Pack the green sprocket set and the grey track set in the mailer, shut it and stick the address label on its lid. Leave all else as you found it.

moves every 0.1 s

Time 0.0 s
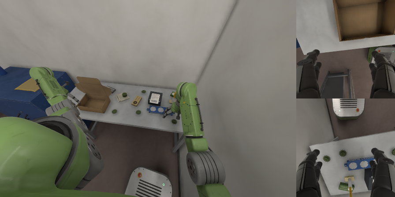C549 R547644333500600500405500530126t518426647i518574647m482574647r482426647e550604259 L351645367500600500595500470126t518574647i518426647m482426647r482574647e403595312

R501499499 L501499498
B503503502
B511509506
B521519511
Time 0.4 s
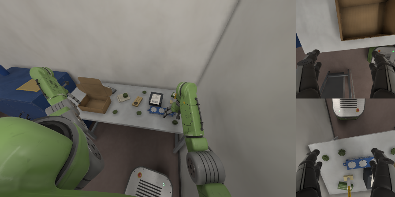C549 R546644334500600500405500530126t518426647i518574647m482574647r482426647e550604260 L350644368500600500595500470126t518574647i518426647m482426647r482574647e403595313

R498501502 B531528517
B539535521
B545540524
L499501502 B547542525
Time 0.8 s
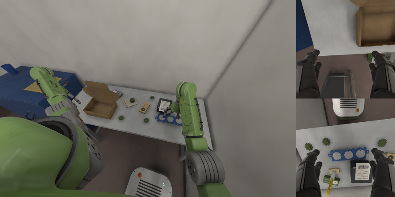C549 R546644333500600499405500530126t518426647i518574647m482574647r482426647e552604256 L351645367500600500595500470126t518574647i518426647m482426647r482574647e405595310

B546542525
B542539524
B537534521
B529526517
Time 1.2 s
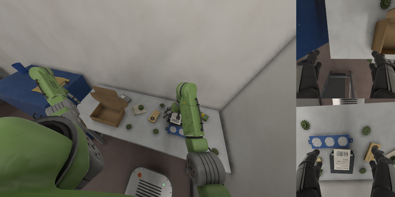C550 R547644332500600499405501530126t518426647i518574647m482574647r482426647e552604255 L351645366500600500595500470126t518574647i518426647m482426647r482574647e406595309

B520518511
B510509505
hold
hold
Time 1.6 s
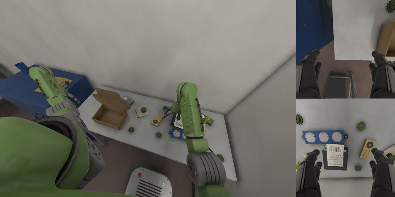C550 R547644332500600499405500530126t518426647i518574647m482574647r482426647e551604257 L351645366500600500595500470126t518574647i518426647m482426647r482574647e404596310

hold
hold
hold
hold
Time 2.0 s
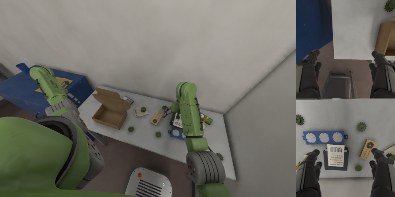C549 R547644333500600500405500530126t518426647i518574647m482574647r482426647e550604259 L351645367500600500595500470126t518574647i518426647m482426647r482574647e403595312

hold
hold
hold
hold
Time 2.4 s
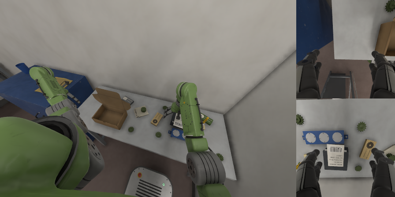C549 R547644333500600500405500530126t518426647i518574647m482574647r482426647e550604259 L351644367500600500595500470126t518574647i518426647m482426647r482574647e403595312

R500501499 L501500498
R500507500e500507502 L501507499e500505501
R500515499e500515501 L501515499e500514501
R501522498e500522501 L501522499e500521501
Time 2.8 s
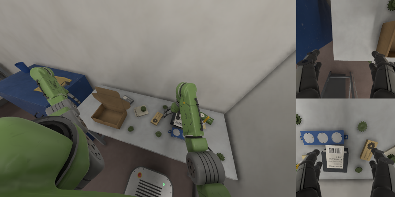C549 R547645333500600499405500530126t518426647i518574647m482574647r482426647e550603259 L351645367500600500595500470126t518574647i518426647m482426647r482574647e403594312

R501524499e500524501 L501522499e500522501
R501522499e500522502 L501520498e500521501
R501515499e500517502 L501514498e500517501
R501506498
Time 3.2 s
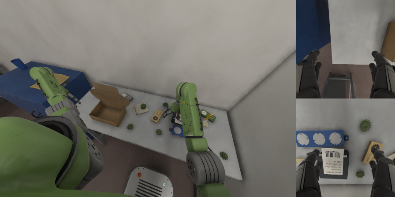C549 R547644333500600500405500530126t518426647i518574647m482574647r482426647e550603259 L351645367500600500595500470126t518574647i518426647m482426647r482574647e403594312

hold
hold
hold
hold
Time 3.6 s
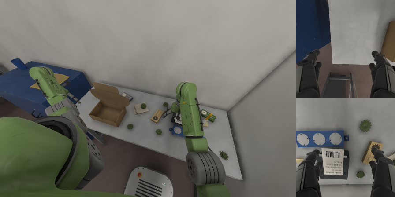C549 R547644333500600500405500530126t518426647i518574647m482574647r482426647e550604259 L351645367500600500595500470126t518574647i518426647m482426647r482574647e403595312

R517501507500494500500t500503500i500498500m500498500r500502500
R534502514500487500500t500508500i500492500m500492500r500508500
R542503517500484500500t500512500i500488500m500488500r500512500
R542503517501484500500t500511500i500489500m500489500r500511500
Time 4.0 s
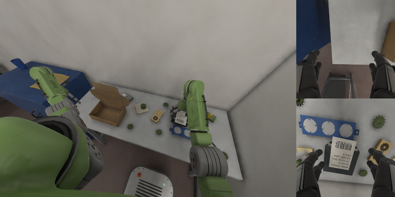C549 R560646339500600499401500513112t518436647i518564647m482564647r482436647e554602264 L351645367500600500595500470126t518574647i518426647m482426647r482574647e403595312

R542502516501484500500t500508500i500489500m500489500r500511500
R542502516501485500500t500506500i500489500m500489500r500511500
R541502516501485500500t500504500i500489500m500489500r500511500
R541502516501484499500t500505500i500496500m500496500r500504500
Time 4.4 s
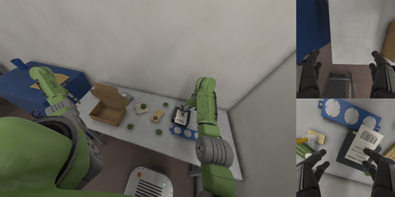C549 R577647346499600499401499490092t518444647i518552647m482552647r482448647e561600271 L351645367500600500595500470126t518574647i518426647m482426647r482574647e403595312

R542502517501484499500t500507500i500496500m500496500r500504500
R542502517501485500500i500501500m500501500r500499500
R541502517501485500500t500505500i500486499m500486499r500514499
R542502517501484499500t500498500i500499500m500499500r500501500
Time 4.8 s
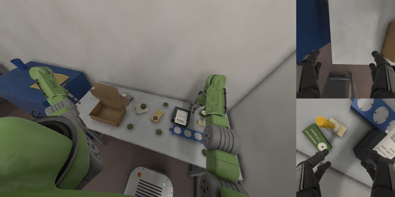C549 R594648353499600499405499467079t518451647i518546647m482546647r482454647e569595280 L351645367500600500595500470126t518574647i518426647m482426647r482574647e403595312

R544502517501483499500t500501500i500499500m500499500r500501500
R546503517501482500500t500502500i500504500m500504500r500496500e526490524 Le501499501
R544503513501482500500e525494521 Le501499501
R540504508501483499500e522496514 Le500499500
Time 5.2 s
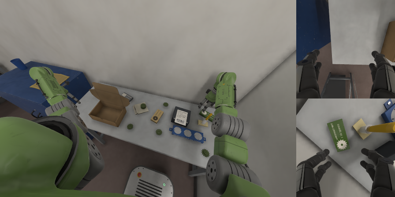C549 R613649360499600499417498444080t518452647i518548647m482548647r482452647e580590289 L350645367500600500595500470126t518574647i518426647m482426647r482574647e403595311

R530504499501485499500e515500504
R520505490501487499500e509506495
R511509481501489499500
R506514476501491500500
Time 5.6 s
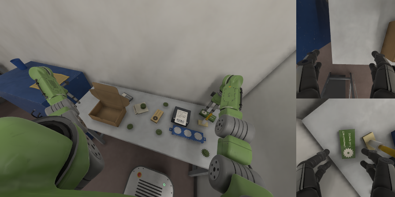C549 R620652355500600500429500430080t518452647i518548647m482548647r482452647e584592288 L350644367500600500595500470126t518574647i518426647m482426647r482574647e403595311

R503522482501495500500
R501526491500498500500
R501523497
R501516499
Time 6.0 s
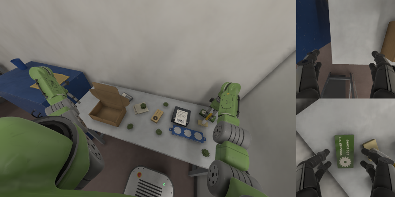C549 R621662352500600500431500428080t518452647i518548647m482548647r482452647e584599284 L350644367500600500595500470126t518574647i518426647m482426647r482574647e403595312

R500508499
hold
hold
hold
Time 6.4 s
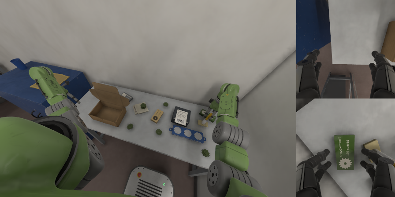C549 R621663352500600500431500428080t518452647i518548647m482548647r482452647e584600284 L350644367500600500595500470126t518574647i518426647m482426647r482574647e403595312

hold
hold
hold
R501499498
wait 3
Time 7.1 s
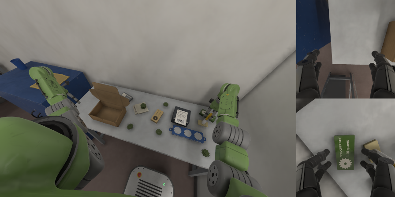C549 R621663352500600500431500428080t518452647i518548647m482548647r482452647e584600284 L350644367500600500595500470126t518574647i518426647m482426647r482574647e403595312

R501506499500499500500t500505500i500495500m500495500r500505500 L507498497500512500500t500494500i500506500m500506500r500494500
R502513499 L512498495500525500500t500489500i500511500m500511500r500489500
R501517499 L514499494500531500500t500488500i500512500m500512500r500488500
R501516498t500503500i500495500m500495500r500505500 L514498494500531500500t500491500i500511500m500511500r500489500
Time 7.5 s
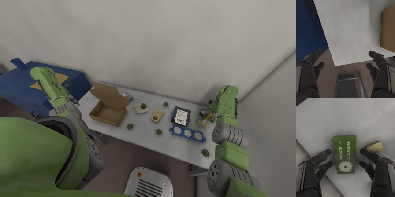C549 R621668352500600499431500427072t518457647i518544647m482544647r482456647e584601284 L354644366500600500583500444112t518564647i518436647m482436647r482564647e405600311

R500510498t500504500i500495500m500495500r500505500 L514498495500531500500t500493500i500511500m500511500r500489500
Rt500504500i500495500m500495500r500505500 L514498495500531499500t500495500i500511500m500511500r500489500
Rt500504500i500495500m500495500r500505500 L514498495500531499500t500495500i500511500m500511500r500489500
Rt500505500i500495500m500495500r500505500 L514498495500530500500t500494500i500511500m500511500r500489500
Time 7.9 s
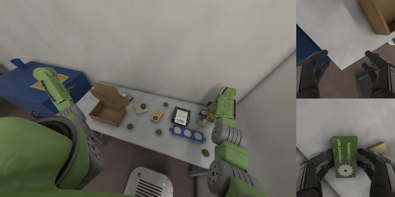C549 R621670352500600500431500427062t518461647i518539647m482539647r482461647e584602284 L359644364500600500551500414092t518556647i518449647m482449647r482551647e408605309

Rt500505500i500495500m500495500r500505500 L513498495500528500500t500493500i500511500m500511500r500489500
Rt500505500i500495500m500495500r500505500 L512497495499526500500t500492500i500511500m500511500r500489500
Rt500506500i500495500m500495500r500505500 L512498495499526500500t500491500i500512500m500512500r500488500
Rt500502499i500498499m500498499r500502499 L512498495500529500500t500491500i500511500m500511500r500489500
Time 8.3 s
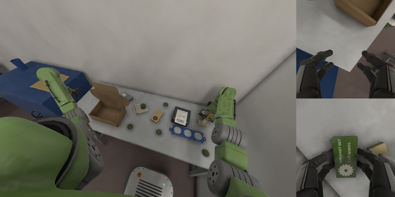C549 R621670352500600500431500427054t518466647i518535647m482535647r482465647e584602284 L364643363500600500514500401070t518547647i518461647m482461647r482539647e411609308

Rt500505499i500492499m500492499r500507499 L513498494500530499500t500491500i500505500m500505500r500495500
Rt500508498i500487497m500487497r500513497 L514497494500531499500t500491500i500505500m500505500r500495500
Rt500510498i500485497m500485497r500514497 L514497495500531500500t500493500i500501500m500501500r500499500
Rr500514497 L514497495500531500500t500497500i500508499m500508499r500492499
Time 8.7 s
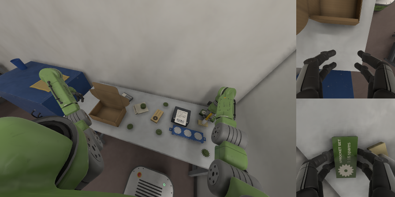C549 R621670352500600500431500427051t518466647i518533646m482533646r482466646e584602284 L370643361500600500469500405052t518536647i518468647m482468647r482532647e415608305

R502492500 L514498495500530500500t500498500i500501500m500501500r500499500
R503479503 L513498495500530500500i500501500m500501500r500499500
R503469505 L513498495500531500500t500494499i500505499m500505499r500495499
R501466505 L513498495499531500500t500497500i500499500m500499500r500501500
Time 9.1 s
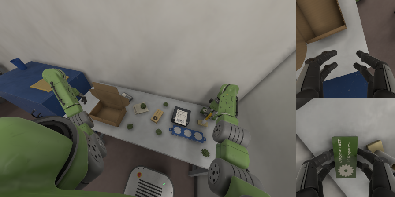C549 R622663353500600500431500427051t518467647i518533646m482533646r482467646e584598286 L375642360500600500431500428047t518534647i518471647m482471647r482529647e419607303

R496468506500498500500 L514498495499530500500t500497500
R488472508500496500500 L514498495500530499500
R477477510500493501500 L513498495500531499500
R468481512500491501500 L513498495500531500500
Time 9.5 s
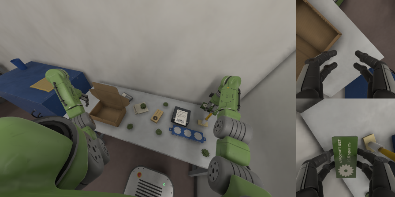C549 R617652357500600500436500423051t518467647i518533646m482533646r482467646e582593288 L380642358500600500406500465045t518531647i518470647m482470647r482530647e423606300

R461484512500489500500 L513498495500530500500
R456486510500488500500 L513498495500530500500
R455486504500488500500 L513498495500531500500
R456487497500488500500 L514498495500531500500
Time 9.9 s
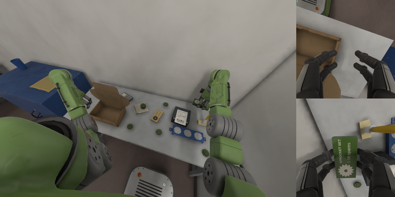C549 R599646362500600500449500414051t518467647i518533646m482533646r482467646e574591289 L386642356500600500400500509045t518531647i518470647m482470647r482530647e428605297

R457488488500487501500 L514498494500530500500
R457489479499487501500 L514498494500530500500
R461491475499489501500 L514498495500531499500
R467493479500491500500 L513498495500531499500
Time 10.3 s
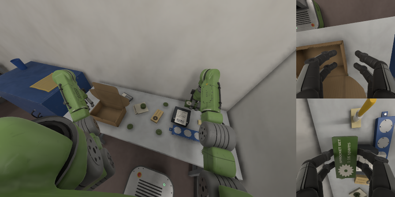C549 R581641355500600500465500406051t518467647i518533646m482533646r482467646e564593281 L391641355500600500414500551045t518531647i518470647m482470647r482530647e432603293

R479495486500494500500 L513498495500530500500
R491498494 L514498495500530500500
R499500498 L514498496500531500500
R501500499499500501500 L514498496500531500500
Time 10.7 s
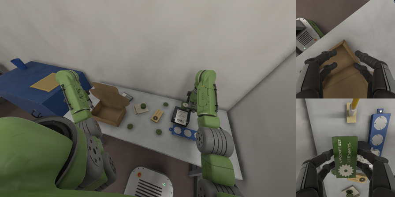C549 R575640352500600500470500404051t518467647i518533646m482533646r482467646e561594278 L397641353500600500445500583045t518531647i518470647m482470647r482530647e436601290

Re501495501 L514498495500530500500e505498497
Re500497501 L513498494500530500500e508497494
L513498494500530500500e507501496
L514498495500531500500e507504496
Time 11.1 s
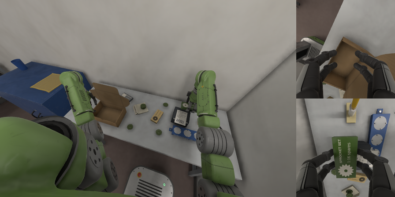C549 R575641352500600499471499404051t518467647i518533646m482533646r482467646e561594278 L402641351500600500486500599045t518531647i518470647m482470647r482530647e439601287

L514498496500531500500e506504495
L513498495500530500500e506502495
L510499495500524500500e504501496
L506499497e502500499
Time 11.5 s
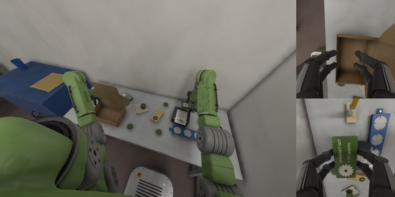C549 R575640352500600499471499404051t518467647i518533646m482533646r482467646e561594278 L407640350499600500527500596045t518531647i518470647m482470647r482530647e441602285

L502498499500503499500e500499501
L500499499e499500501
L500499499500500500500e499500501
R501499499 Le500501501
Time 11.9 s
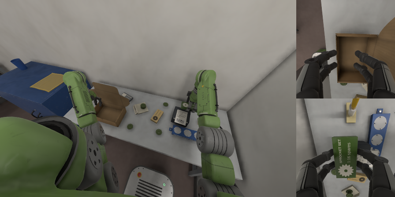C549 R575640352500600499471499404051t518467647i518533646m482533646r482467646e561594278 L408640350500600500530500595045t518531647i518470647m482470647r482530647e441602285

hold
hold
B500503504
B500512516
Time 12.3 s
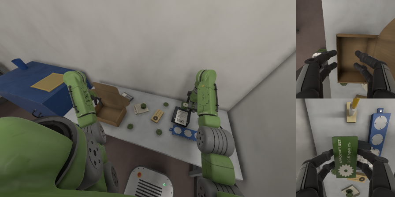C549 R575640352499600500471499404051t518467647i518533646m482533646r482467646e561594278 L407640350500600500530500595045t518531647i518470647m482470647r482530647e441602285

L499500499 B500524533
B500536550
B499544561
B499549568
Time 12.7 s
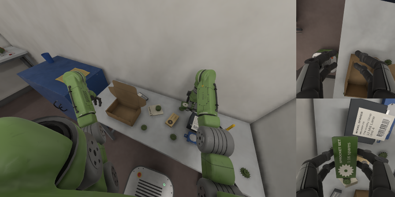C549 R575640352499600499471499404051t518467647i518533646m482533646r482467646e564594276 L407640350500600500530501595045t518531647i518470647m482470647r482530647e444602285

B498550568
B499546564
B499539554
B499528541
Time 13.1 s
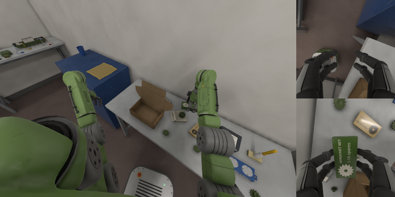C550 R576640352500600499471499404051t518467647i518533646m482533646r482467646e566594276 L409640350500600500530500595045t518531647i518470647m482470647r482530647e446602285

B499516524
hold
hold
hold
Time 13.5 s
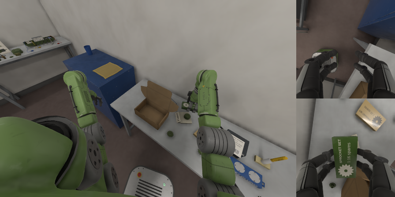C549 R576640352500600499470499404051t518467647i518533646m482533646r482467646e562594278 L408640350500600500530500595045t518531647i518470647m482470647r482530647e442602285

hold
hold
hold
hold
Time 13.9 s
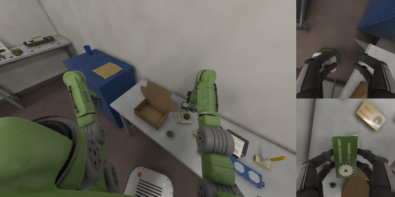C549 R576640352500600499471499404051t518467647i518533646m482533646r482467646e562594278 L408640350500600500530500595045t518531647i518470647m482470647r482530647e442602285

hold
hold
hold
R504500489507501498500
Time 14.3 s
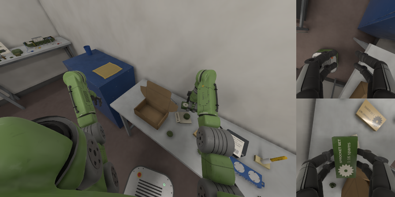C549 R576640352500600500470500404051t518467647i518533646m482533646r482467646e561594278 L408640350500600500530500595045t518531647i518470647m482470647r482530647e441602285

R507500480514502497500
R507499473516502497500
R504498473514502498500
R497500471510503499500
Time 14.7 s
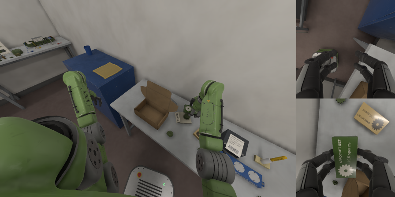C549 R578640343505597522468522408051t518467647i518533646m482533646r482467646e559605261 L408640350500600500530500595045t518531647i518470647m482470647r482530647e441602286

R490501468507503500500
R482500464505504501500
R475500459503504502500
R470500458501504503500
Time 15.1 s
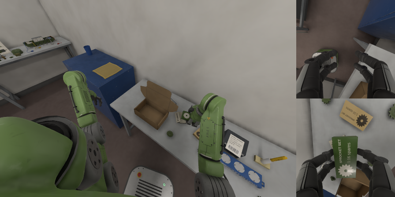C549 R569640327505596529462529412051t518467647i518533646m482533646r482467646e555612242 L408640350500600500530500595045t518531647i518470647m482470647r482530647e441602285

R469501460500504503500
R468501467499504504500
R467502476497504504500
R466503488496504503500
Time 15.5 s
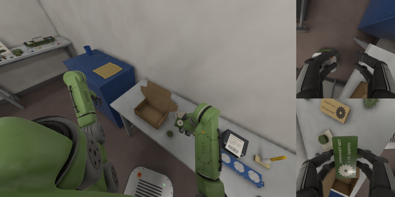C549 R556640316502596528456526414051t518467647i518533646m482533646r482467646e552614230 L408640351500600500530500595045t518531647i518470647m482470647r482530647e441602286

R465503498496504503500
R464503509495504502500
R464502519494504502500
R463502527494504502500
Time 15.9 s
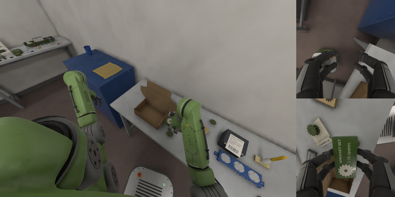C549 R541641321502598521450519415051t518467647i518533646m482533646r482467646e550613237 L408640351500600500530500595045t518531647i518470647m482470647r482530647e441602286

R463502532494504502500e486498548 Le500499500
R463502533494504501500
R463502534494505501500
R463501534494505502500
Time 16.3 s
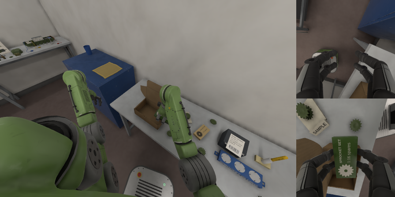C549 R525642335502599511444510418051t518467647i518533646m482533646r482467646e543609256 L408639350500600500530500595045t518531647i518470647m482470647r482530647e442601285

R463502534494504502500
R462503534494504502500
R463503534495504502500
R473504525497504501500
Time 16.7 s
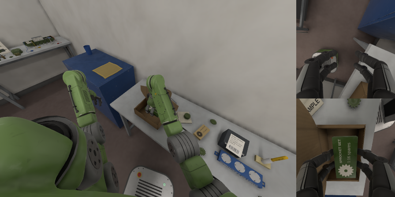C549 R509643349501600501439501421051t518467647i518533646m482533646r482467646e534602276 L408639350500600500530500595045t518531647i518470647m482470647r482530647e442601285

R484505514498502501500
R495504505
R500501500
hold
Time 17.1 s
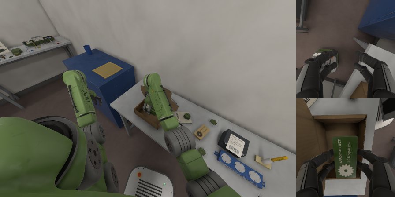C549 R507645351500600499438500421051t518467647i518533646m482533646r482467646e532601281 L408639350500600500530500595045t518531647i518470647m482470647r482530647e442601285

R501499499
R501501500
R501509503
R502518506501501500500
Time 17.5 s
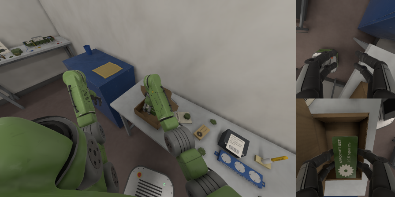C549 R507648352500600500438500421051t518467647i518533646m482533646r482467646e532602281 L408639350500600500530500595045t518531647i518470647m482470647r482530647e442601285

R503525506
R503528504
R502530501
R501528500501500501500
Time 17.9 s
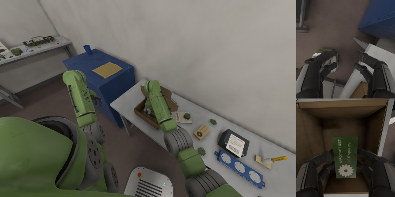C549 R507660354500600500438500422051t518467647i518533646m482533646r482467646e532608282 L408639350500600500530500595045t518531647i518470647m482470647r482530647e442601285

R501524499
R501519499
R501514499
R501509499
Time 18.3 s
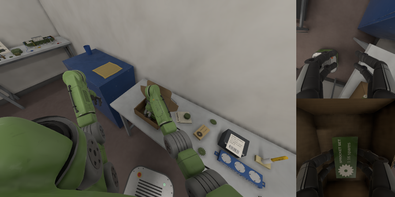C549 R508668354500600500438500422051t518467647i518533646m482533646r482467646e533612281 L408639350500600500530500595045t518531647i518470647m482470647r482530647e442601285

R501504499
R500501499
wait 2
Rt500507498i500490498m500490498r500510498
Rt500502500i500497500m500497500r500503500
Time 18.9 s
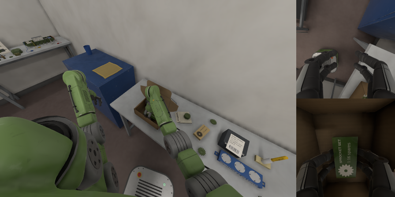C549 R507669355499600501438500422051t518466646i518533646m482533646r482467646e533612281 L408639350500600500530500595045t518531647i518470647m482470647r482530647e442601285

Rt500499500i500501500m500501500r500499500
Rt500499500i500501500m500501500r500499500
Rt500498500i500502500m500502500r500498500
Rt500498500i500502500m500502500r500498500
Rt500494500i500506500m500506500r500494500
Ri500506500
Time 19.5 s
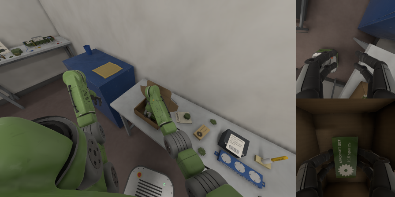C549 R507669355499600501438500422058t518463647i518537647m482537647r482463647e533613281 L408639350500600500530500595045t518531647i518470647m482470647r482530647e442601285

hold
hold
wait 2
R501498498
R501492498
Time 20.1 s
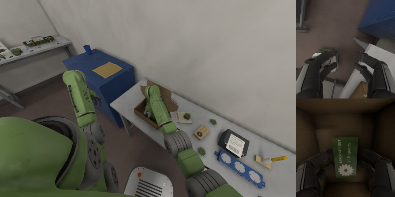C549 R507669354499600501438500422067t518459647i518541647m482541647r482459647e533613281 L408639350500600500530500595045t518531647i518470647m482470647r482530647e442601285

R500484498
R498473497
R498465494
R501459488
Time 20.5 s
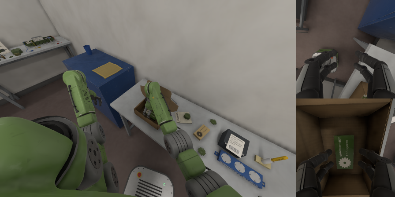C549 R507659353499600501438500422067t518459647i518541647m482541647r482459647e532609281 L408639350500600500530500595045t518531647i518470647m482470647r482530647e442601285

R506458481
R517466473500501500500
R528478468500502500500e517493472 Le500501501
R537489464500503501500
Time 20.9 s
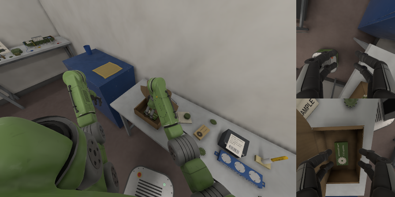C549 R513646344499600502436501423067t518459647i518541647m482541647r482459647e537606272 L408640350500600500530500595045t518531647i518470647m482470647r482530647e442602285

R541495463500503501500
R543500462500503501500
R543499463501503500500
R542499465501504500500
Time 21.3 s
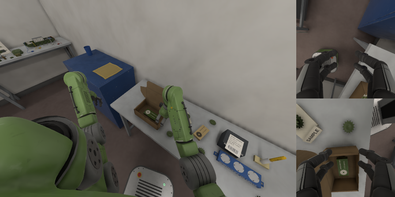C549 R530645329497600505433501426067t518459647i518541647m482541647r482459647e545610255 L408641350500600500530500595045t518531647i518470647m482470647r482530647e441603285

R542499468501504501500e515508468
R541500476500503501500
R541501487500503501500
R540500501501504500500
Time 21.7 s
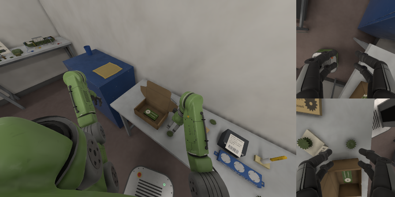C549 R546644320495600507429501429067t518459647i518541647m482541647r482459647e551612245 L408640350500600500530500595045t518531647i518470647m482470647r482530647e441602286

R538500513501504501500
R536500525501503501500
R534500534501503501500
R532500540502504500500
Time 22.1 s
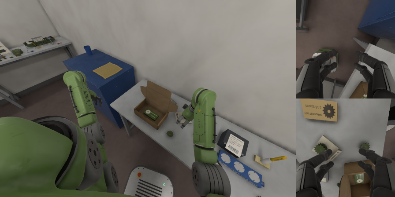C549 R561644329493599508426501433067t518459647i518541647m482541647r482459647e555611254 L408640350500600500530500595045t518531647i518470647m482470647r482530647e441602286

R528500542503504501500
R519501543503504501500e511495537
R510502543503504501500
R499504544503504501500
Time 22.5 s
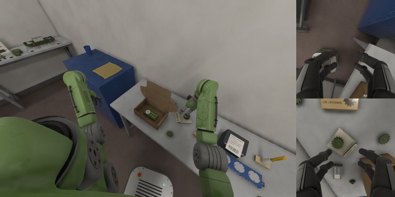C549 R570645347492599511422501437067t518459647i518541647m482541647r482459647e560609269 L408640350500600500530500595045t518531647i518470647m482470647r482530647e441602285

R490506545503503501500
R481507546503503501500
R476507546503504501500
R473508546503504502500
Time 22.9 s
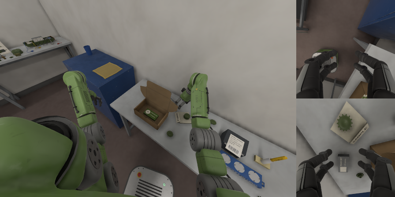C549 R564648367491599513419500441067t518459647i518541647m482541647r482459647e559606284 L408640350500600500530500595045t518531647i518470647m482470647r482530647e441602285

R473508546503503502500
R473510545503503502500
R476513541503503502500
R482520528503503501500
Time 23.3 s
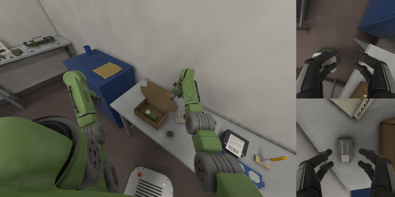C549 R553652386489598515417499444067t518459647i518541647m482541647r482459647e556596299 L408640350500600500530500595045t518531647i518470647m482470647r482530647e442602285

R490525514
R495525504
R498520500
R499511499
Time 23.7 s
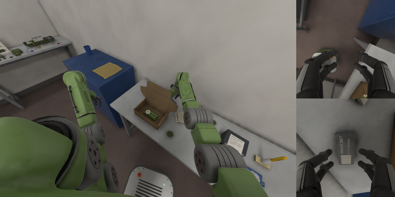C549 R551662390489598517416500446067t518459647i518541647m482541647r482459647e554595302 L408640350500600500530500595045t518531647i518470647m482470647r482530647e442602285

hold
R500500498
hold
hold
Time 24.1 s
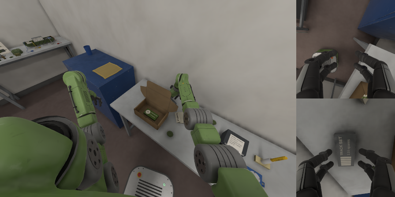C549 R551663390489598517416500446067t518459647i518541647m482541647r482459647e554596302 L408640350500600500530500595045t518531647i518470647m482470647r482530647e442602285

hold
hold
hold
R500498498
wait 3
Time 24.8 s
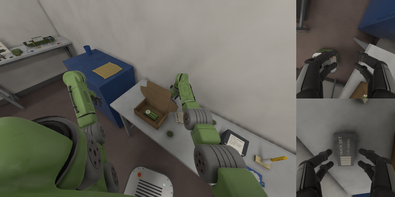C549 R551663390489598517416500446067t518459647i518541647m482541647r482459647e554596302 L408640350500600500530500595045t518531647i518470647m482470647r482530647e442602285

R500505498500500501500t500495500i500506500m500506500r500494500
R500511499t500494500
R500515499t500495500
R501515498
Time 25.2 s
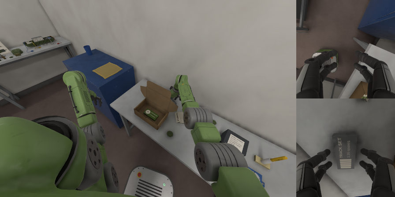C549 R550667390489598517416500446077t518453647i518546647m482546647r482454647e554595303 L408640350500600500530500595045t518531647i518470647m482470647r482530647e441602285

R500509498
hold
R500499498
hold
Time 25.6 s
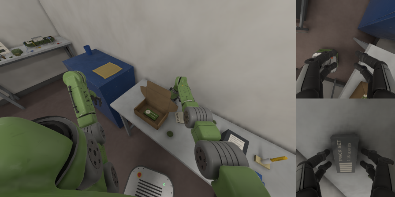C549 R550670390488598517416500446078t518453647i518547647m482547647r482453647e554595303 L408640350500600500530500595045t518531647i518470647m482470647r482530647e442602285

hold
hold
Rt500506500i500495500m500495500r500505500 L504485513
R501497498 L507473524
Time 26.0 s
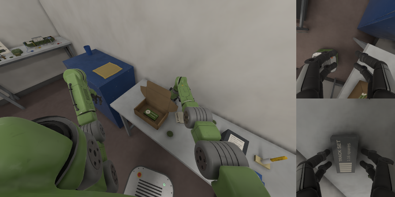C549 R550670390488598517416500446074t518456647i518545647m482545647r482455647e554595303 L409636354500600500530500595045t518531647i518470647m482470647r482530647e441600287

R501486498501499500500i500495500m500495500r500505500 L506477519
R501475498t500505500i500495500m500495500r500505500
R502469494500499500500t500505500i500495500m500495500r500505500 L501498499
R504470490500498499500t500505500i500495500m500495500r500505500
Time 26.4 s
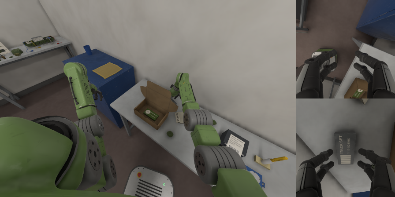C549 R551660389488598518417500445062t518462647i518539647m482539647r482461647e555596301 L409633357500600499530501595045t518531647i518470647m482470647r482530647e440596291

R508476483499495499500t500505500i500495500m500495500r500505500
R512483477498493498500t500505500i500495500m500495500r500505500
R517489469498490497500t500505500i500495500m500495500r500505500
R520493462497488497500t500505500i500495500m500495500r500505500
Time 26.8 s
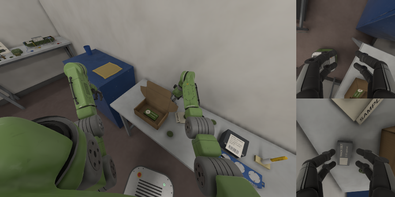C549 R556653379490598515424502435050t518468647i518534647m482534647r482466647e556602294 L410633357500600500530500595045t518531647i518470647m482470647r482530647e440596291

R522494458497487497500t500505500i500495500m500495500r500505500
R522494457497487497500t500505500i500495500m500495500r500505500
R522495457496486497500t500505500i500495500m500495500r500505500
R522496457496486497500t500505500i500495500m500495500r500505500
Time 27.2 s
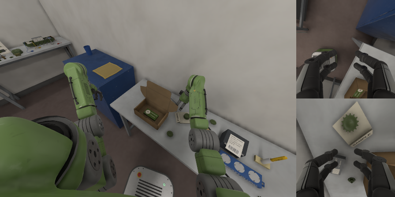C549 R565651362492599510438503422039t518474647i518529647m482528647r482471647e559608283 L409633357500600500530500595045t518531647i518470647m482470647r482530647e440596291

R522496457496487496500t500505500i500495500m500495500r500505500
R522496457496487496500t500505500i500495500m500495500r500505500
R523495458496486497500t500505500i500495500m500495500r500505500
R523496457496486497500t500505500i500495500m500495500r500505500
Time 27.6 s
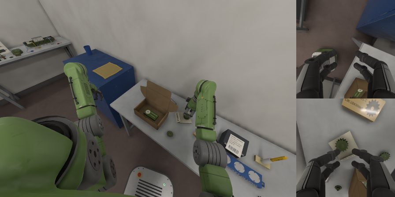C549 R574649344495600505454502411027t518480647i518523647m482523647r482477647e561609270 L409633357500600500530500595045t518531647i518470647m482470647r482530647e440596291

R524496455496486496500t500505500i500495500m500495500r500505500
R524496455496486496500t500505500i500495500m500495500r500505500
R519497464497489497500t500505500i500495500m500495500r500505500
R513499475498493498500t500505500i500495500m500495500r500505500
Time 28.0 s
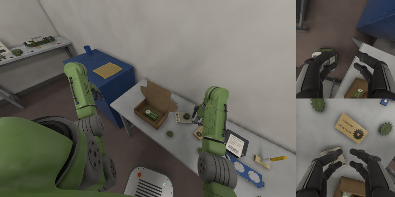C549 R582647328499600501469501405015t518486647i518517647m482517647r482483647e561608258 L409633357500600500530500595045t518531647i518470647m482470647r482530647e440596292

R507500487498497499500t500505500i500495500m500495500r500505500
Rt500505500i500495500m500495500r500505500
Rt500505500i500495500m500495500r500505500
Rt500505500i500495500m500495500r500505500
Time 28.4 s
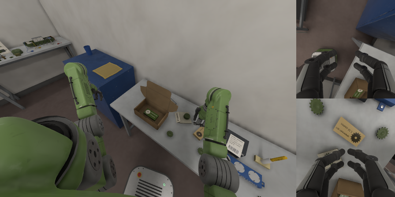C549 R583647326500600500470500404004t518492647i518512647m482511647r482488647e561607256 L409633357500600500530500595045t518531647i518470647m482470647r482530647e440596291

Rt500504500i500495500m500495500r500505500
Rt500503500i500495500m500495500r500505500
Ri500495500m500495500r500505500 L500498497
Rt500503499i500496499m500497499r500503499
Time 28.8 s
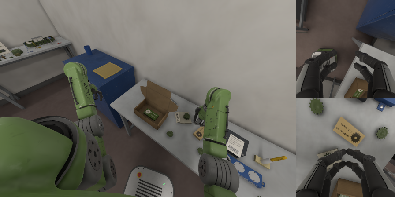C549 R583647326500600500470500404000t518495647i518508647m482507647r482493647e561607256 L409632357500600500530500595045t518531647i518470647m482470647r482530647e440596291

Rt500507497i500491496m500492496r500508496
Rt500505498i500494497m500494497r500506497 L501499498
Ri500494497
hold
Rr500505498
Rt500503498m500496498r500504498
Ri500495498
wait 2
R493502517502505501500t500501499i500498498m500498499r500502499
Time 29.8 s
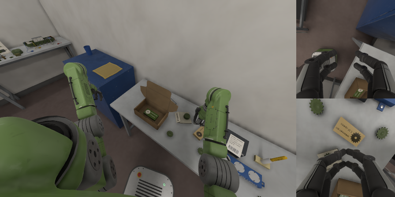C549 R583647326500600500470500404000t518495646i518508647m482506646r482494646e561607256 L409632357500600500530500595045t518531647i518470647m482470647r482530647e440596291

R485504535503511502500t500485502i500513501m500514502r500486502
R481505543503513503500t500465502i500534502m500535502r500465502
R481504542503513503500t500455500i500543500m500544500r500457500
R481503541504513503500i500534499r500466499
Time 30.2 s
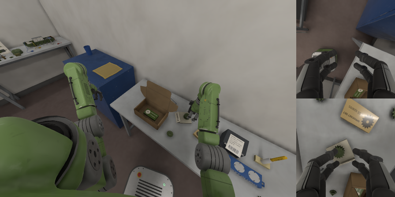C549 R576650342497600503455501411053t518465649i518533649m482533649r482467649e561609268 L409632357500600500530500595045t518531647i518470647m482470647r482530647e440596291

R479502541504513503500r500481498
R476502544504514503500t500495499i500507499
R474501546504515504500t500500499m500502500
R474501545504515504500t500501500
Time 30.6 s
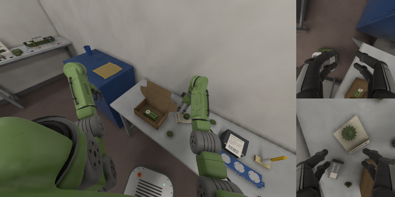C549 R567651361494599508438502421087t518448647i518551647m482551647r482449647e560608282 L409632357500600500530500595045t518531647i518470647m482470647r482530647e440596291

R475501543504515504500
R476501542504514504500
R476501542504514504500
R477503538504513504500
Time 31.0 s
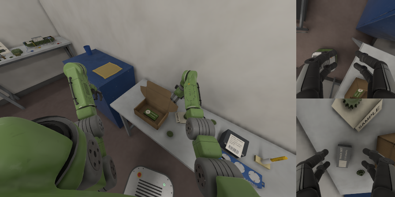C549 R556652380491599513423501436086t518449647i518551647m482551647r482449647e556601295 L409632356500600500530500595045t518531647i518470647m482470647r482530647e440596290

R480508533504511504500
R487516521503507503500
R494522510502504501500
R499523502
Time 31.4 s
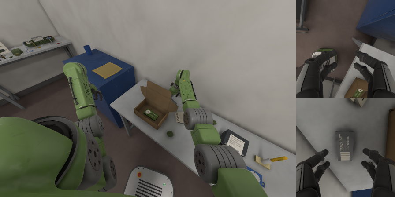C549 R550658390489598516417500444086t518449647i518551647m482551647r482449647e554595302 L410632356500600500530500595045t518531647i518470647m482470647r482530647e441596290

R501517500
R501509498
R501502499
hold
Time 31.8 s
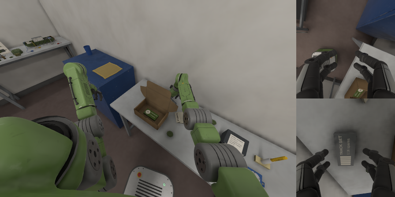C549 R550663390489598517417500445086t518449647i518551647m482551647r482449647e554596302 L409632356500600500530500595045t518531647i518470647m482470647r482530647e440596290

hold
R501505497t500503500i500498500m500498500r500502500
R502510496501500501500t500505500i500496500m500496500r500505500
R502514496
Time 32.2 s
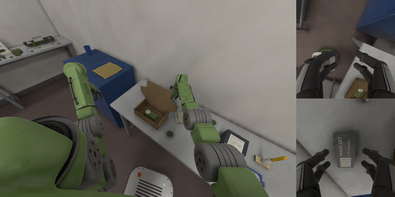C549 R550666390489598517417500445083t518452647i518550647m482550647r482450647e555597302 L410632356500600500530500595045t518531647i518470647m482470647r482530647e441596290

R502514498i500496500m500496500r500505500
R501509498i500496500m500496500r500505500
Rt500501500i500496500m500496500r500505500
Rt500502500i500495500m500496500r500505500
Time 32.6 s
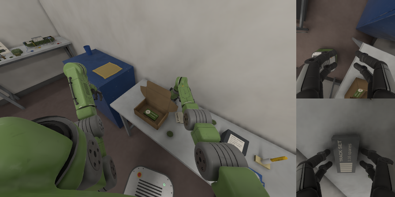C549 R551670390488598518417500445076t518454647i518546647m482545647r482456647e555597302 L409632356500600500530500595045t518531647i518470647m482470647r482530647e440596290

Ri500495500m500495500r500505500
Rt500504500i500495500m500495500r500505500
Rt500505500i500495500m500495500r500505500
Ri500495500m500495500r500505500
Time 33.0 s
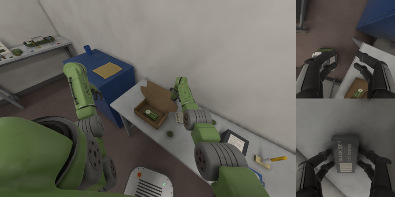C549 R551670390488598518417500445067t518458647i518541647m482540647r482461647e555597302 L410632356500600500530500595045t518531647i518470647m482470647r482530647e440596290

Rt500505500i500495500m500495500r500505500
Rt500505500i500495500m500495500r500505500
Rt500505500i500495500m500495500r500505500
Rt500505500i500495500m500495500r500501500
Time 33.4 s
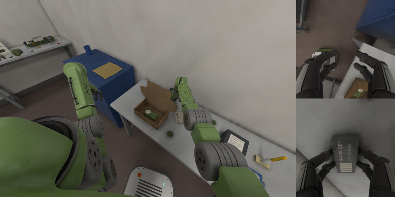C549 R551670390488598518417500445057t518464647i518536647m482536647r482466647e555597302 L410632356500600500530500595045t518531647i518470647m482470647r482530647e440596290

Rt500505500i500495500m500500499
Rt500502500i500499500
R501497498t500503499i500495499m500494499r500507499
R501486498t500507499i500489498m500487498r500513498
R501472497t500510498i500484497m500483497r500516497
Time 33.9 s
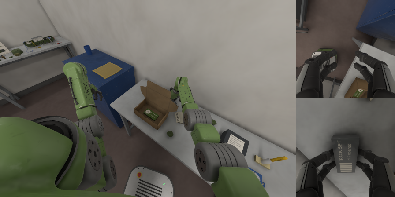C549 R551668390488598518417500445053t518466647i518535647m482534646r482466647e555598301 L410632356500600500530500595045t518531647i518470647m482470647r482530647e440596290

R502465494500498500500i500485497m500485497
R505468488499497499500i500486497
R510475479499494499500
R515483469498491498500
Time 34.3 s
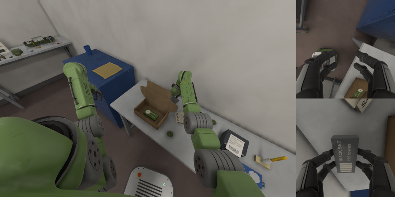C549 R553655385489598517419501441051t518467647i518533647m482533646r482467647e556601298 L410632356500600500530500595045t518531647i518470647m482470647r482530647e441596290

R520490461497488497500 L501499499
R523492456497486497500
R525494453496485496500
R525494452496485496500
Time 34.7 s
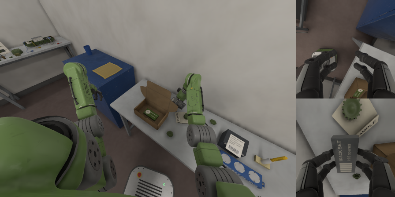C549 R562652368491599512431502427051t518467647i518533647m482533646r482467647e559609286 L409632357500600500530500595045t518531647i518470647m482470647r482530647e440596291

R524494453496485496500
R524494453496485496500
R524495453496485496500
R525495452496485497500
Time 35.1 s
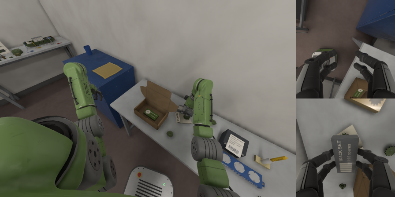C549 R572650349495600506449503414051t518467647i518533647m482533646r482467647e561612273 L409632357500600500530500595045t518531647i518470647m482470647r482530647e440596291

R526494450496485496500
R525494450496485496500
R520495459496488497500
R515497471497492498500
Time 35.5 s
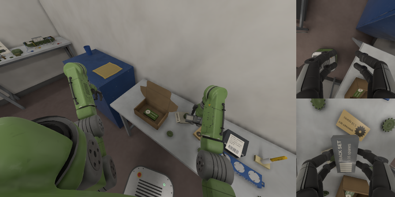C549 R581647330498600502466501406051t518467647i518533647m482533646r482467647e561610259 L409632357500600500530500595045t518531647i518470647m482470647r482530647e440596291

R508499485
hold
R501500499499499500500
hold
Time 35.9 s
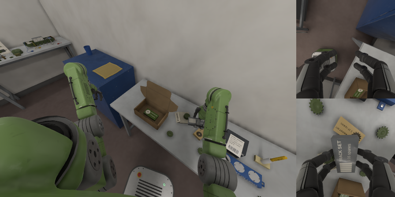C549 R583647326499600500470500405051t518467647i518533647m482533646r482467647e561609256 L409633357500600500530500595045t518531647i518470647m482470647r482530647e440596291

Re500493499 Le500501501
hold
hold
hold
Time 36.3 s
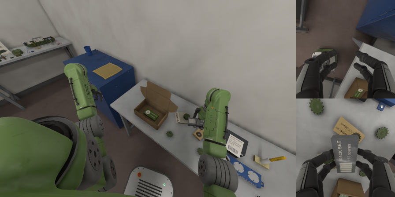C549 R583648326499600500470500404051t518467647i518533647m482533646r482467647e561608256 L409634357500600500530500595045t518531647i518470647m482470647r482530647e440597291

hold
hold
R500500499
R500500499
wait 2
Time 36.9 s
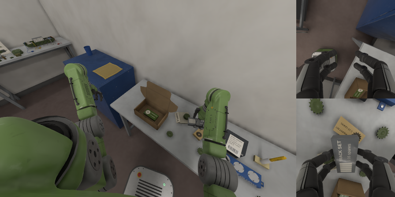C549 R583649326499600500470500405051t518467647i518533647m482533646r482467647e561608256 L409633357500600500530500595045t518531647i518470647m482470647r482530647e440597291

B500502498
B500509493
B500520486
B499531479
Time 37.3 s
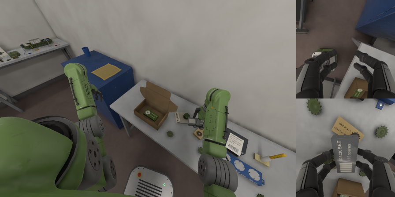C549 R582649327499600500470500404051t518467647i518533647m482533646r482467647e560608257 L409633357499600500530500595045t518531647i518470647m482470647r482530647e439597291

B499540472
B500548467
B501554462
B501559458
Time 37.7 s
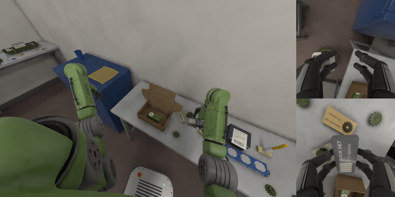C549 R583649327499600500470500405051t518467647i518533647m482533646r482467647e563608257 L409633357500600500530500595045t518531647i518470647m482470647r482530647e442597290

B501561456
B500561456
B500560457
B500558459
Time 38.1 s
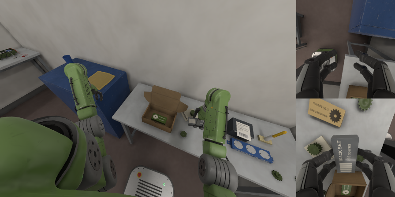C549 R583649326499600500470500405051t518467647i518533647m482533646r482467647e564608256 L410634357500600500530500595045t518531647i518470647m482470647r482530647e443597290

B501553462
B501546467
B500538473
B499529479
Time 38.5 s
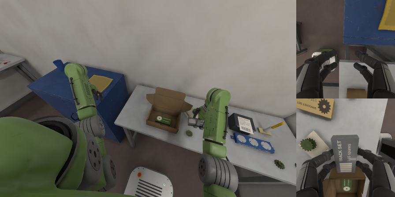C549 R584649326500600500470500405051t518467647i518533647m482533646r482467647e564608256 L410634357500600499530501595045t518531647i518470647m482470647r482530647e443597290

B500519486
B500508494
hold
Rm500487498r500515496
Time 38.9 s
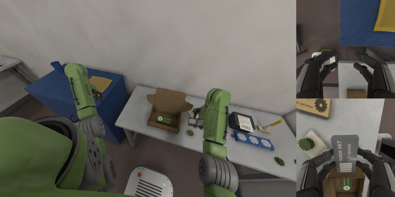C549 R584649326499600500470500405051t518467647i518533647m482533646r482467647e562608256 L410633357500600500530500595045t518531647i518470647m482470647r482530647e441597291

hold
hold
hold
R490493494500500501500 L520496509499500498500
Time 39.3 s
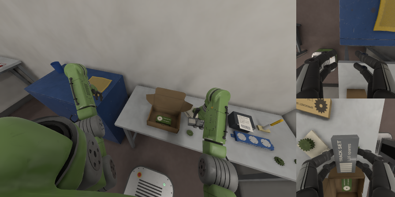C549 R583648326499600500470500405051t518467647i518533647m482534646r482467646e561608256 L410633357500600499530501595045t518531647i518470647m482470647r482530647e440597291

R482489490501500503500 L541491519499499496500
R474490494502500504500 L551489523499499495500
R467494502501500504500 L552490522499499495500
R457496510501500505500 L551490520499500495500
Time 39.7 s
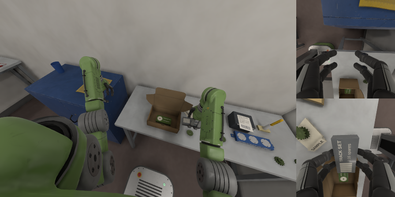C549 R570645326494600502470500405051t518467647i518533647m482534646r482467646e558607253 L431630367506600497529501596045t518531647i518470647m482470647r482530647e445593297

R451498514501500505500 L550489517499500495500
R452499514502500505500 L550489513499499495500
R457499513502500505500 L552488509499499495500
R460499513502500505500e492501510 L555487505499499494500
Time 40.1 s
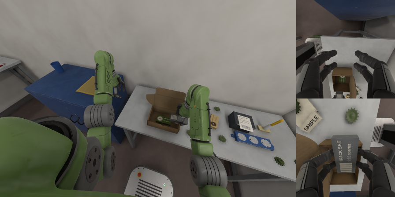C549 R551645332488599504470500405051t518467647i518533647m482534646r482467646e554610257 L453625372513599495528501596045t518531647i518470647m482470647r482530647e451587301

R460499513502500505500 L556487502498499494500
R459500513502501505500 L556487499498499494500
R461501512502501505500 L556487497499499495500
R473503509501500504500 L555486497499499495500
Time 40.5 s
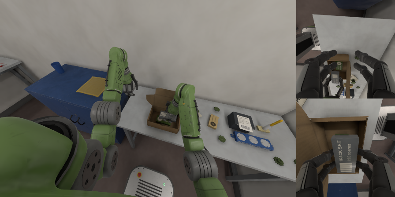C549 R534646338482598506470500405051t518467647i518533647m482534646r482467646e550612262 L477621372520598493527501596045t518531647i518470647m482470647r482530647e459584303

R486504504 L555487496499500494500
R496503501 L555487496498500494500
Re500497498 L552488496498499495500
R501499499501500501500 L533491497
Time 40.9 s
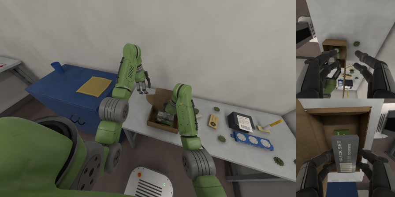C549 R531648339481598506470500405051t518467647i518533647m482534646r482467646e548613263 L499616371527596490526502596045t518531647i518470647m482470647r482530647e466583306

L512496498
hold
hold
hold
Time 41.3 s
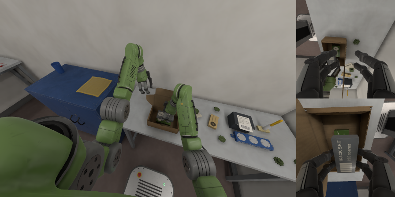C549 R532648339480598506470500405051t518467647i518533647m482534646r482467646e549613263 L500616371527596490526502597045t518531647i518470647m482470647r482530647e468583306

hold
R501499498
R501499498 L501500499
hold
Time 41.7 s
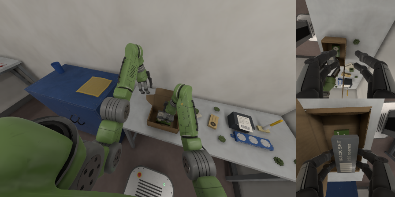C549 R532648339480598506470500405051t518467647i518533647m482534646r482467646e549613262 L500616371527596490526502597045t518531647i518470647m482470647r482530647e467583306

L500499499
hold
hold
R500509503
R500520507
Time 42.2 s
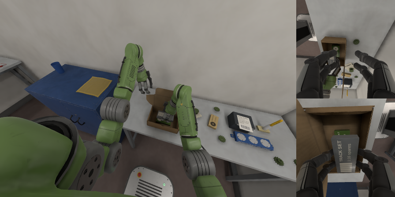C549 R532650340480598506470500405051t518467647i518533647m482534646r482467646e549614263 L500616371528596491526502597045t518531647i518470647m482470647r482530647e468583306

R500526507
R501526504
R501524501
R500520500
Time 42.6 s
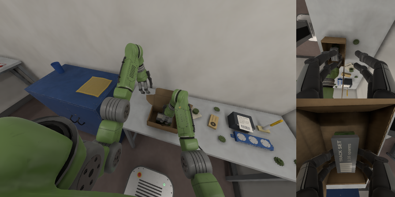C549 R532661342480598506470499405051t518467647i518533647m482534646r482467646e549619263 L500616371528596491526502597045t518531647i518470647m482470647r482530647e468583306

R500514499
R500510499
hold
R500501499
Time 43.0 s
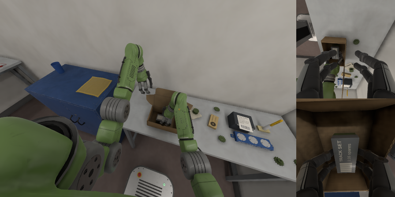C549 R532665342480598506470500405051t518467647i518533647m482534646r482467646e549621263 L500616371528596491526502597045t518531647i518470647m482470647r482530647e468583306

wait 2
Rt500505499i500493499m500493499r500507499
Rt500499500i500499500m500499500r500501500
Ri500501500m500501500r500499500
R501499499500501499500t500498500i500501500m500502500r500499500
Rt500498500i500502500m500502500r500498500
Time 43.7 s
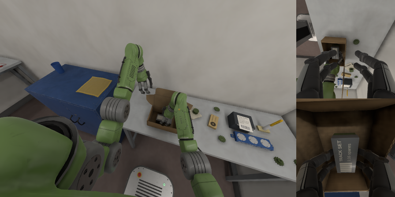C549 R532665342481598506469500405055t518465647i518535647m482535647r482465647e549622263 L500616371528596491526502597045t518531647i518470647m482470647r482530647e468583306

R500499499500500500500t500497500i500503500m500503500r500498500
Rt500494500i500507500m500506500r500493500
Ri500505500m500505500r500494500
hold
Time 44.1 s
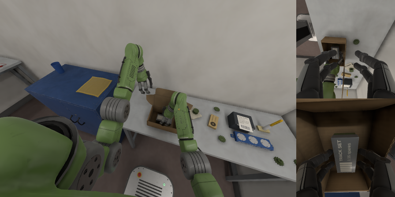C549 R532665342481598506469500405065t518460647i518540647m482540647r482460647e549621263 L500616371528596491526502597045t518531647i518470647m482470647r482530647e468583306

hold
hold
hold
R500496499
R500490498
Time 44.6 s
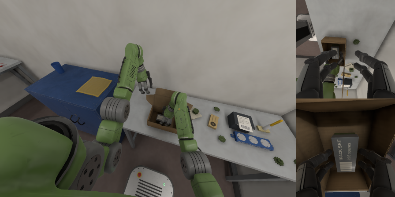C549 R532664342481598506469500405067t518459647i518541647m482541647r482459647e549621263 L500616371528596491526502597045t518531647i518470647m482470647r482530647e468583306

R500483496
R499476493
R503469488
R512463483501500501500
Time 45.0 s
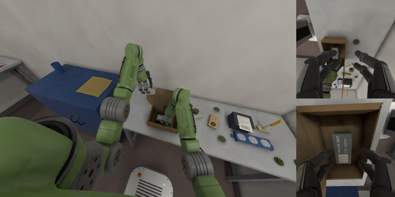C549 R533653338480598507469500405067t518459647i518541647m482541647r482459647e549618262 L500616371528596490526502597045t518531647i518470647m482470647r482530647e468583306

R524461481504500503500
R535463481509499505500
R541466483512499507500
R543469484513499508500
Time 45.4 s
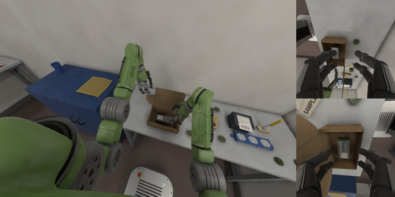C549 R546638332472594520469511405067t518459647i518541647m482541647r482459647e554615253 L500616371528596490526502597045t518531647i518470647m482470647r482530647e468583306

R543471486513499508500
R544472489512499508500
R543475495508500509500
R541479503504500510500
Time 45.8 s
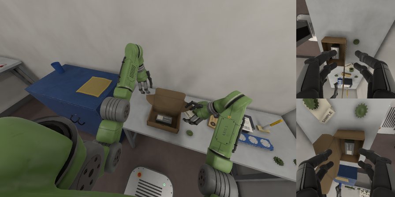C549 R564627329461586534468521408067t518459647i518541647m482541647r482459647e560614248 L500616372528596491526502597045t518531647i518470647m482470647r482530647e468583307

R537486512499499510500
R535492521495499510500
R534496528491500510500
R534499533488500511500
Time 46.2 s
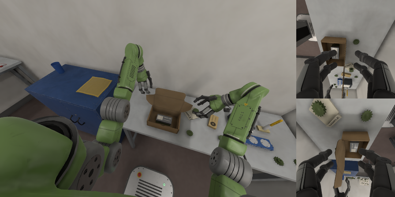C549 R579624339447581525467508406067t518459647i518541647m482541647r482459647e572605260 L500616371527596491526502597045t518531647i518470647m482470647r482530647e467583306

R527499527490500509500
R513498513
R502499501499501500500e503496505
Re499500501
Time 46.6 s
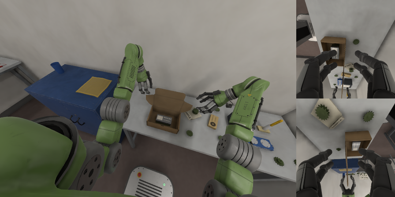C549 R584624343442579519467498406067t518459647i518541647m482541647r482459647e579597269 L499616371527596491526502597045t518531647i518470647m482470647r482530647e467583306

hold
hold
hold
hold
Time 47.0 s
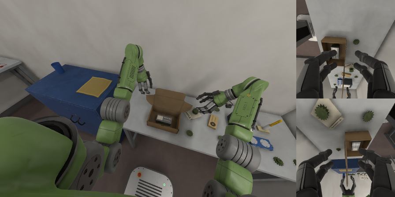C549 R584624344442579520466499406067t518459647i518541647m482541647r482459647e579597269 L500617371527596491526502597045t518531647i518470647m482470647r482530647e467583306

hold
R499499499
hold
R499499499
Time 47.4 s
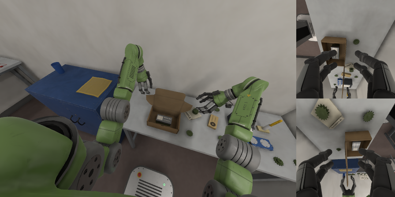C549 R584624344442579520466499406067t518459647i518541647m482541647r482459647e580597270 L500616371527596491526502597045t518531647i518470647m482470647r482530647e467583306

R499499499
hold
R499500499t500503500i500497500m500497500r500503500 Lt500497500i500503500m500503500r500497500
R497503499t500505500i500495500m500495500r500505500 L500503498501501499500t500495500i500505500m500505500r500495500
R494505500t500505500 L502506497t500495500i500505500m500505500r500495500
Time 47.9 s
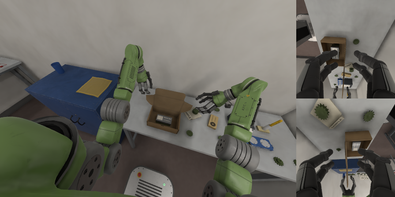C549 R583625344442579520466499406061t518462647i518538647m482538647r482461647e579598269 L500617371528596491527501596038t518527647i518473647m482473647r482527647e467584306

R493506501t500505500i500495500m500495500r500505500 L502507497t500495500i500505500m500505500r500495500
R494507501501499500500t500505500i500495500m500495500r500505500 L502506498t500495500i500505500m500505500r500495500
R494507501t500505500i500495500m500495500r500505500 L502507498t500495500i500505500m500505500r500495500
R494507500t500505500i500495500m500495500r500505500 L502507498501501500500t500495500i500505500m500505500r500495500
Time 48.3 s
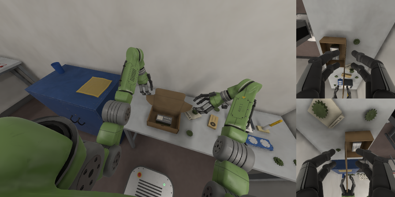C549 R580628345442579520467499406050t518468647i518533647m482533647r482467647e578601269 L501621371528596491527501596027t518521647i518478647m482478647r482522647e468587305

R494506500t500505500i500495500m500495500r500505500 L502508498t500495500i500505500m500505500r500495500
R493507501t500505500i500495500m500495500r500505500 L502509498t500495500i500505500m500505500r500495500
R493508501t500505500i500495500m500495500r500505500 L502510497t500495500i500505500m500505500r500495500
R492509501t500505500i500494500m500495500r500505500 L502510498t500495500i500505500m500505500r500495500
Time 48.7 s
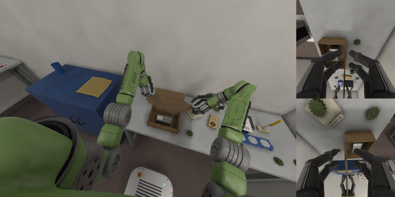C549 R578632346442579520467500406038t518474647i518527647m482528647r482472647e577604269 L502625370528596491528500596015t518515647i518484647m482484647r482516647e468591305

R492509502t500505500i500494500m500495500r500505500 L503510498t500495500i500505500m500505500r500495500
R492510502t500505500i500494500m500495500r500505500 L503509498t500495500i500505500m500505500r500495500
R492509501t500505500i500494500m500495500r500505500 L502509498t500495500i500505500m500505500r500495500
R493508501t500505500i500494500m500495500r500505500e498511501 L502508498t500495500i500505500m500505500r500495500
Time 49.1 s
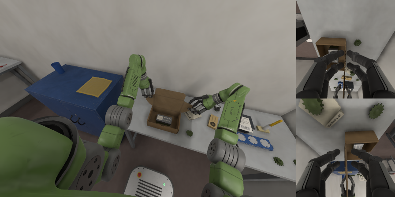C549 R574636347442579520467499406025t518480647i518521647m482522647r482478647e575607269 L503629370528596491528500596004t518509647i518489647m482489647r482511647e468595304

R493508501t500505500i500494500m500495500r500505500 L502508498t500495500i500505500m500505500r500495500
R493508501t500505500i500494500m500495500r500505500 L502507498t500498500i500505500m500501500r500495500
R493507501t500505500i500494500m500495500r500505500 L501504498t500497498i500505498m500505498r500496498
R494508501t500505500i500494500m500495500r500505500 Lt500492496i500512494m500512494r500489495
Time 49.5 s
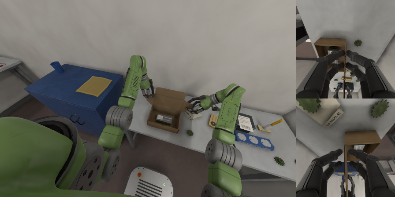C549 R572638348442579520467499405012t518486647i518514647m482516647r482483647e574610270 L504630370528596492528500596000t518507647i518492647m482491647r482507647e469596304

Rt500505500i500494500m500495500r500505500 Lt500487493i500519490m500519490r500483490
R499500500t500505500i500494500m500495500r500506500 Lt500486493i500519490m500519490r500482490
Rt500505500i500494500m500495500r500506500
Rt500505500i500494500m500495500r500506500
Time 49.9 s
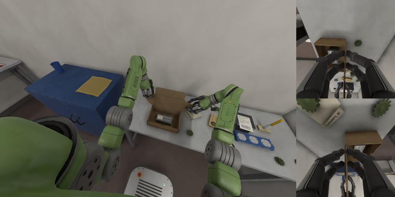C549 R571639348442579520467500406001t518491647i518508647m482511647r482490647e574610270 L504630370528596492528500596000t518506646i518493646m482493646r482506646e469596304

Rt500501500i500498500m500495500r500506500 Lr500484491e498484498
Ri500499499m500495500r500506500 Le499484498
Rt500504498i500493497m500496498r500504498 Le499484498
R499500498500501500500t500510495i500485493m500490494r500511494 L500500499500499500500
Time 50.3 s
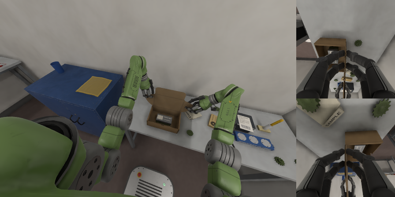C549 R571639348442579520467500406000t518492647i518507647m482508647r482492647e574610270 L504630370528596492528500596000t518506646i518493646m482493646r482506645e469596304

R498500496500508500500t500515493i500479490m500483491r500518490 L499500497500492500500
R497500493500515500500t500516492i500478488m500481490r500520489 L499500494500485499500
R496499491500518500500t500515493i500479489m500482491r500519490e491528482 L499500492500482499500e496499484
R495499491500519500500r500518490 L499500492500481500500
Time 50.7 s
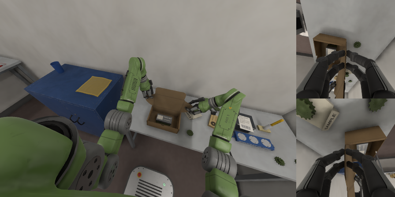C549 R570639346448579531448500415000t518492647i518506647m482507646r482494646e571617264 L504629368529596498508500600000t518506646i518493646m482492646r482506645e468598300

R494499492500519500500 L500500493500481500500
R494499493500519501500r500517491 L500500493500481500500
R493500494500518501500 L501500493500481500500
R493500494500518500500 L501500493500481500500
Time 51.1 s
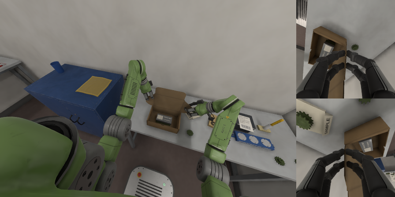C549 R569639344458579545427500432000t518492647i518505647m482507646r482494646e566627257 L504629366528596506480500598000t518507646i518493646m482492646r482506645e467601295

R492499494500519500500 L502500493499481500500
R492499494500519500500 L502500493499481500500
R491499495500519501500 L503500493500481500500
R491500496500519501500 L503500494500481499500
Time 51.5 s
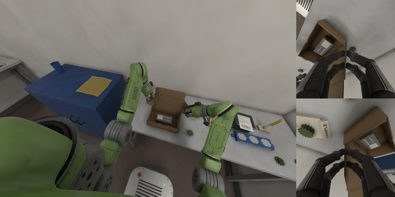C549 R566639342472579554411500455000t518492647i518506647m482507646r482494646e561632250 L505629364525596513454500589000t518506646i518493646m482493646r482506645e468606291

R491500496500518500500 L504500494500481499500
R491499496501518500500 L504500494500481500500
R491500497501519500500 L504500493501481500500
R490500497501519500500 L504500493501481499500
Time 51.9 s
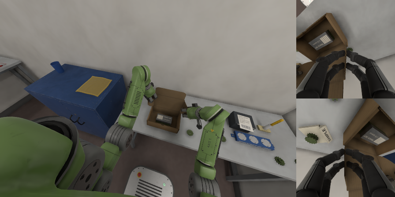C549 R563639341488579560402500480000t518492647i518506647m482507646r482494646e556635244 L506630362521596521431499573000t518506646i518493646m482493646r482506645e469610288

R490500497502519500500 L504500492502482499500
R490501497503518499500 L504501492503482499500
R490502497504518499500 L504501491504482498500
R490502496506518499500 L504502490505482497500
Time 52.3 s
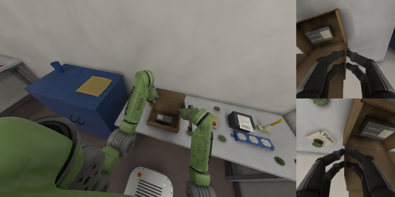C549 R560639340506576565400501507000t518492647i518506647m482507646r482493646e552637238 L507630359517594530415498552000t518506646i518493646m482493646r482507646e470615284

R490503495508517499500 L503503489507483496500i500518490m500517492r500484492
R490505495510515499500 L502504488508485495500
R491506494512513498500 L501506486511487495500
R492508493514510497500 L500508485513490494500
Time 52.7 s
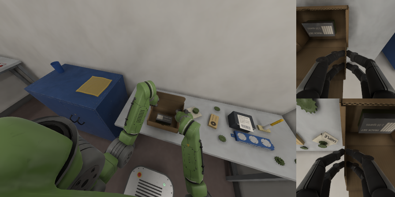C549 R557641338522565573404501528000t518492647i518506647m482507646r482493646e551640229 L508632355515587546406499533000t518506646i518493646m482493646r482507646e468623276

R494510492516507496500 L498511484515493494500
R495511491518505496500 L497513484516496493500
R496512491519502496500 L497514484517498494500
R497513492519501495500 L496515485518499494500
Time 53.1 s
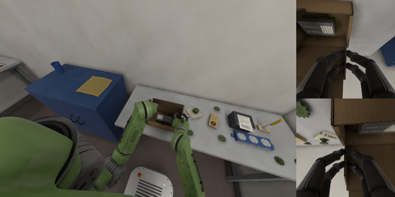C549 R556645335530544585406499534000t518492647i518506647m482507646r482493646e554642213 L507636349519573566404501527000t518506646i518493646m482493646r482507646e460635260

R498513492518500494500 L496517486518500494500
R497513493517500495500 L497516487517500494500
R497508496511499497500 L498510492511500496500
R498503499505499499500
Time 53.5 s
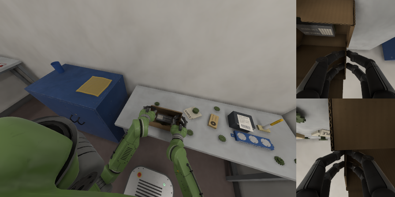C549 R555649334532525592406498533000t518492647i518506647m482507646r482493646e559642204 L505640346523557579404502527000t518506646i518493646m482493646r482507646e447639244

L500502499501501500500
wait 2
L501500500t500490495i500514493m500513494r500487494
Lt500496498i500505498m500504498r500496498
Ri500480490m500483492r500519490 Lt500501500i500499500m500499500r500501500
Lt500501500i500499500r500501500
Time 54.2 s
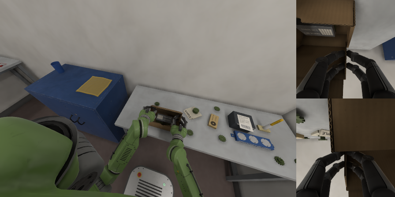C549 R555649333531524592406498533000t518492647i518506647m482507646r482493646e559642203 L506640345524557579404502528000t518508646i518492646m482492646r482509646e446639243

Lt500502500i500498500m500498500r500501500
Lt500502500i500498500m500498500r500502500
Lt500505500i500494500m500494500r500505500
Lt500512499i500489500m500488500r500513499
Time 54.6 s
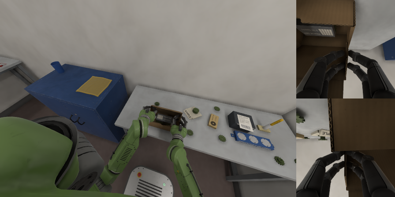C549 R555649333531524592406498533000t518492647i518506647m482507646r482493646e559642203 L506640345524557578404502528009t518513647i518489646m482489646r482512646e446639244

Lt500519499i500484501m500484501r500517500
Lt500521499i500481501m500481501r500519501
Lt500518500i500480500m500480500r500519501
Lt500512500i500483500m500483500r500515500
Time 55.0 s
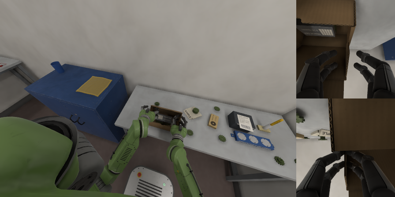C549 R555649333531524592406498533000t518492647i518506647m482507646r482493646e559642203 L506641345524557578404502528053t518536646i518468647m482468647r482533647e446639244

hold
Lr500505500
hold
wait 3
L499499499
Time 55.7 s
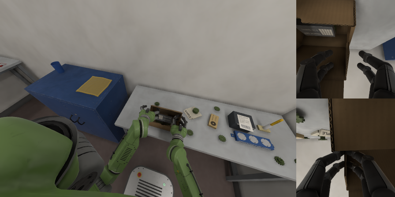C549 R555649333531524592406498533000t518492647i518506647m482507646r482493646e559642203 L506640345524557578404502528065t518540646i518460647m482460647r482540647e446639244

L498496495
L497493490
L495487483
L491482478500501502500
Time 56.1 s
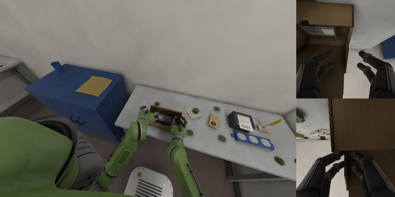C549 R555649333531524592406498533000t518492647i518506647m482507646r482493646e559642203 L504636340524557579404502528065t518540646i518460647m482460647r482540647e444638242

L486477481499505508500
L482473488498509513500
L482469494497513517500
L487467498497515520500
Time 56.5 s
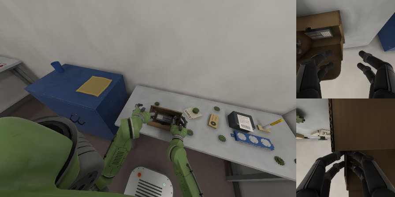C549 R555649334532524592406498533000t518492647i518506647m482507646r482493646e559642203 L497625335523564573411484542065t518540646i518460647m482460647r482540647e445634241

L497467503497517521500
L508467507497518520500
L517467510497518520500
L522468511497518519500
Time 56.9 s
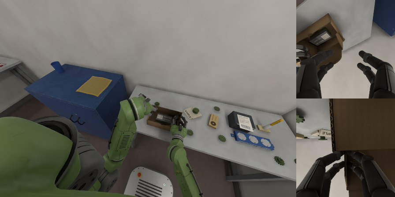C549 R555649333532524592406498533000t518492647i518506647m482507646r482493646e559642203 L501612338520574564432463564065t518540646i518460647m482459647r482540647e456624254

L527472510497519518500
Re500500501 L530479508496520517500e526469530
Re500501500 L534488505496521516500e527478528
L538496503496522515500e526484525
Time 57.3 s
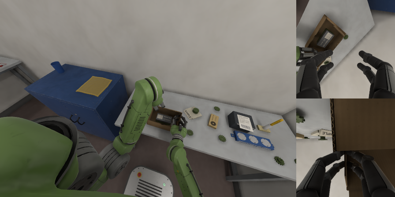C549 R555649333532524592406498533000t518492647i518506647m482507646r482493646e559642203 L514605341518582554464455582065t518540646i518460647m482459647r482540647e467611267

Re500501500 L541502502496522514500e526486521
L541504501496522514500e528487519
Re500501500 L541505501496522514500e528486518
Re500500500 L541504501496522514500e529484517
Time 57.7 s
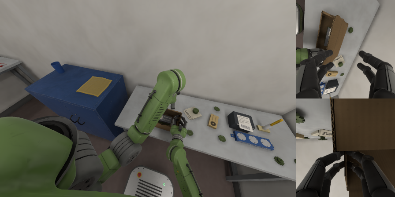C549 R555650333532524592406498533000t518492647i518506647m482507646r482494646e559642203 L532607341515589543501456590065t518540646i518460647m482459647r482540647e479605276

L539506500496522513500
L535507498497520512500
L520511493498513507500
L505514487500506502500
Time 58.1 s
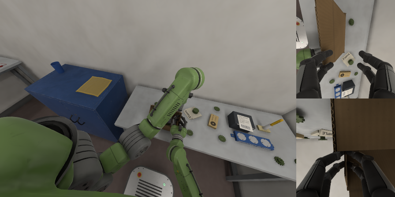C549 R554650333531524592406498533000t518492647i518506647m482507646r482494646e558642203 L543611339511593536528463588065t518540646i518460647m482459647r482540647e487599280

L496515484502501499500
Rt500516492i500481490m500482490 L494515483504500499500
L494516484506500498500
L495517486507500498500
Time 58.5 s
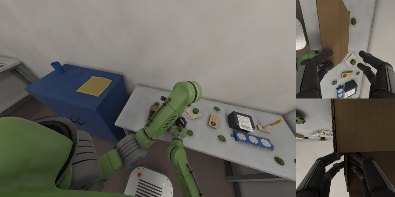C549 R555650333531524592406498533000t518492647i518506647m482507646r482494646e559642203 L542617333514590542528456585063t518540646i518461647m482461647r482540647e483607274

L496520489508500498500i500498500
L497522492508500498500m500497500
L498524496508500498500i500496500
L499522499507500498500m500496501
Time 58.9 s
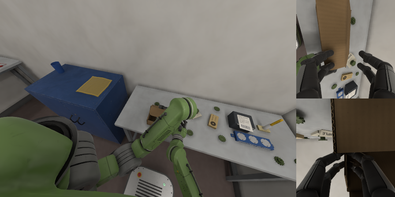C549 R555650333531524592406498533000t518492647i518506647m482507646r482494646e559642203 L541625331516584551526446580062t518540646i518462646m482462646r482540647e478617268

L499515500i500495501m500495501
Rm500482491r500517491 Li500494501m500494501
R499498499
Li500495500m500494500
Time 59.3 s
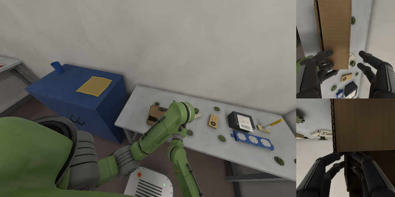C549 R555650333531524592406498533000t518492647i518506647m482507646r482494646e559642203 L541627331517583553526444579065t518540646i518460647m482460647r482540647e477621267

hold
Ri500481491m500483492r500516492
Rt500507497i500491496m500492497r500508497
Rt500499500i500499500m500499500r500500501
Ri500501500m500501500r500499500
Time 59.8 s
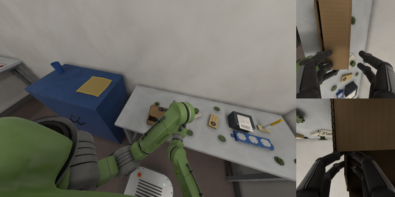C549 R555650333531524592406498533000t518491647i518506647m482508646r482493647e559642203 L541627331517583553526444579067t518540646i518458646m482458646r482540647e476621267

Rt500499500i500502500m500502500r500499500 Lm500498501
Rt500499499i500503499m500502499r500498498 Li500499501
Rt500498499i500503499m500503499r500497499 Lm500499501
Rt500491499i500511499m500509500r500490499 Li500501500
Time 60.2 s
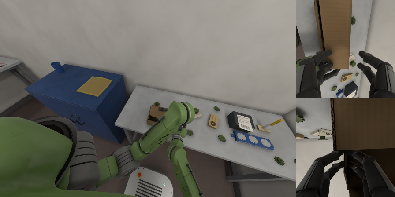C549 R555649334531524592406498533004t518489647i518509647m482510646r482491646e559642203 L541627331517583553526444579068t518540646i518457647m482458647r482540647e477621267

Rt500489500i500513500m500514501r500489501 Lm500499500
Rt500492500m500514501 Li500502500m500500499
Ri500506500m500507501r500495501
Ri500502500m500501500 Lm500501500
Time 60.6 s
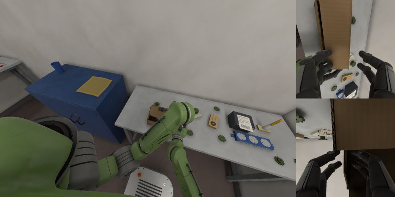C549 R555650333531524592406498533026t518479647i518521647m482524647r482481647e559642203 L541627331517583553526445579066t518540646i518458647m482458646r482540647e477621267

Rm500497500 Li500502500
Rr500499500
Lm500501500
R499500498
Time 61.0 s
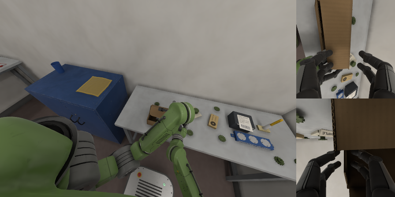C549 R555650333532524592406498533026t518479647i518521647m482521647r482479647e559642203 L541627331517583553526445579065t518540646i518459647m482459647r482540647e477621267

R498499496
R496498489
R493497480
R491496474
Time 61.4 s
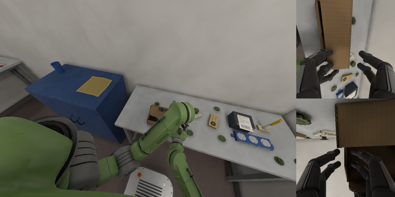C549 R552649327531524592406498533026t518479647i518521647m482521647r482479647e562641200 L541627331517583553526445579065t518540646i518460647m482460646r482540647e477621267

R491496473
R493496475497500499500
R497496478493499497500
R502497482488499494500
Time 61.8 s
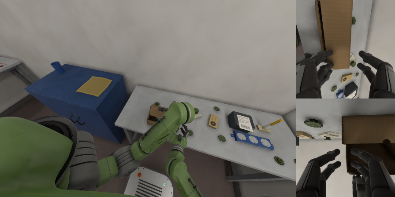C549 R550647317531530590405503532026t518479647i518521647m482521647r482479647e569638196 L541627331517583553526445579065t518540646i518460647m482460646r482540647e477621267

R507498484482498491500
R509498486478498489500
R510499486477497488500
R510499488477496488500
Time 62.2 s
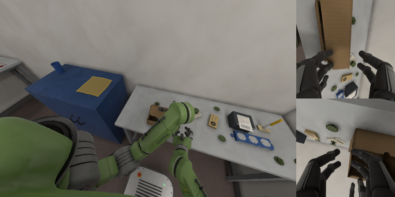C549 R555648311534551579407527524026t518479647i518521647m482521647r482479647e568637195 L541627331517583553526445579065t518540646i518460647m482460646r482540647e477621267

R511498490476495489500
R511496495478494490500
R511495500480492491500 Lm500500501
R511494506483490492500
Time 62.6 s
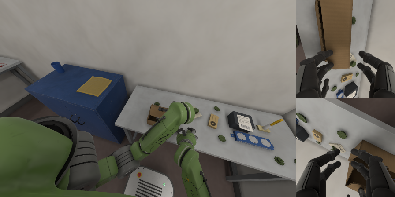C549 R559647309535568564410543503026t518479647i518521647m482521647r482479647e560638202 L541627331517583553526445579065t518540646i518460647m482460647r482540647e477621267

R510492512485488494500 Li500499500
R511491518486485495500
R513489523486482496500
R513487526486481496500 Lm500499500
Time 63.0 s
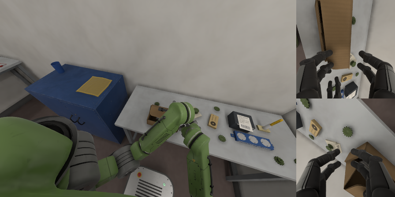C549 R564643317526579556415547474026t518479647i518521647m482521647r482479647e552638215 L541627331517583553526445579065t518540646i518459647m482460647r482540647e477621267

R513486527486480496500
R513487528486480497500
R513488528486480497500
R511489528487479498500
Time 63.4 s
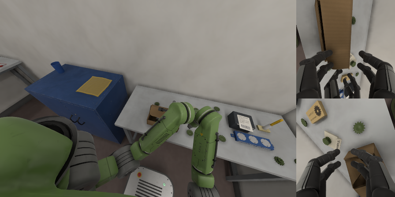C549 R569638328514588545429541442026t518479647i518521647m482521647r482479647e552631237 L541627331517583553526445579065t518540646i518459647m482460647r482540647e477621267

R508491529488479500500 Li500501500
R504495529490480503500
R500500530492481506500 Lm500499500
R496504531494482510500
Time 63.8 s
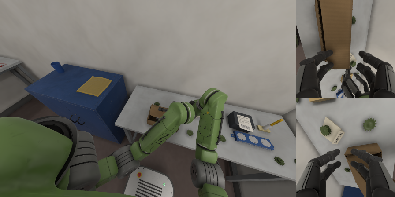C549 R570637341497594533447527419026t518479647i518521647m482521647r482479647e557621255 L541627331517583553526445579065t518540646i518460647m482460647r482540647e476621267

R493508532495482513500
R490511534496482514500
R488513536497482514500
R487516536497486512500
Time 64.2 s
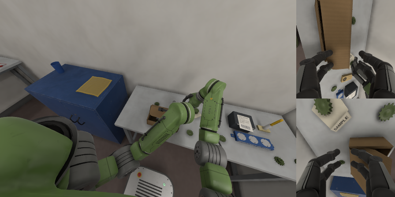C549 R566641355471593523466512407026t518479647i518521647m482521647r482479647e564615271 L541627331517583553526445579065t518540646i518460646m482459647r482540647e476621267

R486519535498490508500
R485523534500494505500
R483527533
R481529528
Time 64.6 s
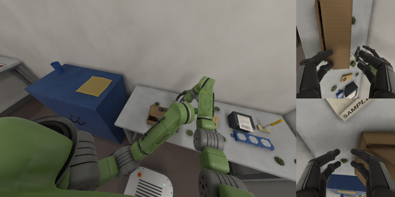C549 R560651369463591518473508404026t518479647i518521647m482521647r482479647e565611283 L541627330517583553526445579065t518540646i518460646m482459647r482540647e476621266

R478529521501500500500
R478526512
R479522504 Li500499500
R484516496
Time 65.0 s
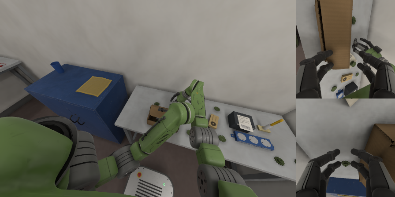C549 R551660374463591518473508404026t518479647i518521647m482521647r482479647e562612287 L541627330517583553526445579065t518540646i518460646m482460647r482540647e476621266

R489510490
R495503491
R498501495
R499501498
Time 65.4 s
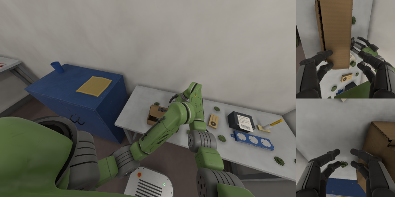C549 R550662371463591519473509404025t518479647i518520646m482521647r482479647e560615284 L541627330517583553526445579065t518540646i518459646m482459647r482540647e476621267

hold
Li500500501
Ri500502500 L500504502499500500500
L500509505496499501500
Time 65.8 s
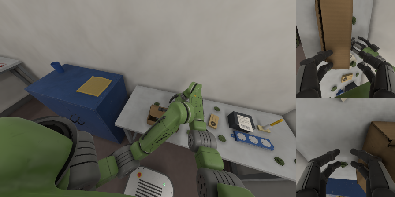C549 R550662371463591519473509404025t518479647i518520646m482521647r482479647e560615284 L541628331517584551526446580065t518540646i518459647m482459647r482540647e476621267

L499512507493499502500
Ri500503501 L499513508492500502500m500501500
L500513508491500502500
L500513507490500503500
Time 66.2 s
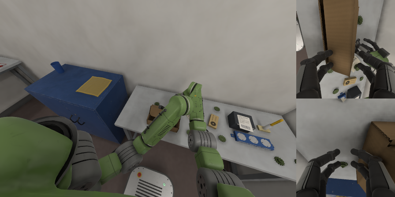C549 R550662371463591519473509404026t518479647i518521647m482521647r482479647e560615284 L541634334513591540527458587065t518540646i518459647m482459647r482540647e479619271

L501514506489500503500
Ri500502500 L501514505490500503500
L501515504491500503500
L501515503492501503500i500500499
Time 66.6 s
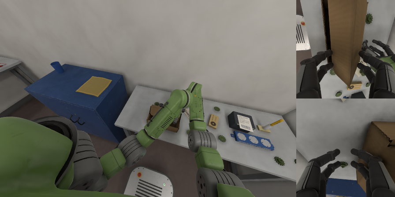C549 R550662371463591519473509404026t518479647i518521647m482521647r482479647e560615284 L541640335508596526529473592066t518540646i518459647m482459647r482540647e483616276

L501514503493500502500
L501514503493500502500i500501499
L500515502495500501500t500500501
L499516500499500500500t500499501
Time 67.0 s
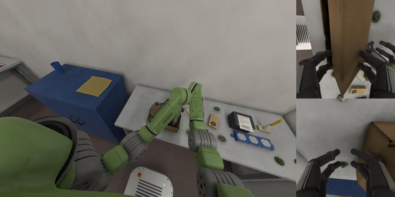C549 R550662371463591519473509404026t518479647i518521647m482521647r482479647e560615284 L542645337506598518530481594069t518542646i518457646m482457647r482542647e485615279

L498516495502500499500t500495500i500506500m500506500r500494500
L497515491504500499500t500492499i500510499m500510499r500489499
L496514489499500500500
L496512489491500503500
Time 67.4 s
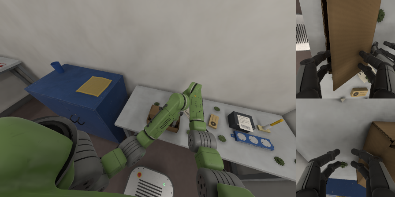C549 R550662371463591519473508404027t518479647i518522647m482521647r482479647e560615284 L541650334507598519529479593064t518541646i518462646m482461646r482542646e482620276

L497509492489500504500i500505500m500506500
Ri500499500 L498506495
Lt500494500i500507500m500507500
Lt500496500i500505500m500505499r500490500
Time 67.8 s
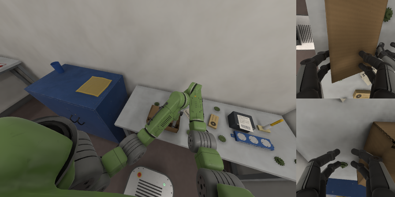C549 R549662371463591519473509404027t518479647i518522647m482521647r482479647e560616284 L540651333504599513530486594064t518541646i518461647m482461647r482544646e483618278

Lt500497500i500503500m500503499r500492500
L498504495t500498500i500501500m500501499r500494500
L498504493t500504501i500495500m500495500r500500501
L497504492498501501500t500508500i500490500m500490500r500505501
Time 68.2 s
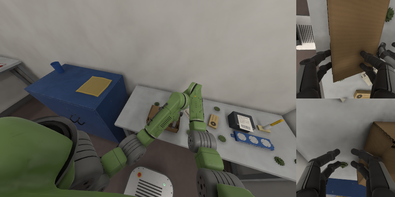C549 R550662371463591519473509404027t518479647i518521647m482521647r482479647e560616283 L540651331504599513530486594072t518545647i518458647m482457647r482547646e483618277

L497504491t500508500i500490500m500490500r500505501
L497506492t500507500r500505500
L498509493t500505500
L498512495
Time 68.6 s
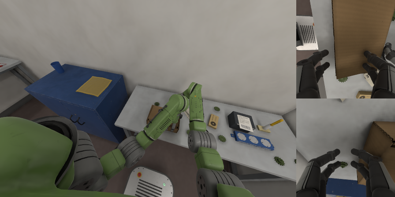C549 R550662371463591519473509404027t518479647i518521647m482521647r482479647e560616284 L539654329504599512531487594089t518554647i518449647m482449647r482555646e481619276

L498512496
L499511497r500496501
L499510498t500499500r500495501
L499508498t500498500r500494501
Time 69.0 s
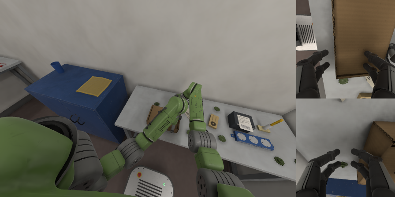C549 R550662371463591519473509404027t518479647i518521647m482521647r482479647e560616284 L539656329505599513531486594090t518555646i518449647m482448647r482556646e480621275

Lr500493502
Lt500497500r500492502
Lr500491502
L499501498t500497500r500491502
L499492498t500497500r500490502
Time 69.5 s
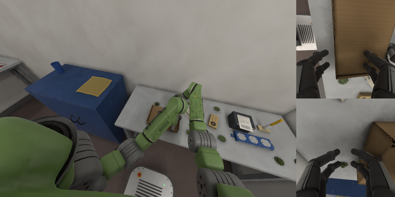C549 R550662371463591519473509404027t518479647i518521647m482521647r482479647e560615284 L539656329505599514531486594088t518553646i518449647m482448647r482556646e480621275

L499482498
L500476499t500500501r500498500
L499481498t500501500r500503499
L499490498t500501500r500505499
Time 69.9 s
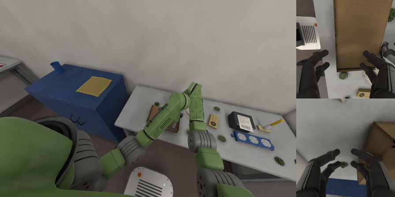C549 R549662371463591519473509404027t518479647i518521647m482521647r482479647e560616283 L539649328504599512531488594087t518552647i518449647m482448647r482549647e481616275

hold
hold
hold
hold
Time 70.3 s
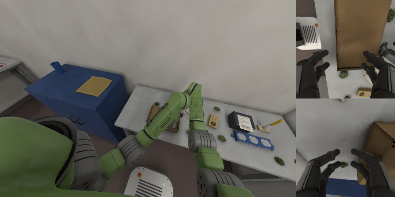C549 R550662371463591519473509404027t518479647i518521647m482521647r482479647e560615283 L539648328503599511531488594088t518552646i518449647m482448647r482552647e481616275

R505487503t500497500i500503500m500503500r500496500 L497497502t500495500i500502500m500503500r500497500
R509474506t500491500i500508500m500509500r500491500 L495493504499500500500t500494500i500504500m500505500r500495500
R509464505t500492500e504490508 L494491506m500505500e499489504
R506463500500500499500m500506500e503496506 L494491507i500504500m500505500r500495500e499488503
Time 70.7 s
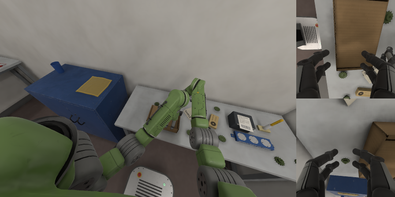C549 R552653373463591519473509404039t518472647i518527647m482527647r482473647e562612286 L537646330503599510531489595080t518547646i518451647m482452647r482548647e481613276

R505466494502501498500e502498506 L494492507i500504500m500505500r500495500e499489504
R506473488505502496500e501500500 L494492508500500500500t500499500i500504500m500505500r500495500e500490506
R510483481509504492500 L494493512499500500500t500498500i500505500m500505500r500495500
R514489476512505490500 L495494515498500501500t500497500i500505500m500505500r500495500
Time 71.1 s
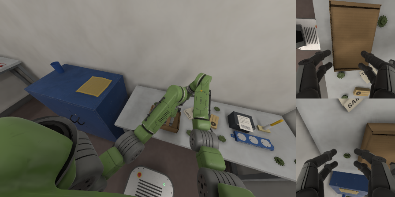C549 R556642369470591527470518406043t518471647i518529647m482529647r482470647e562615282 L535643334503599509531490595074t518546646i518456647m482457646r482543647e481609278

R515493475513505490500 L495494516t500496500i500505500m500505500r500495500
R515495476513505489500 L495493517499500500500t500495500i500505500m500505500r500495500
R515496477513505489500 L494494518499500500500t500495500i500505500m500505500r500495500
R514496477513505489500 L494494517499500500500t500495500i500505500m500505500r500495500
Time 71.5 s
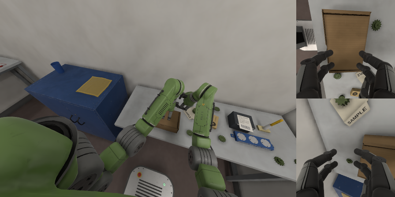C549 R563640360486588546468541414043t518471647i518529647m482529647r482470647e559626267 L533641342502600507531493595063t518540646i518461647m482463647r482538647e483606284

R514496477512505490500 L494495517499499501500t500495500i500505500m500505500r500495500
R514497476512505490500 L495495517498499501500t500495500i500505500m500505500r500495500
R515496477513506489500 L495494517t500495500i500505500m500505500r500495500e503486514
R514497477513506489500 L495494517499500500500t500495500i500505500m500505500r500495500
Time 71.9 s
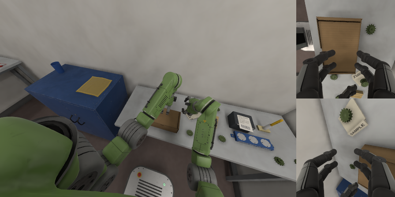C549 R570638351504578562470560426043t518471647i518529647m482529647r482470647e556634250 L531639349501600504530496595052t518534646i518467647m482468647r482532647e484601290

R514496477513505489500 L494494517499500500500t500495500i500505500m500505500r500495500
R514497477513505489500 L494494517499500500500t500495500i500506500m500505500r500495500
R514496478513505490500 L494494517499500500500t500495500i500506500m500505500r500495500
R514497478513506490500 L495495517499500501500t500495500i500506500m500505500r500495500
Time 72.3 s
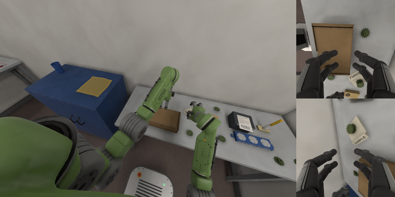C549 R576636342520563575475577441043t518471647i518529647m482529647r482470647e552640232 L529637357501600502530498595040t518528646i518473647m482474647r482526647e485597296

R515497478513506489500 L495495517499500501500t500495500i500506500m500505500r500495500
R514497479512505490500 L495494516499499500500t500495500i500506500m500505500r500495500
R508497486508503494500 L496496509t500495500i500506500m500505500r500495500
L498498503500500500500t500495500i500506500m500505500r500495500
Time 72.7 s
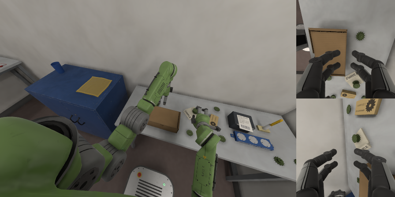C549 R582635334532548582482588456043t518471647i518529647m482529647r482470647e549642216 L527635363500600500529500596027t518522646i518480647m482480647r482521647e486594301

Lt500495500i500506500m500505500r500495500
Lt500495500i500506500m500505500r500495500
Lt500495500i500506500m500505500r500495500
Lt500495500i500506500m500505500r500495500 B500497500
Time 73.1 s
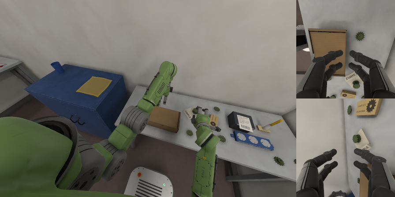C549 R582635334532547582482588456043t518471647i518529647m482529647r482470647e549642216 L527635363500600500530500595014t518516646i518486647m482485647r482515647e487594301

Lt500495500i500506500m500505500r500495500 B500491500
Lt500495500i500506499m500505500r500495500 B499481499
R502500498500500500500 Lt500495500i500506499m500505500r500495500 B498471499
Lt500495500m500505500r500495500 B497461499
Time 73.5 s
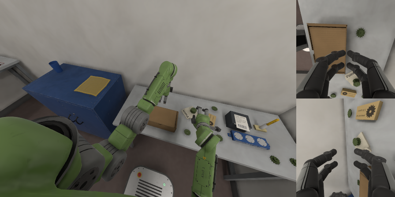C549 R583634334533547582483588456043t518471647i518529647m482529647r482470647e551642215 L528636363500600500530500595001t518510646i518493647m482491647r482510647e489594300

Lt500495500i500503500m500505500r500495500 B497453499
Lt500497500i500501500m500502500r500498500 B497446498
R501500499 Lt500496498i500507497m500507497r500493497 B496441498
Lt500496498i500508497 B496438498
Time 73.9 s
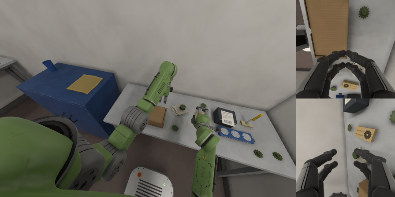C549 R582635334532547582483588456043t518471647i518529647m482529647r482470647e549642216 L527635363500600500530500595000t518507647i518494647m482493647r482507647e487594301

B496436498
B496436497
Lm500506498 B496437497
B496440498
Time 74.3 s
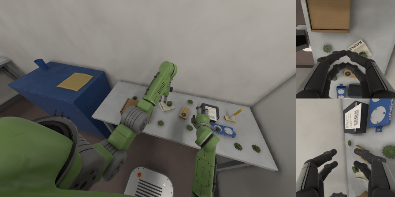C549 R582635334532547582483588456043t518471647i518529647m482529647r482470647e549642216 L527635363500600500530500595000t518507647i518495647m482494647r482506647e486594301

Li500506498m500505498 B497445499
B497452499
Lr500495498 B498460498
Lt500497498i500505497 B498468499
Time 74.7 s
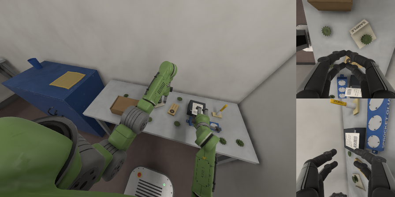C549 R582635334532547582482588456043t518471647i518529647m482529647r482470647e548642216 L526635363499600500530500595000t518507647i518495647m482494647r482506647e485594302

B499478499
B499488500
hold
hold
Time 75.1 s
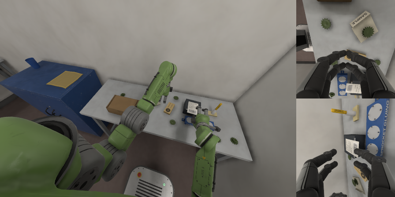C549 R581635334532547582482588456043t518471647i518529647m482529647r482470647e548642216 L526635364500600500530500595000t518507646i518495646m482494647r482506647e485594302

Lt500497499m500504498
Lr500496498
hold
hold
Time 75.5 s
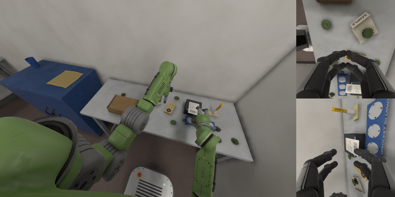C549 R582635334532547582483588456043t518471647i518529647m482529647r482470647e549642216 L527635363500600500530500595000t518508646i518495646m482494647r482507647e487594301

Lm500504498
hold
Lt500497498i500504498
Lr500496498
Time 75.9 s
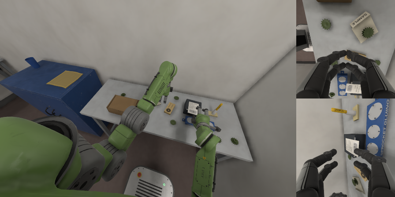C549 R582635334532547582483588456043t518471647i518529647m482529647r482470647e549642216 L527635363500600500530500595000t518508646i518495646m482494646r482507646e487594301

R499502500
R497514502 Lt500498499
R494527506
R496530508
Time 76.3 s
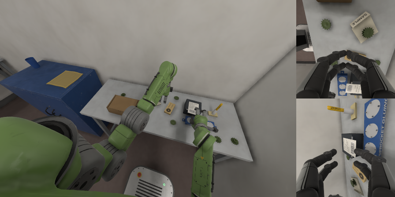C549 R581640335532547582483588456043t518471647i518529647m482529647r482470647e549642215 L527635363500600500530500595000t518508646i518495646m482494646r482507646e486594301

R499526509
R501520509
R502515508
R502509504
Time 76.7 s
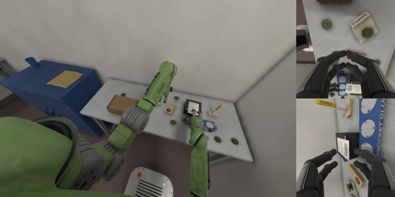C549 R582650339532547582483588456043t518471647i518529647m482529647r482470647e549643215 L527635363500600500530500595000t518508646i518495646m482494646r482507646e487594301

Li500503499m500503498
R499499499
hold
R500499500t500503500i500497500m500497500r500503500
R502502504500499500500t500505500i500494500m500495500r500505500 Lr500497498
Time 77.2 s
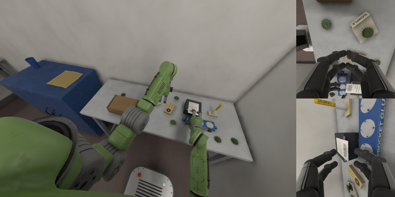C549 R582651340532547582483588456042t518471647i518529647m482529647r482470647e549643216 L527635363500600500530500595000t518508646i518495646m482493646r482506646e487594301

R504504508r500505500
R504505510t500505500i500494500m500495500r500505500
R504505510t500505500i500494500m500495500r500505500
R504506510t500505500i500494500m500495500r500505500
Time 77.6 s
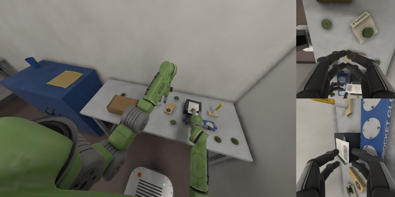C549 R584653344532547582483588456029t518478647i518522647m482523647r482476647e550644219 L527635363500600500530500595000t518508646i518495646m482494646r482507646e487594301

R504505510501500499500t500505500i500494500m500495500r500505500
R503506510t500505500i500494500m500495500r500505500
R503504509t500505500i500494500m500495500r500505500
R502503505t500505500i500494500m500495500r500505500
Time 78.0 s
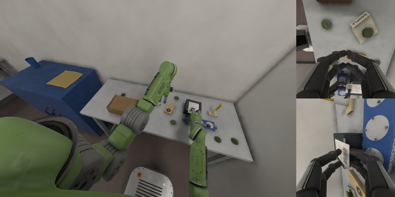C549 R585656349532546583484589457016t518484646i518515647m482517647r482482647e550644223 L527635363500600500530500595000t518508646i518495646m482494646r482507646e487594301

Rt500505500i500494500m500495500r500505500
Rt500505500i500494500m500495500r500505500
Rt500505500i500494500m500495500r500505500
Rt500505500i500494500m500495500r500505500
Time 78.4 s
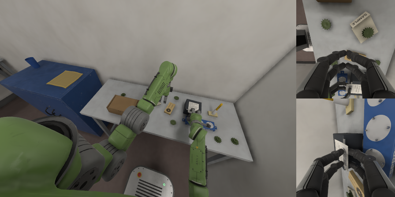C549 R586656349532546583484589457003t518490647i518509647m482512647r482488647e550644223 L527635363500600500530500595000t518508646i518495646m482494646r482507646e487594301

Rt500505500m500495500r500505500
Rt500503500m500495500r500506500
Rt500500499i500497499m500495500r500506500
Rt500504498i500491496m500496498r500505498
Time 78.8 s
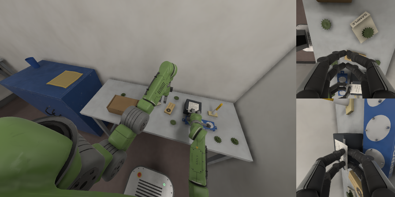C549 R586656349532546583484589457000t518492647i518507648m482508647r482492648e550644223 L527635363500600500530500595000t518508646i518495646m482494646r482507646e487594301

Rt500507497i500487494m500491495r500509495
Rt500511495i500484492m500488493r500512493
R499498499
R498492496t500509496i500486493m500490495
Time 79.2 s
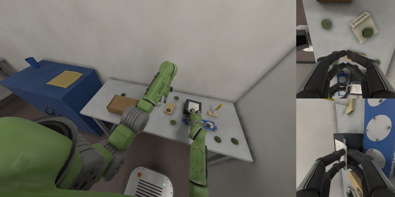C549 R586656349532546583484589457000t518493646i518505647m482506646r482493646e550644224 L527635363500600500530500595000t518508646i518495646m482494646r482507646e487594301

R497486493
R495480489
R495477487
R494476485
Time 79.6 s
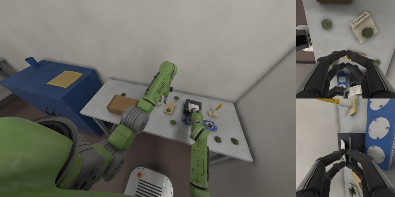C549 R584649345532546583484589457000t518493646i518504646m482505645r482493646e550644222 L527635363500600500530500595000t518508646i518495646m482494646r482507646e487594301

R493474482
R492473480
R490473479
R486475482500499500500
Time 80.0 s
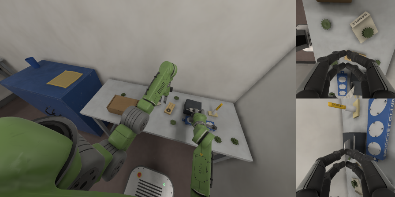C549 R581638338532546583484589457000t518493646i518504646m482505645r482493646e549642217 L527635363500600500530500595000t518508646i518495646m482494646r482507646e486594301

R480478487
R466481498500498500500
R454484508501496500500
R448486513501495500500
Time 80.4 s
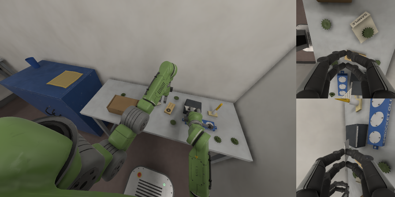C549 R568630336529546584485589456000t518493646i518504646m482505645r482493646e551641218 L527635363500600500530500595000t518508646i518495646m482494646r482507646e487594301

R450488513501496500500
R468493508
R487497503
R498499499500499500500
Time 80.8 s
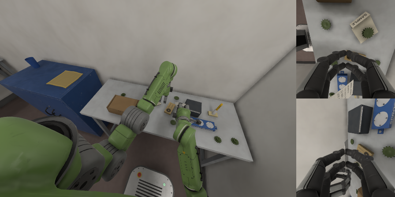C549 R554626340527545585487589457000t518493646i518504646m482505645r482493646e551641224 L527635363500600500530500595000t518508646i518495646m482494646r482507646e487594301

hold
Rt500510495i500487494m500492496
Li500504498
B500504500
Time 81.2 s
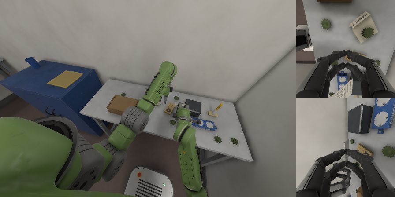C549 R554626340526545585487589457000t518493646i518504647m482506645r482494646e551641224 L527635363500600500530500595000t518508646i518495646m482494646r482507646e487594301

B499512500
B499522500
R496499500 B499532500
B499540500
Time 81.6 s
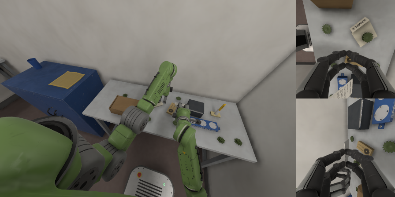C549 R553627340526545585487589457000t518493646i518504647m482506645r482494646e549641225 L526635364499600500530500595000t518508646i518495646m482494646r482507646e485594302

B498547500
B497553500
B497559500
B497563500
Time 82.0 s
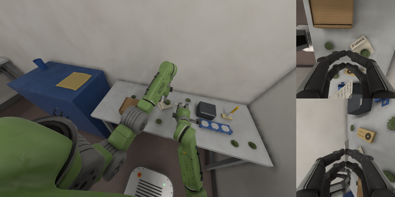C549 R554627340526545585487589457000t518493646i518504647m482506645r482494646e551641224 L527635363500600500530500595000t518508646i518495646m482494646r482507646e486594301

B497566501
B497568501
Lr500496499 B497569500
B497569500
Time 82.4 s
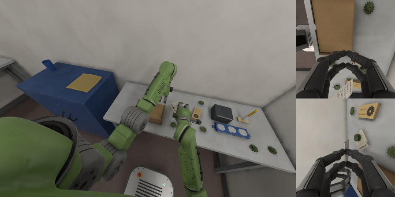C549 R554627340526545585487589457000t518493646i518504647m482506645r482494646e551641224 L527635363500600500530500595000t518508646i518495646m482494646r482507646e487594301

B497567500
B497564500
Li500503499 B498559500
B498554500
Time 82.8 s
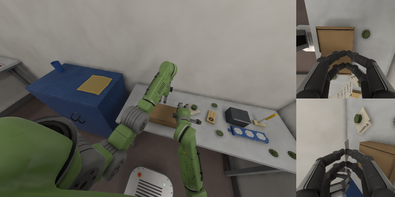C549 R555626340526545585487589457000t518493646i518504647m482506645r482494646e552641224 L527635363500600500530500595000t518508646i518495646m482494646r482506646e487594301

B498548500
B498540500
B499532501
B499523500
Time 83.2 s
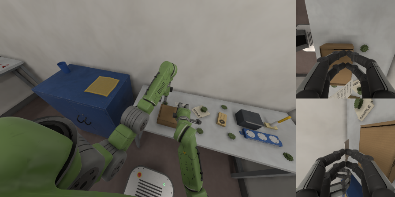C549 R555626340526545585487589456000t518493646i518504647m482506645r482494646e553641224 L528635363500600500530500595000t518508646i518495646m482494646r482506646e488594301

B499514500
hold
hold
R502502498 L503500498 B500500500
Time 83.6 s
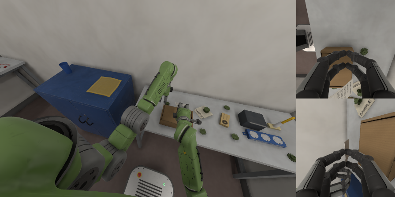C549 R555626340526545585487589457000t518493646i518504647m482506645r482494646e552641224 L528635363500600500530500595000t518508646i518495646m482494646r482506646e487594301

R499512499 L511503496
R496522500499500500500 L518506495
R495528499498500501500 L523508494
R496530498498500501500 L525508493
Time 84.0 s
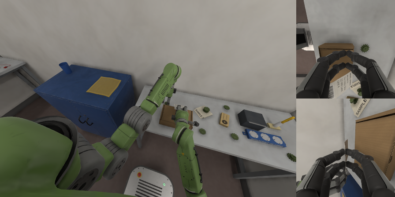C549 R554634340526547585486588455000t518493646i518504647m482506645r482494646e552642221 L534638362500600500530500595000t518508646i518495646m482494646r482506646e491595301

R497526496497500501500m500492497 L526508493
R498519494495500501500 L526508493
R498515494494500502500 L525509493
R498514494493500502500 L525509492
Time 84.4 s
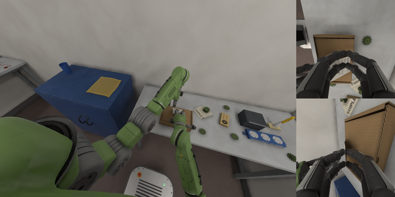C549 R552644338525552581485585450000t518493646i518504647m482506646r482494646e552642219 L545642359499600500530501595000t518508646i518495646m482494646r482506646e496596302

R497514494493500502500 L523510493
R497512494493500502500 L521511494
R498507496 L518512494
R499502498 L515513494
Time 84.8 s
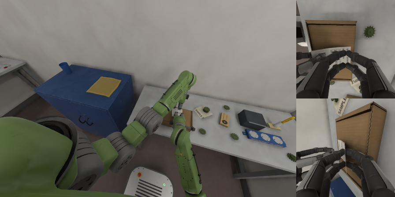C549 R552649336524560577482580443000t518493646i518504647m482506646r482494646e552642219 L554647357499600500530501595000t518508646i518495646m482494646r482506646e502598302

L510514495
L505513497
L502512498
L500510498
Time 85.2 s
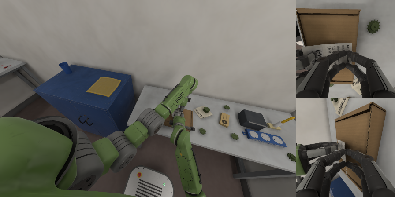C549 R552649336524560576482580443000t518493646i518504647m482506646r482494646e552642219 L558653355500600500530500595000t518508646i518495646m482494646r482506646e503600302

L499509498
L499508499
R500500501499500501500 L499511499t500493497i500511495m500511495r500490495
R501501503498500501500 L498514499t500488495i500518491m500518491r500483491
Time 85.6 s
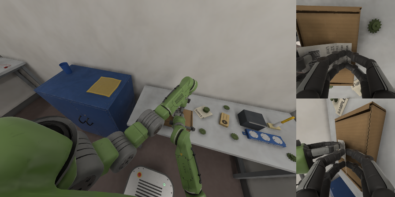C549 R552650337523560576482580442000t518493646i518505647m482506646r482494646e553642220 L558654356500600501530499596000t518507645i518495646m482493646r482505645e504602302

R501501505498500501500 L498514499t500487494i500519490m500520490r500482490
R501501506498500500500 Li500519491r500482491
R501501505498500500500 Lm500519491
hold
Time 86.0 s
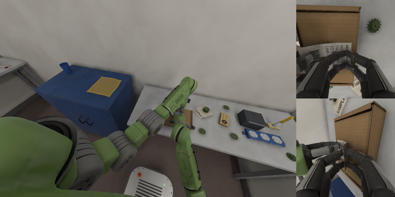C549 R553650338523563574481578440000t518493646i518505647m482506646r482494646e552642224 L559654357500600501530498595000t518506645i518496645m482495645r482505645e504602303

R501501503 Lt500487495
Li500520491m500519491r500481491
R500501501 Lm500520491
hold
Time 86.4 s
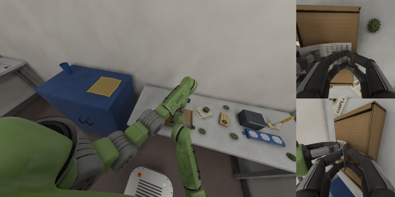C549 R553650338523563574481578440000t518493646i518505647m482506646r482494646e552642224 L559654357500600502530498595000t518506645i518496646m482495646r482505645e504602303

Li500520490
hold
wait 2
Li500519490m500519490
Ri500487493m500493497r500510495 Lt500488494r500482490
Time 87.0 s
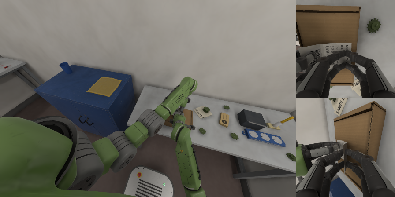C549 R553650338523563574481578440000t518493646i518505647m482506646r482494646e552642223 L559654357500600501530499595000t518506645i518496646m482495646r482505646e504602303

R500501501i500488494m500494498r500509496 Li500518490m500518490
Rt500504498i500495498m500498499r500504498
Rt500498500i500501500m500501500r500499500 Li500519490
Rt500497500i500502500m500502500r500498500 Lm500519490
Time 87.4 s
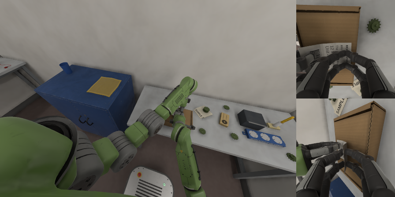C549 R552650338523563574481578440000t518491646i518505647m482507646r482492646e552642223 L559654357500600501530499595000t518506645i518495645m482494645r482505645e504602303

Rt500497500i500503500m500502500r500498500
Rt500497500i500504501m500503500r500498500
Rt500497500i500505500m500503500r500497500 Lt500487494i500520490m500520490r500481490
Rt500495500i500511500m500507500r500494500
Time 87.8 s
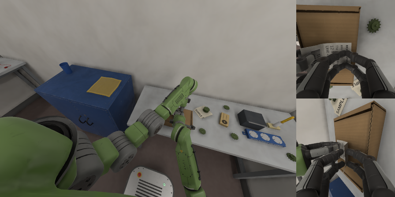C549 R553650338523563574481578440006t518488646i518509647m482510646r482490646e552642223 L559654357500600501530499595000t518506645i518496645m482494645r482505645e504602303

Ri500511500m500506501r500494500
Ri500510500m500505501
hold
hold
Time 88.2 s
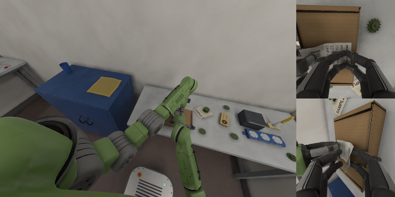C549 R552650338523563574482578440019t518484646i518519646m482516647r482485646e552642223 L559654357500600501530499595000t518506645i518496645m482494645r482505645e504602303

Ri500501500
R500500500i500499500
R499500498i500498500
R498500496501500500500
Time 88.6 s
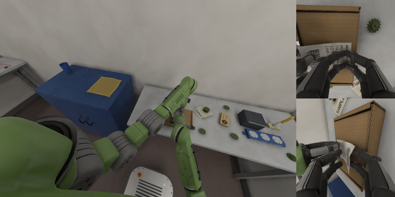C549 R552650338523563575482578440019t518484646i518519647m482516647r482484646e552642223 L559654357500600501530499595000t518506645i518495645m482494645r482505645e504602303

R498501495i500497500
R498500493
R498499492i500498499
R497499491
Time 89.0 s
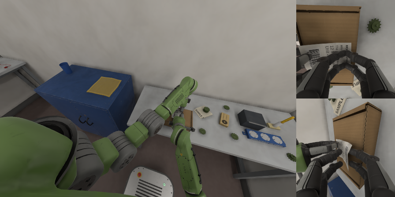C549 R551650335523562575482578441015t518484646i518515647m482516647r482484646e553642220 L559654356500600501530499595000t519506645i518495645m482495645r482505645e504602303

R497500493
R497501494501500500500
R497500492
R496501488501500499500
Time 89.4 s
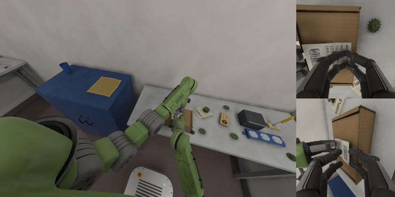C549 R550650331523561576482579442015t518484646i518515646m482516647r482484646e554642217 L559654357500600501530499595000t519506645i518495645m482495645r482505645e504602303

R495502483501500499500
R493504479
R492508476
R494515480
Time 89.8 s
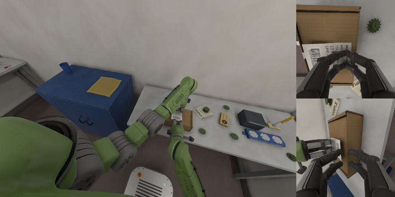C549 R547652322524560576483580443015t518484646i518515646m482516647r482484646e559640209 L559654357500600501530499595000t519506645i518496645m482495645r482505645e504602303

R497522488
R499525496
R500522503
R501516508
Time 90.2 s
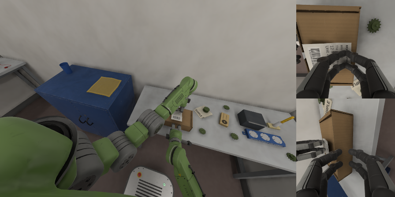C549 R546661321524560576482580443015t518484646i518515646m482516647r482484646e561640204 L559654357500600501530499595000t519506645i518495645m482495645r482505645e504602303

R503510511
R503504510
R502501506
hold
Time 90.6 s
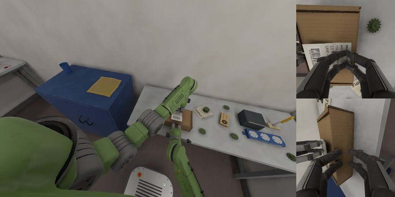C549 R547663324523560576483580442015t518484646i518515646m482516647r482484646e559641206 L559654357500600501530499595000t519506645i518495645m482495645r482505645e504602303

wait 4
R500501502
hold
R500501502
Lr500481491
hold
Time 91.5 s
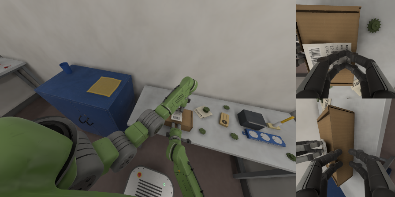C549 R547663324524560576483580442015t518484646i518515646m482516647r482484646e559641206 L559654357500600501530499595000t519506645i518496645m482495645r482505645e504602303

L497513498
L497508497
L496505495
Ri500501501 L495504491t500487494
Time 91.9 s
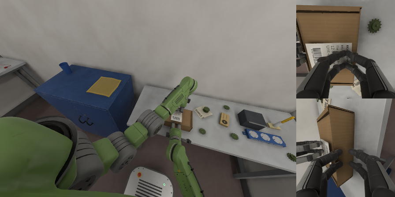C549 R547663323523560576482580442014t518486646i518515646m482516647r482485646e559641205 L558654355500600501530499595000t518506646i518496646m482495646r482505646e503602302

Rt500499501 L494504487m500520490
Rr500499501 L494504485
Rt500498501 L494504485
Rt500498501 L495504485
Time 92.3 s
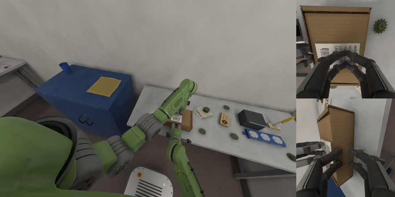C549 R547663323523560576482580442015t518486646i518516647m482516647r482485646e559641205 L556654350500600501530499595000t518506646i518496646m482495646r482505646e501605298

L495504485
Rt500497501 L494504485
L494504485
L494504486
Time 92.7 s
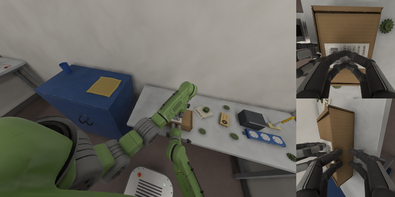C549 R547663323523560576482580442015t518486646i518516647m482516647r482485646e559641205 L555654345501600501530499595000t518506646i518496646m482495646r482505646e499607294

Rr500498501 L494504486
Rt500496502 L494504485
L495504485
L495504486
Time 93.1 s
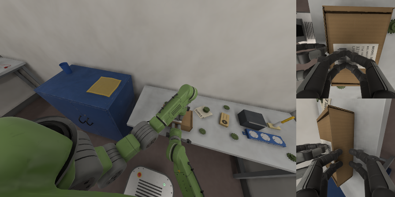C549 R547663323523560576482580442015t518485647i518516647m482516647r482485647e559641205 L553655340500600501530499595000t518506646i518496646m482495646r482505646e496609290

L494504486
Rt500496501 L494504485
L495504486
hold
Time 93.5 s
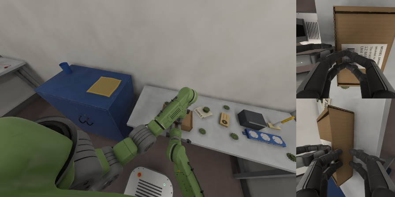C549 R547663323524560576482580442015t518485647i518516647m482516647r482484647e559641205 L552655335500600501530499595000t518506646i518496646m482495646r482505646e494611287

L497503496
Rr500499500 L498503498
hold
R500499499t500493501i500502500m500502500r500496500 L498500499t500487494i500519490m500519490r500481490
R501494492t500486500i500508500m500508500r500489500 L497490499t500496497i500508495m500508495r500492495
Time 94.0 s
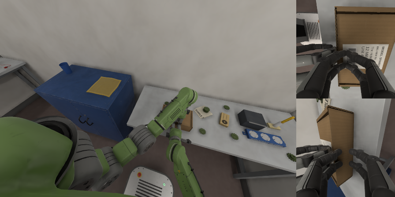C549 R547663323524560576482580442019t518482647i518517647m482517647r482483647e559641205 L551654334500600500530500595000t518506646i518496646m482495646r482505646e494611286

R503489486t500481499i500512499m500512500r500483499 L495480501t500511500i500489499m500490499r500510499
R506484484t500487499i500510500r500487500 L487475507t500521501i500477501m500478501r500521501
R509482485t500498500r500495500 L477478513t500520501i500477501m500478501r500521501
R513479488t500504500r500501500e500496493 L468480519r500516501e485482505
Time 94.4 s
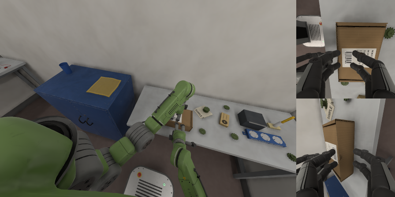C549 R550656317523560576482580442043t518468647i518527647m482527647r482470647e561638200 L544645338500600500530500595033t518526647i518476646m482476647r482523647e491606288

R515476492i500501500e494496490 L463482523e483481505
R518473494 L461483524r500503500
R520471494t500501500 L461483524
R521471494 L462483523
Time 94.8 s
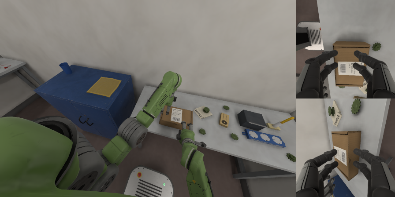C549 R559645314523560576482580442040t518472646i518528647m482528647r482472646e557637196 L529639348500600500530500595040t518528646i518472646m482472646r482528646e484600290

R521470494 L462482523
R521470494 L461482523
R519473495 L465484521
R512483497 L479490512
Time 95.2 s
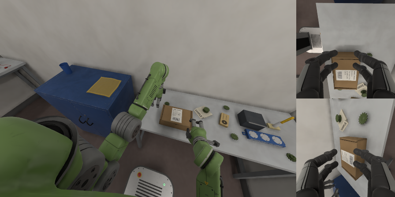C549 R567634312523560576482580442040t518472647i518528647m482528647r482472646e551637198 L514632358500600500530500595040t518528646i518472646m482472646r482528646e479594294

L492496504
hold
hold
hold
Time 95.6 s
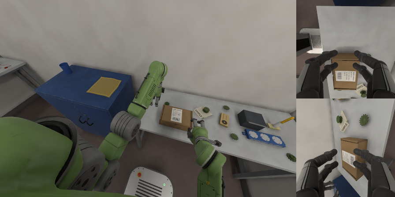C549 R567633312523560576482580442040t518472647i518528647m482528647r482472646e550637199 L513632358500600500530500595040t518528646i518472646m482472646r482528646e478593294

hold
R499500498
R499499498
R499499498
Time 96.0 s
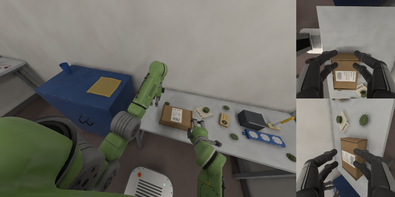C549 R567633312523560576482580442040t518472647i518528647m482528647r482472646e550637199 L513632358500600500530500595040t518528646i518472646m482472646r482528646e478593294

hold
hold
hold
hold
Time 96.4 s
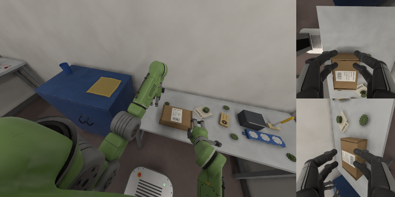C549 R567633312523560576482580442040t518472647i518528647m482528647r482472646e550637199 L513632358500600500530500595040t518528646i518472646m482472646r482528646e478593294

hold
hold
hold
hold
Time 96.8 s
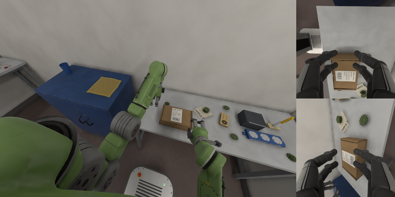C549 R567633312523560576482580442040t518472647i518528647m482528647r482472646e550637199 L513632358500600500530500595040t518528646i518472646m482472646r482528646e478593294

done
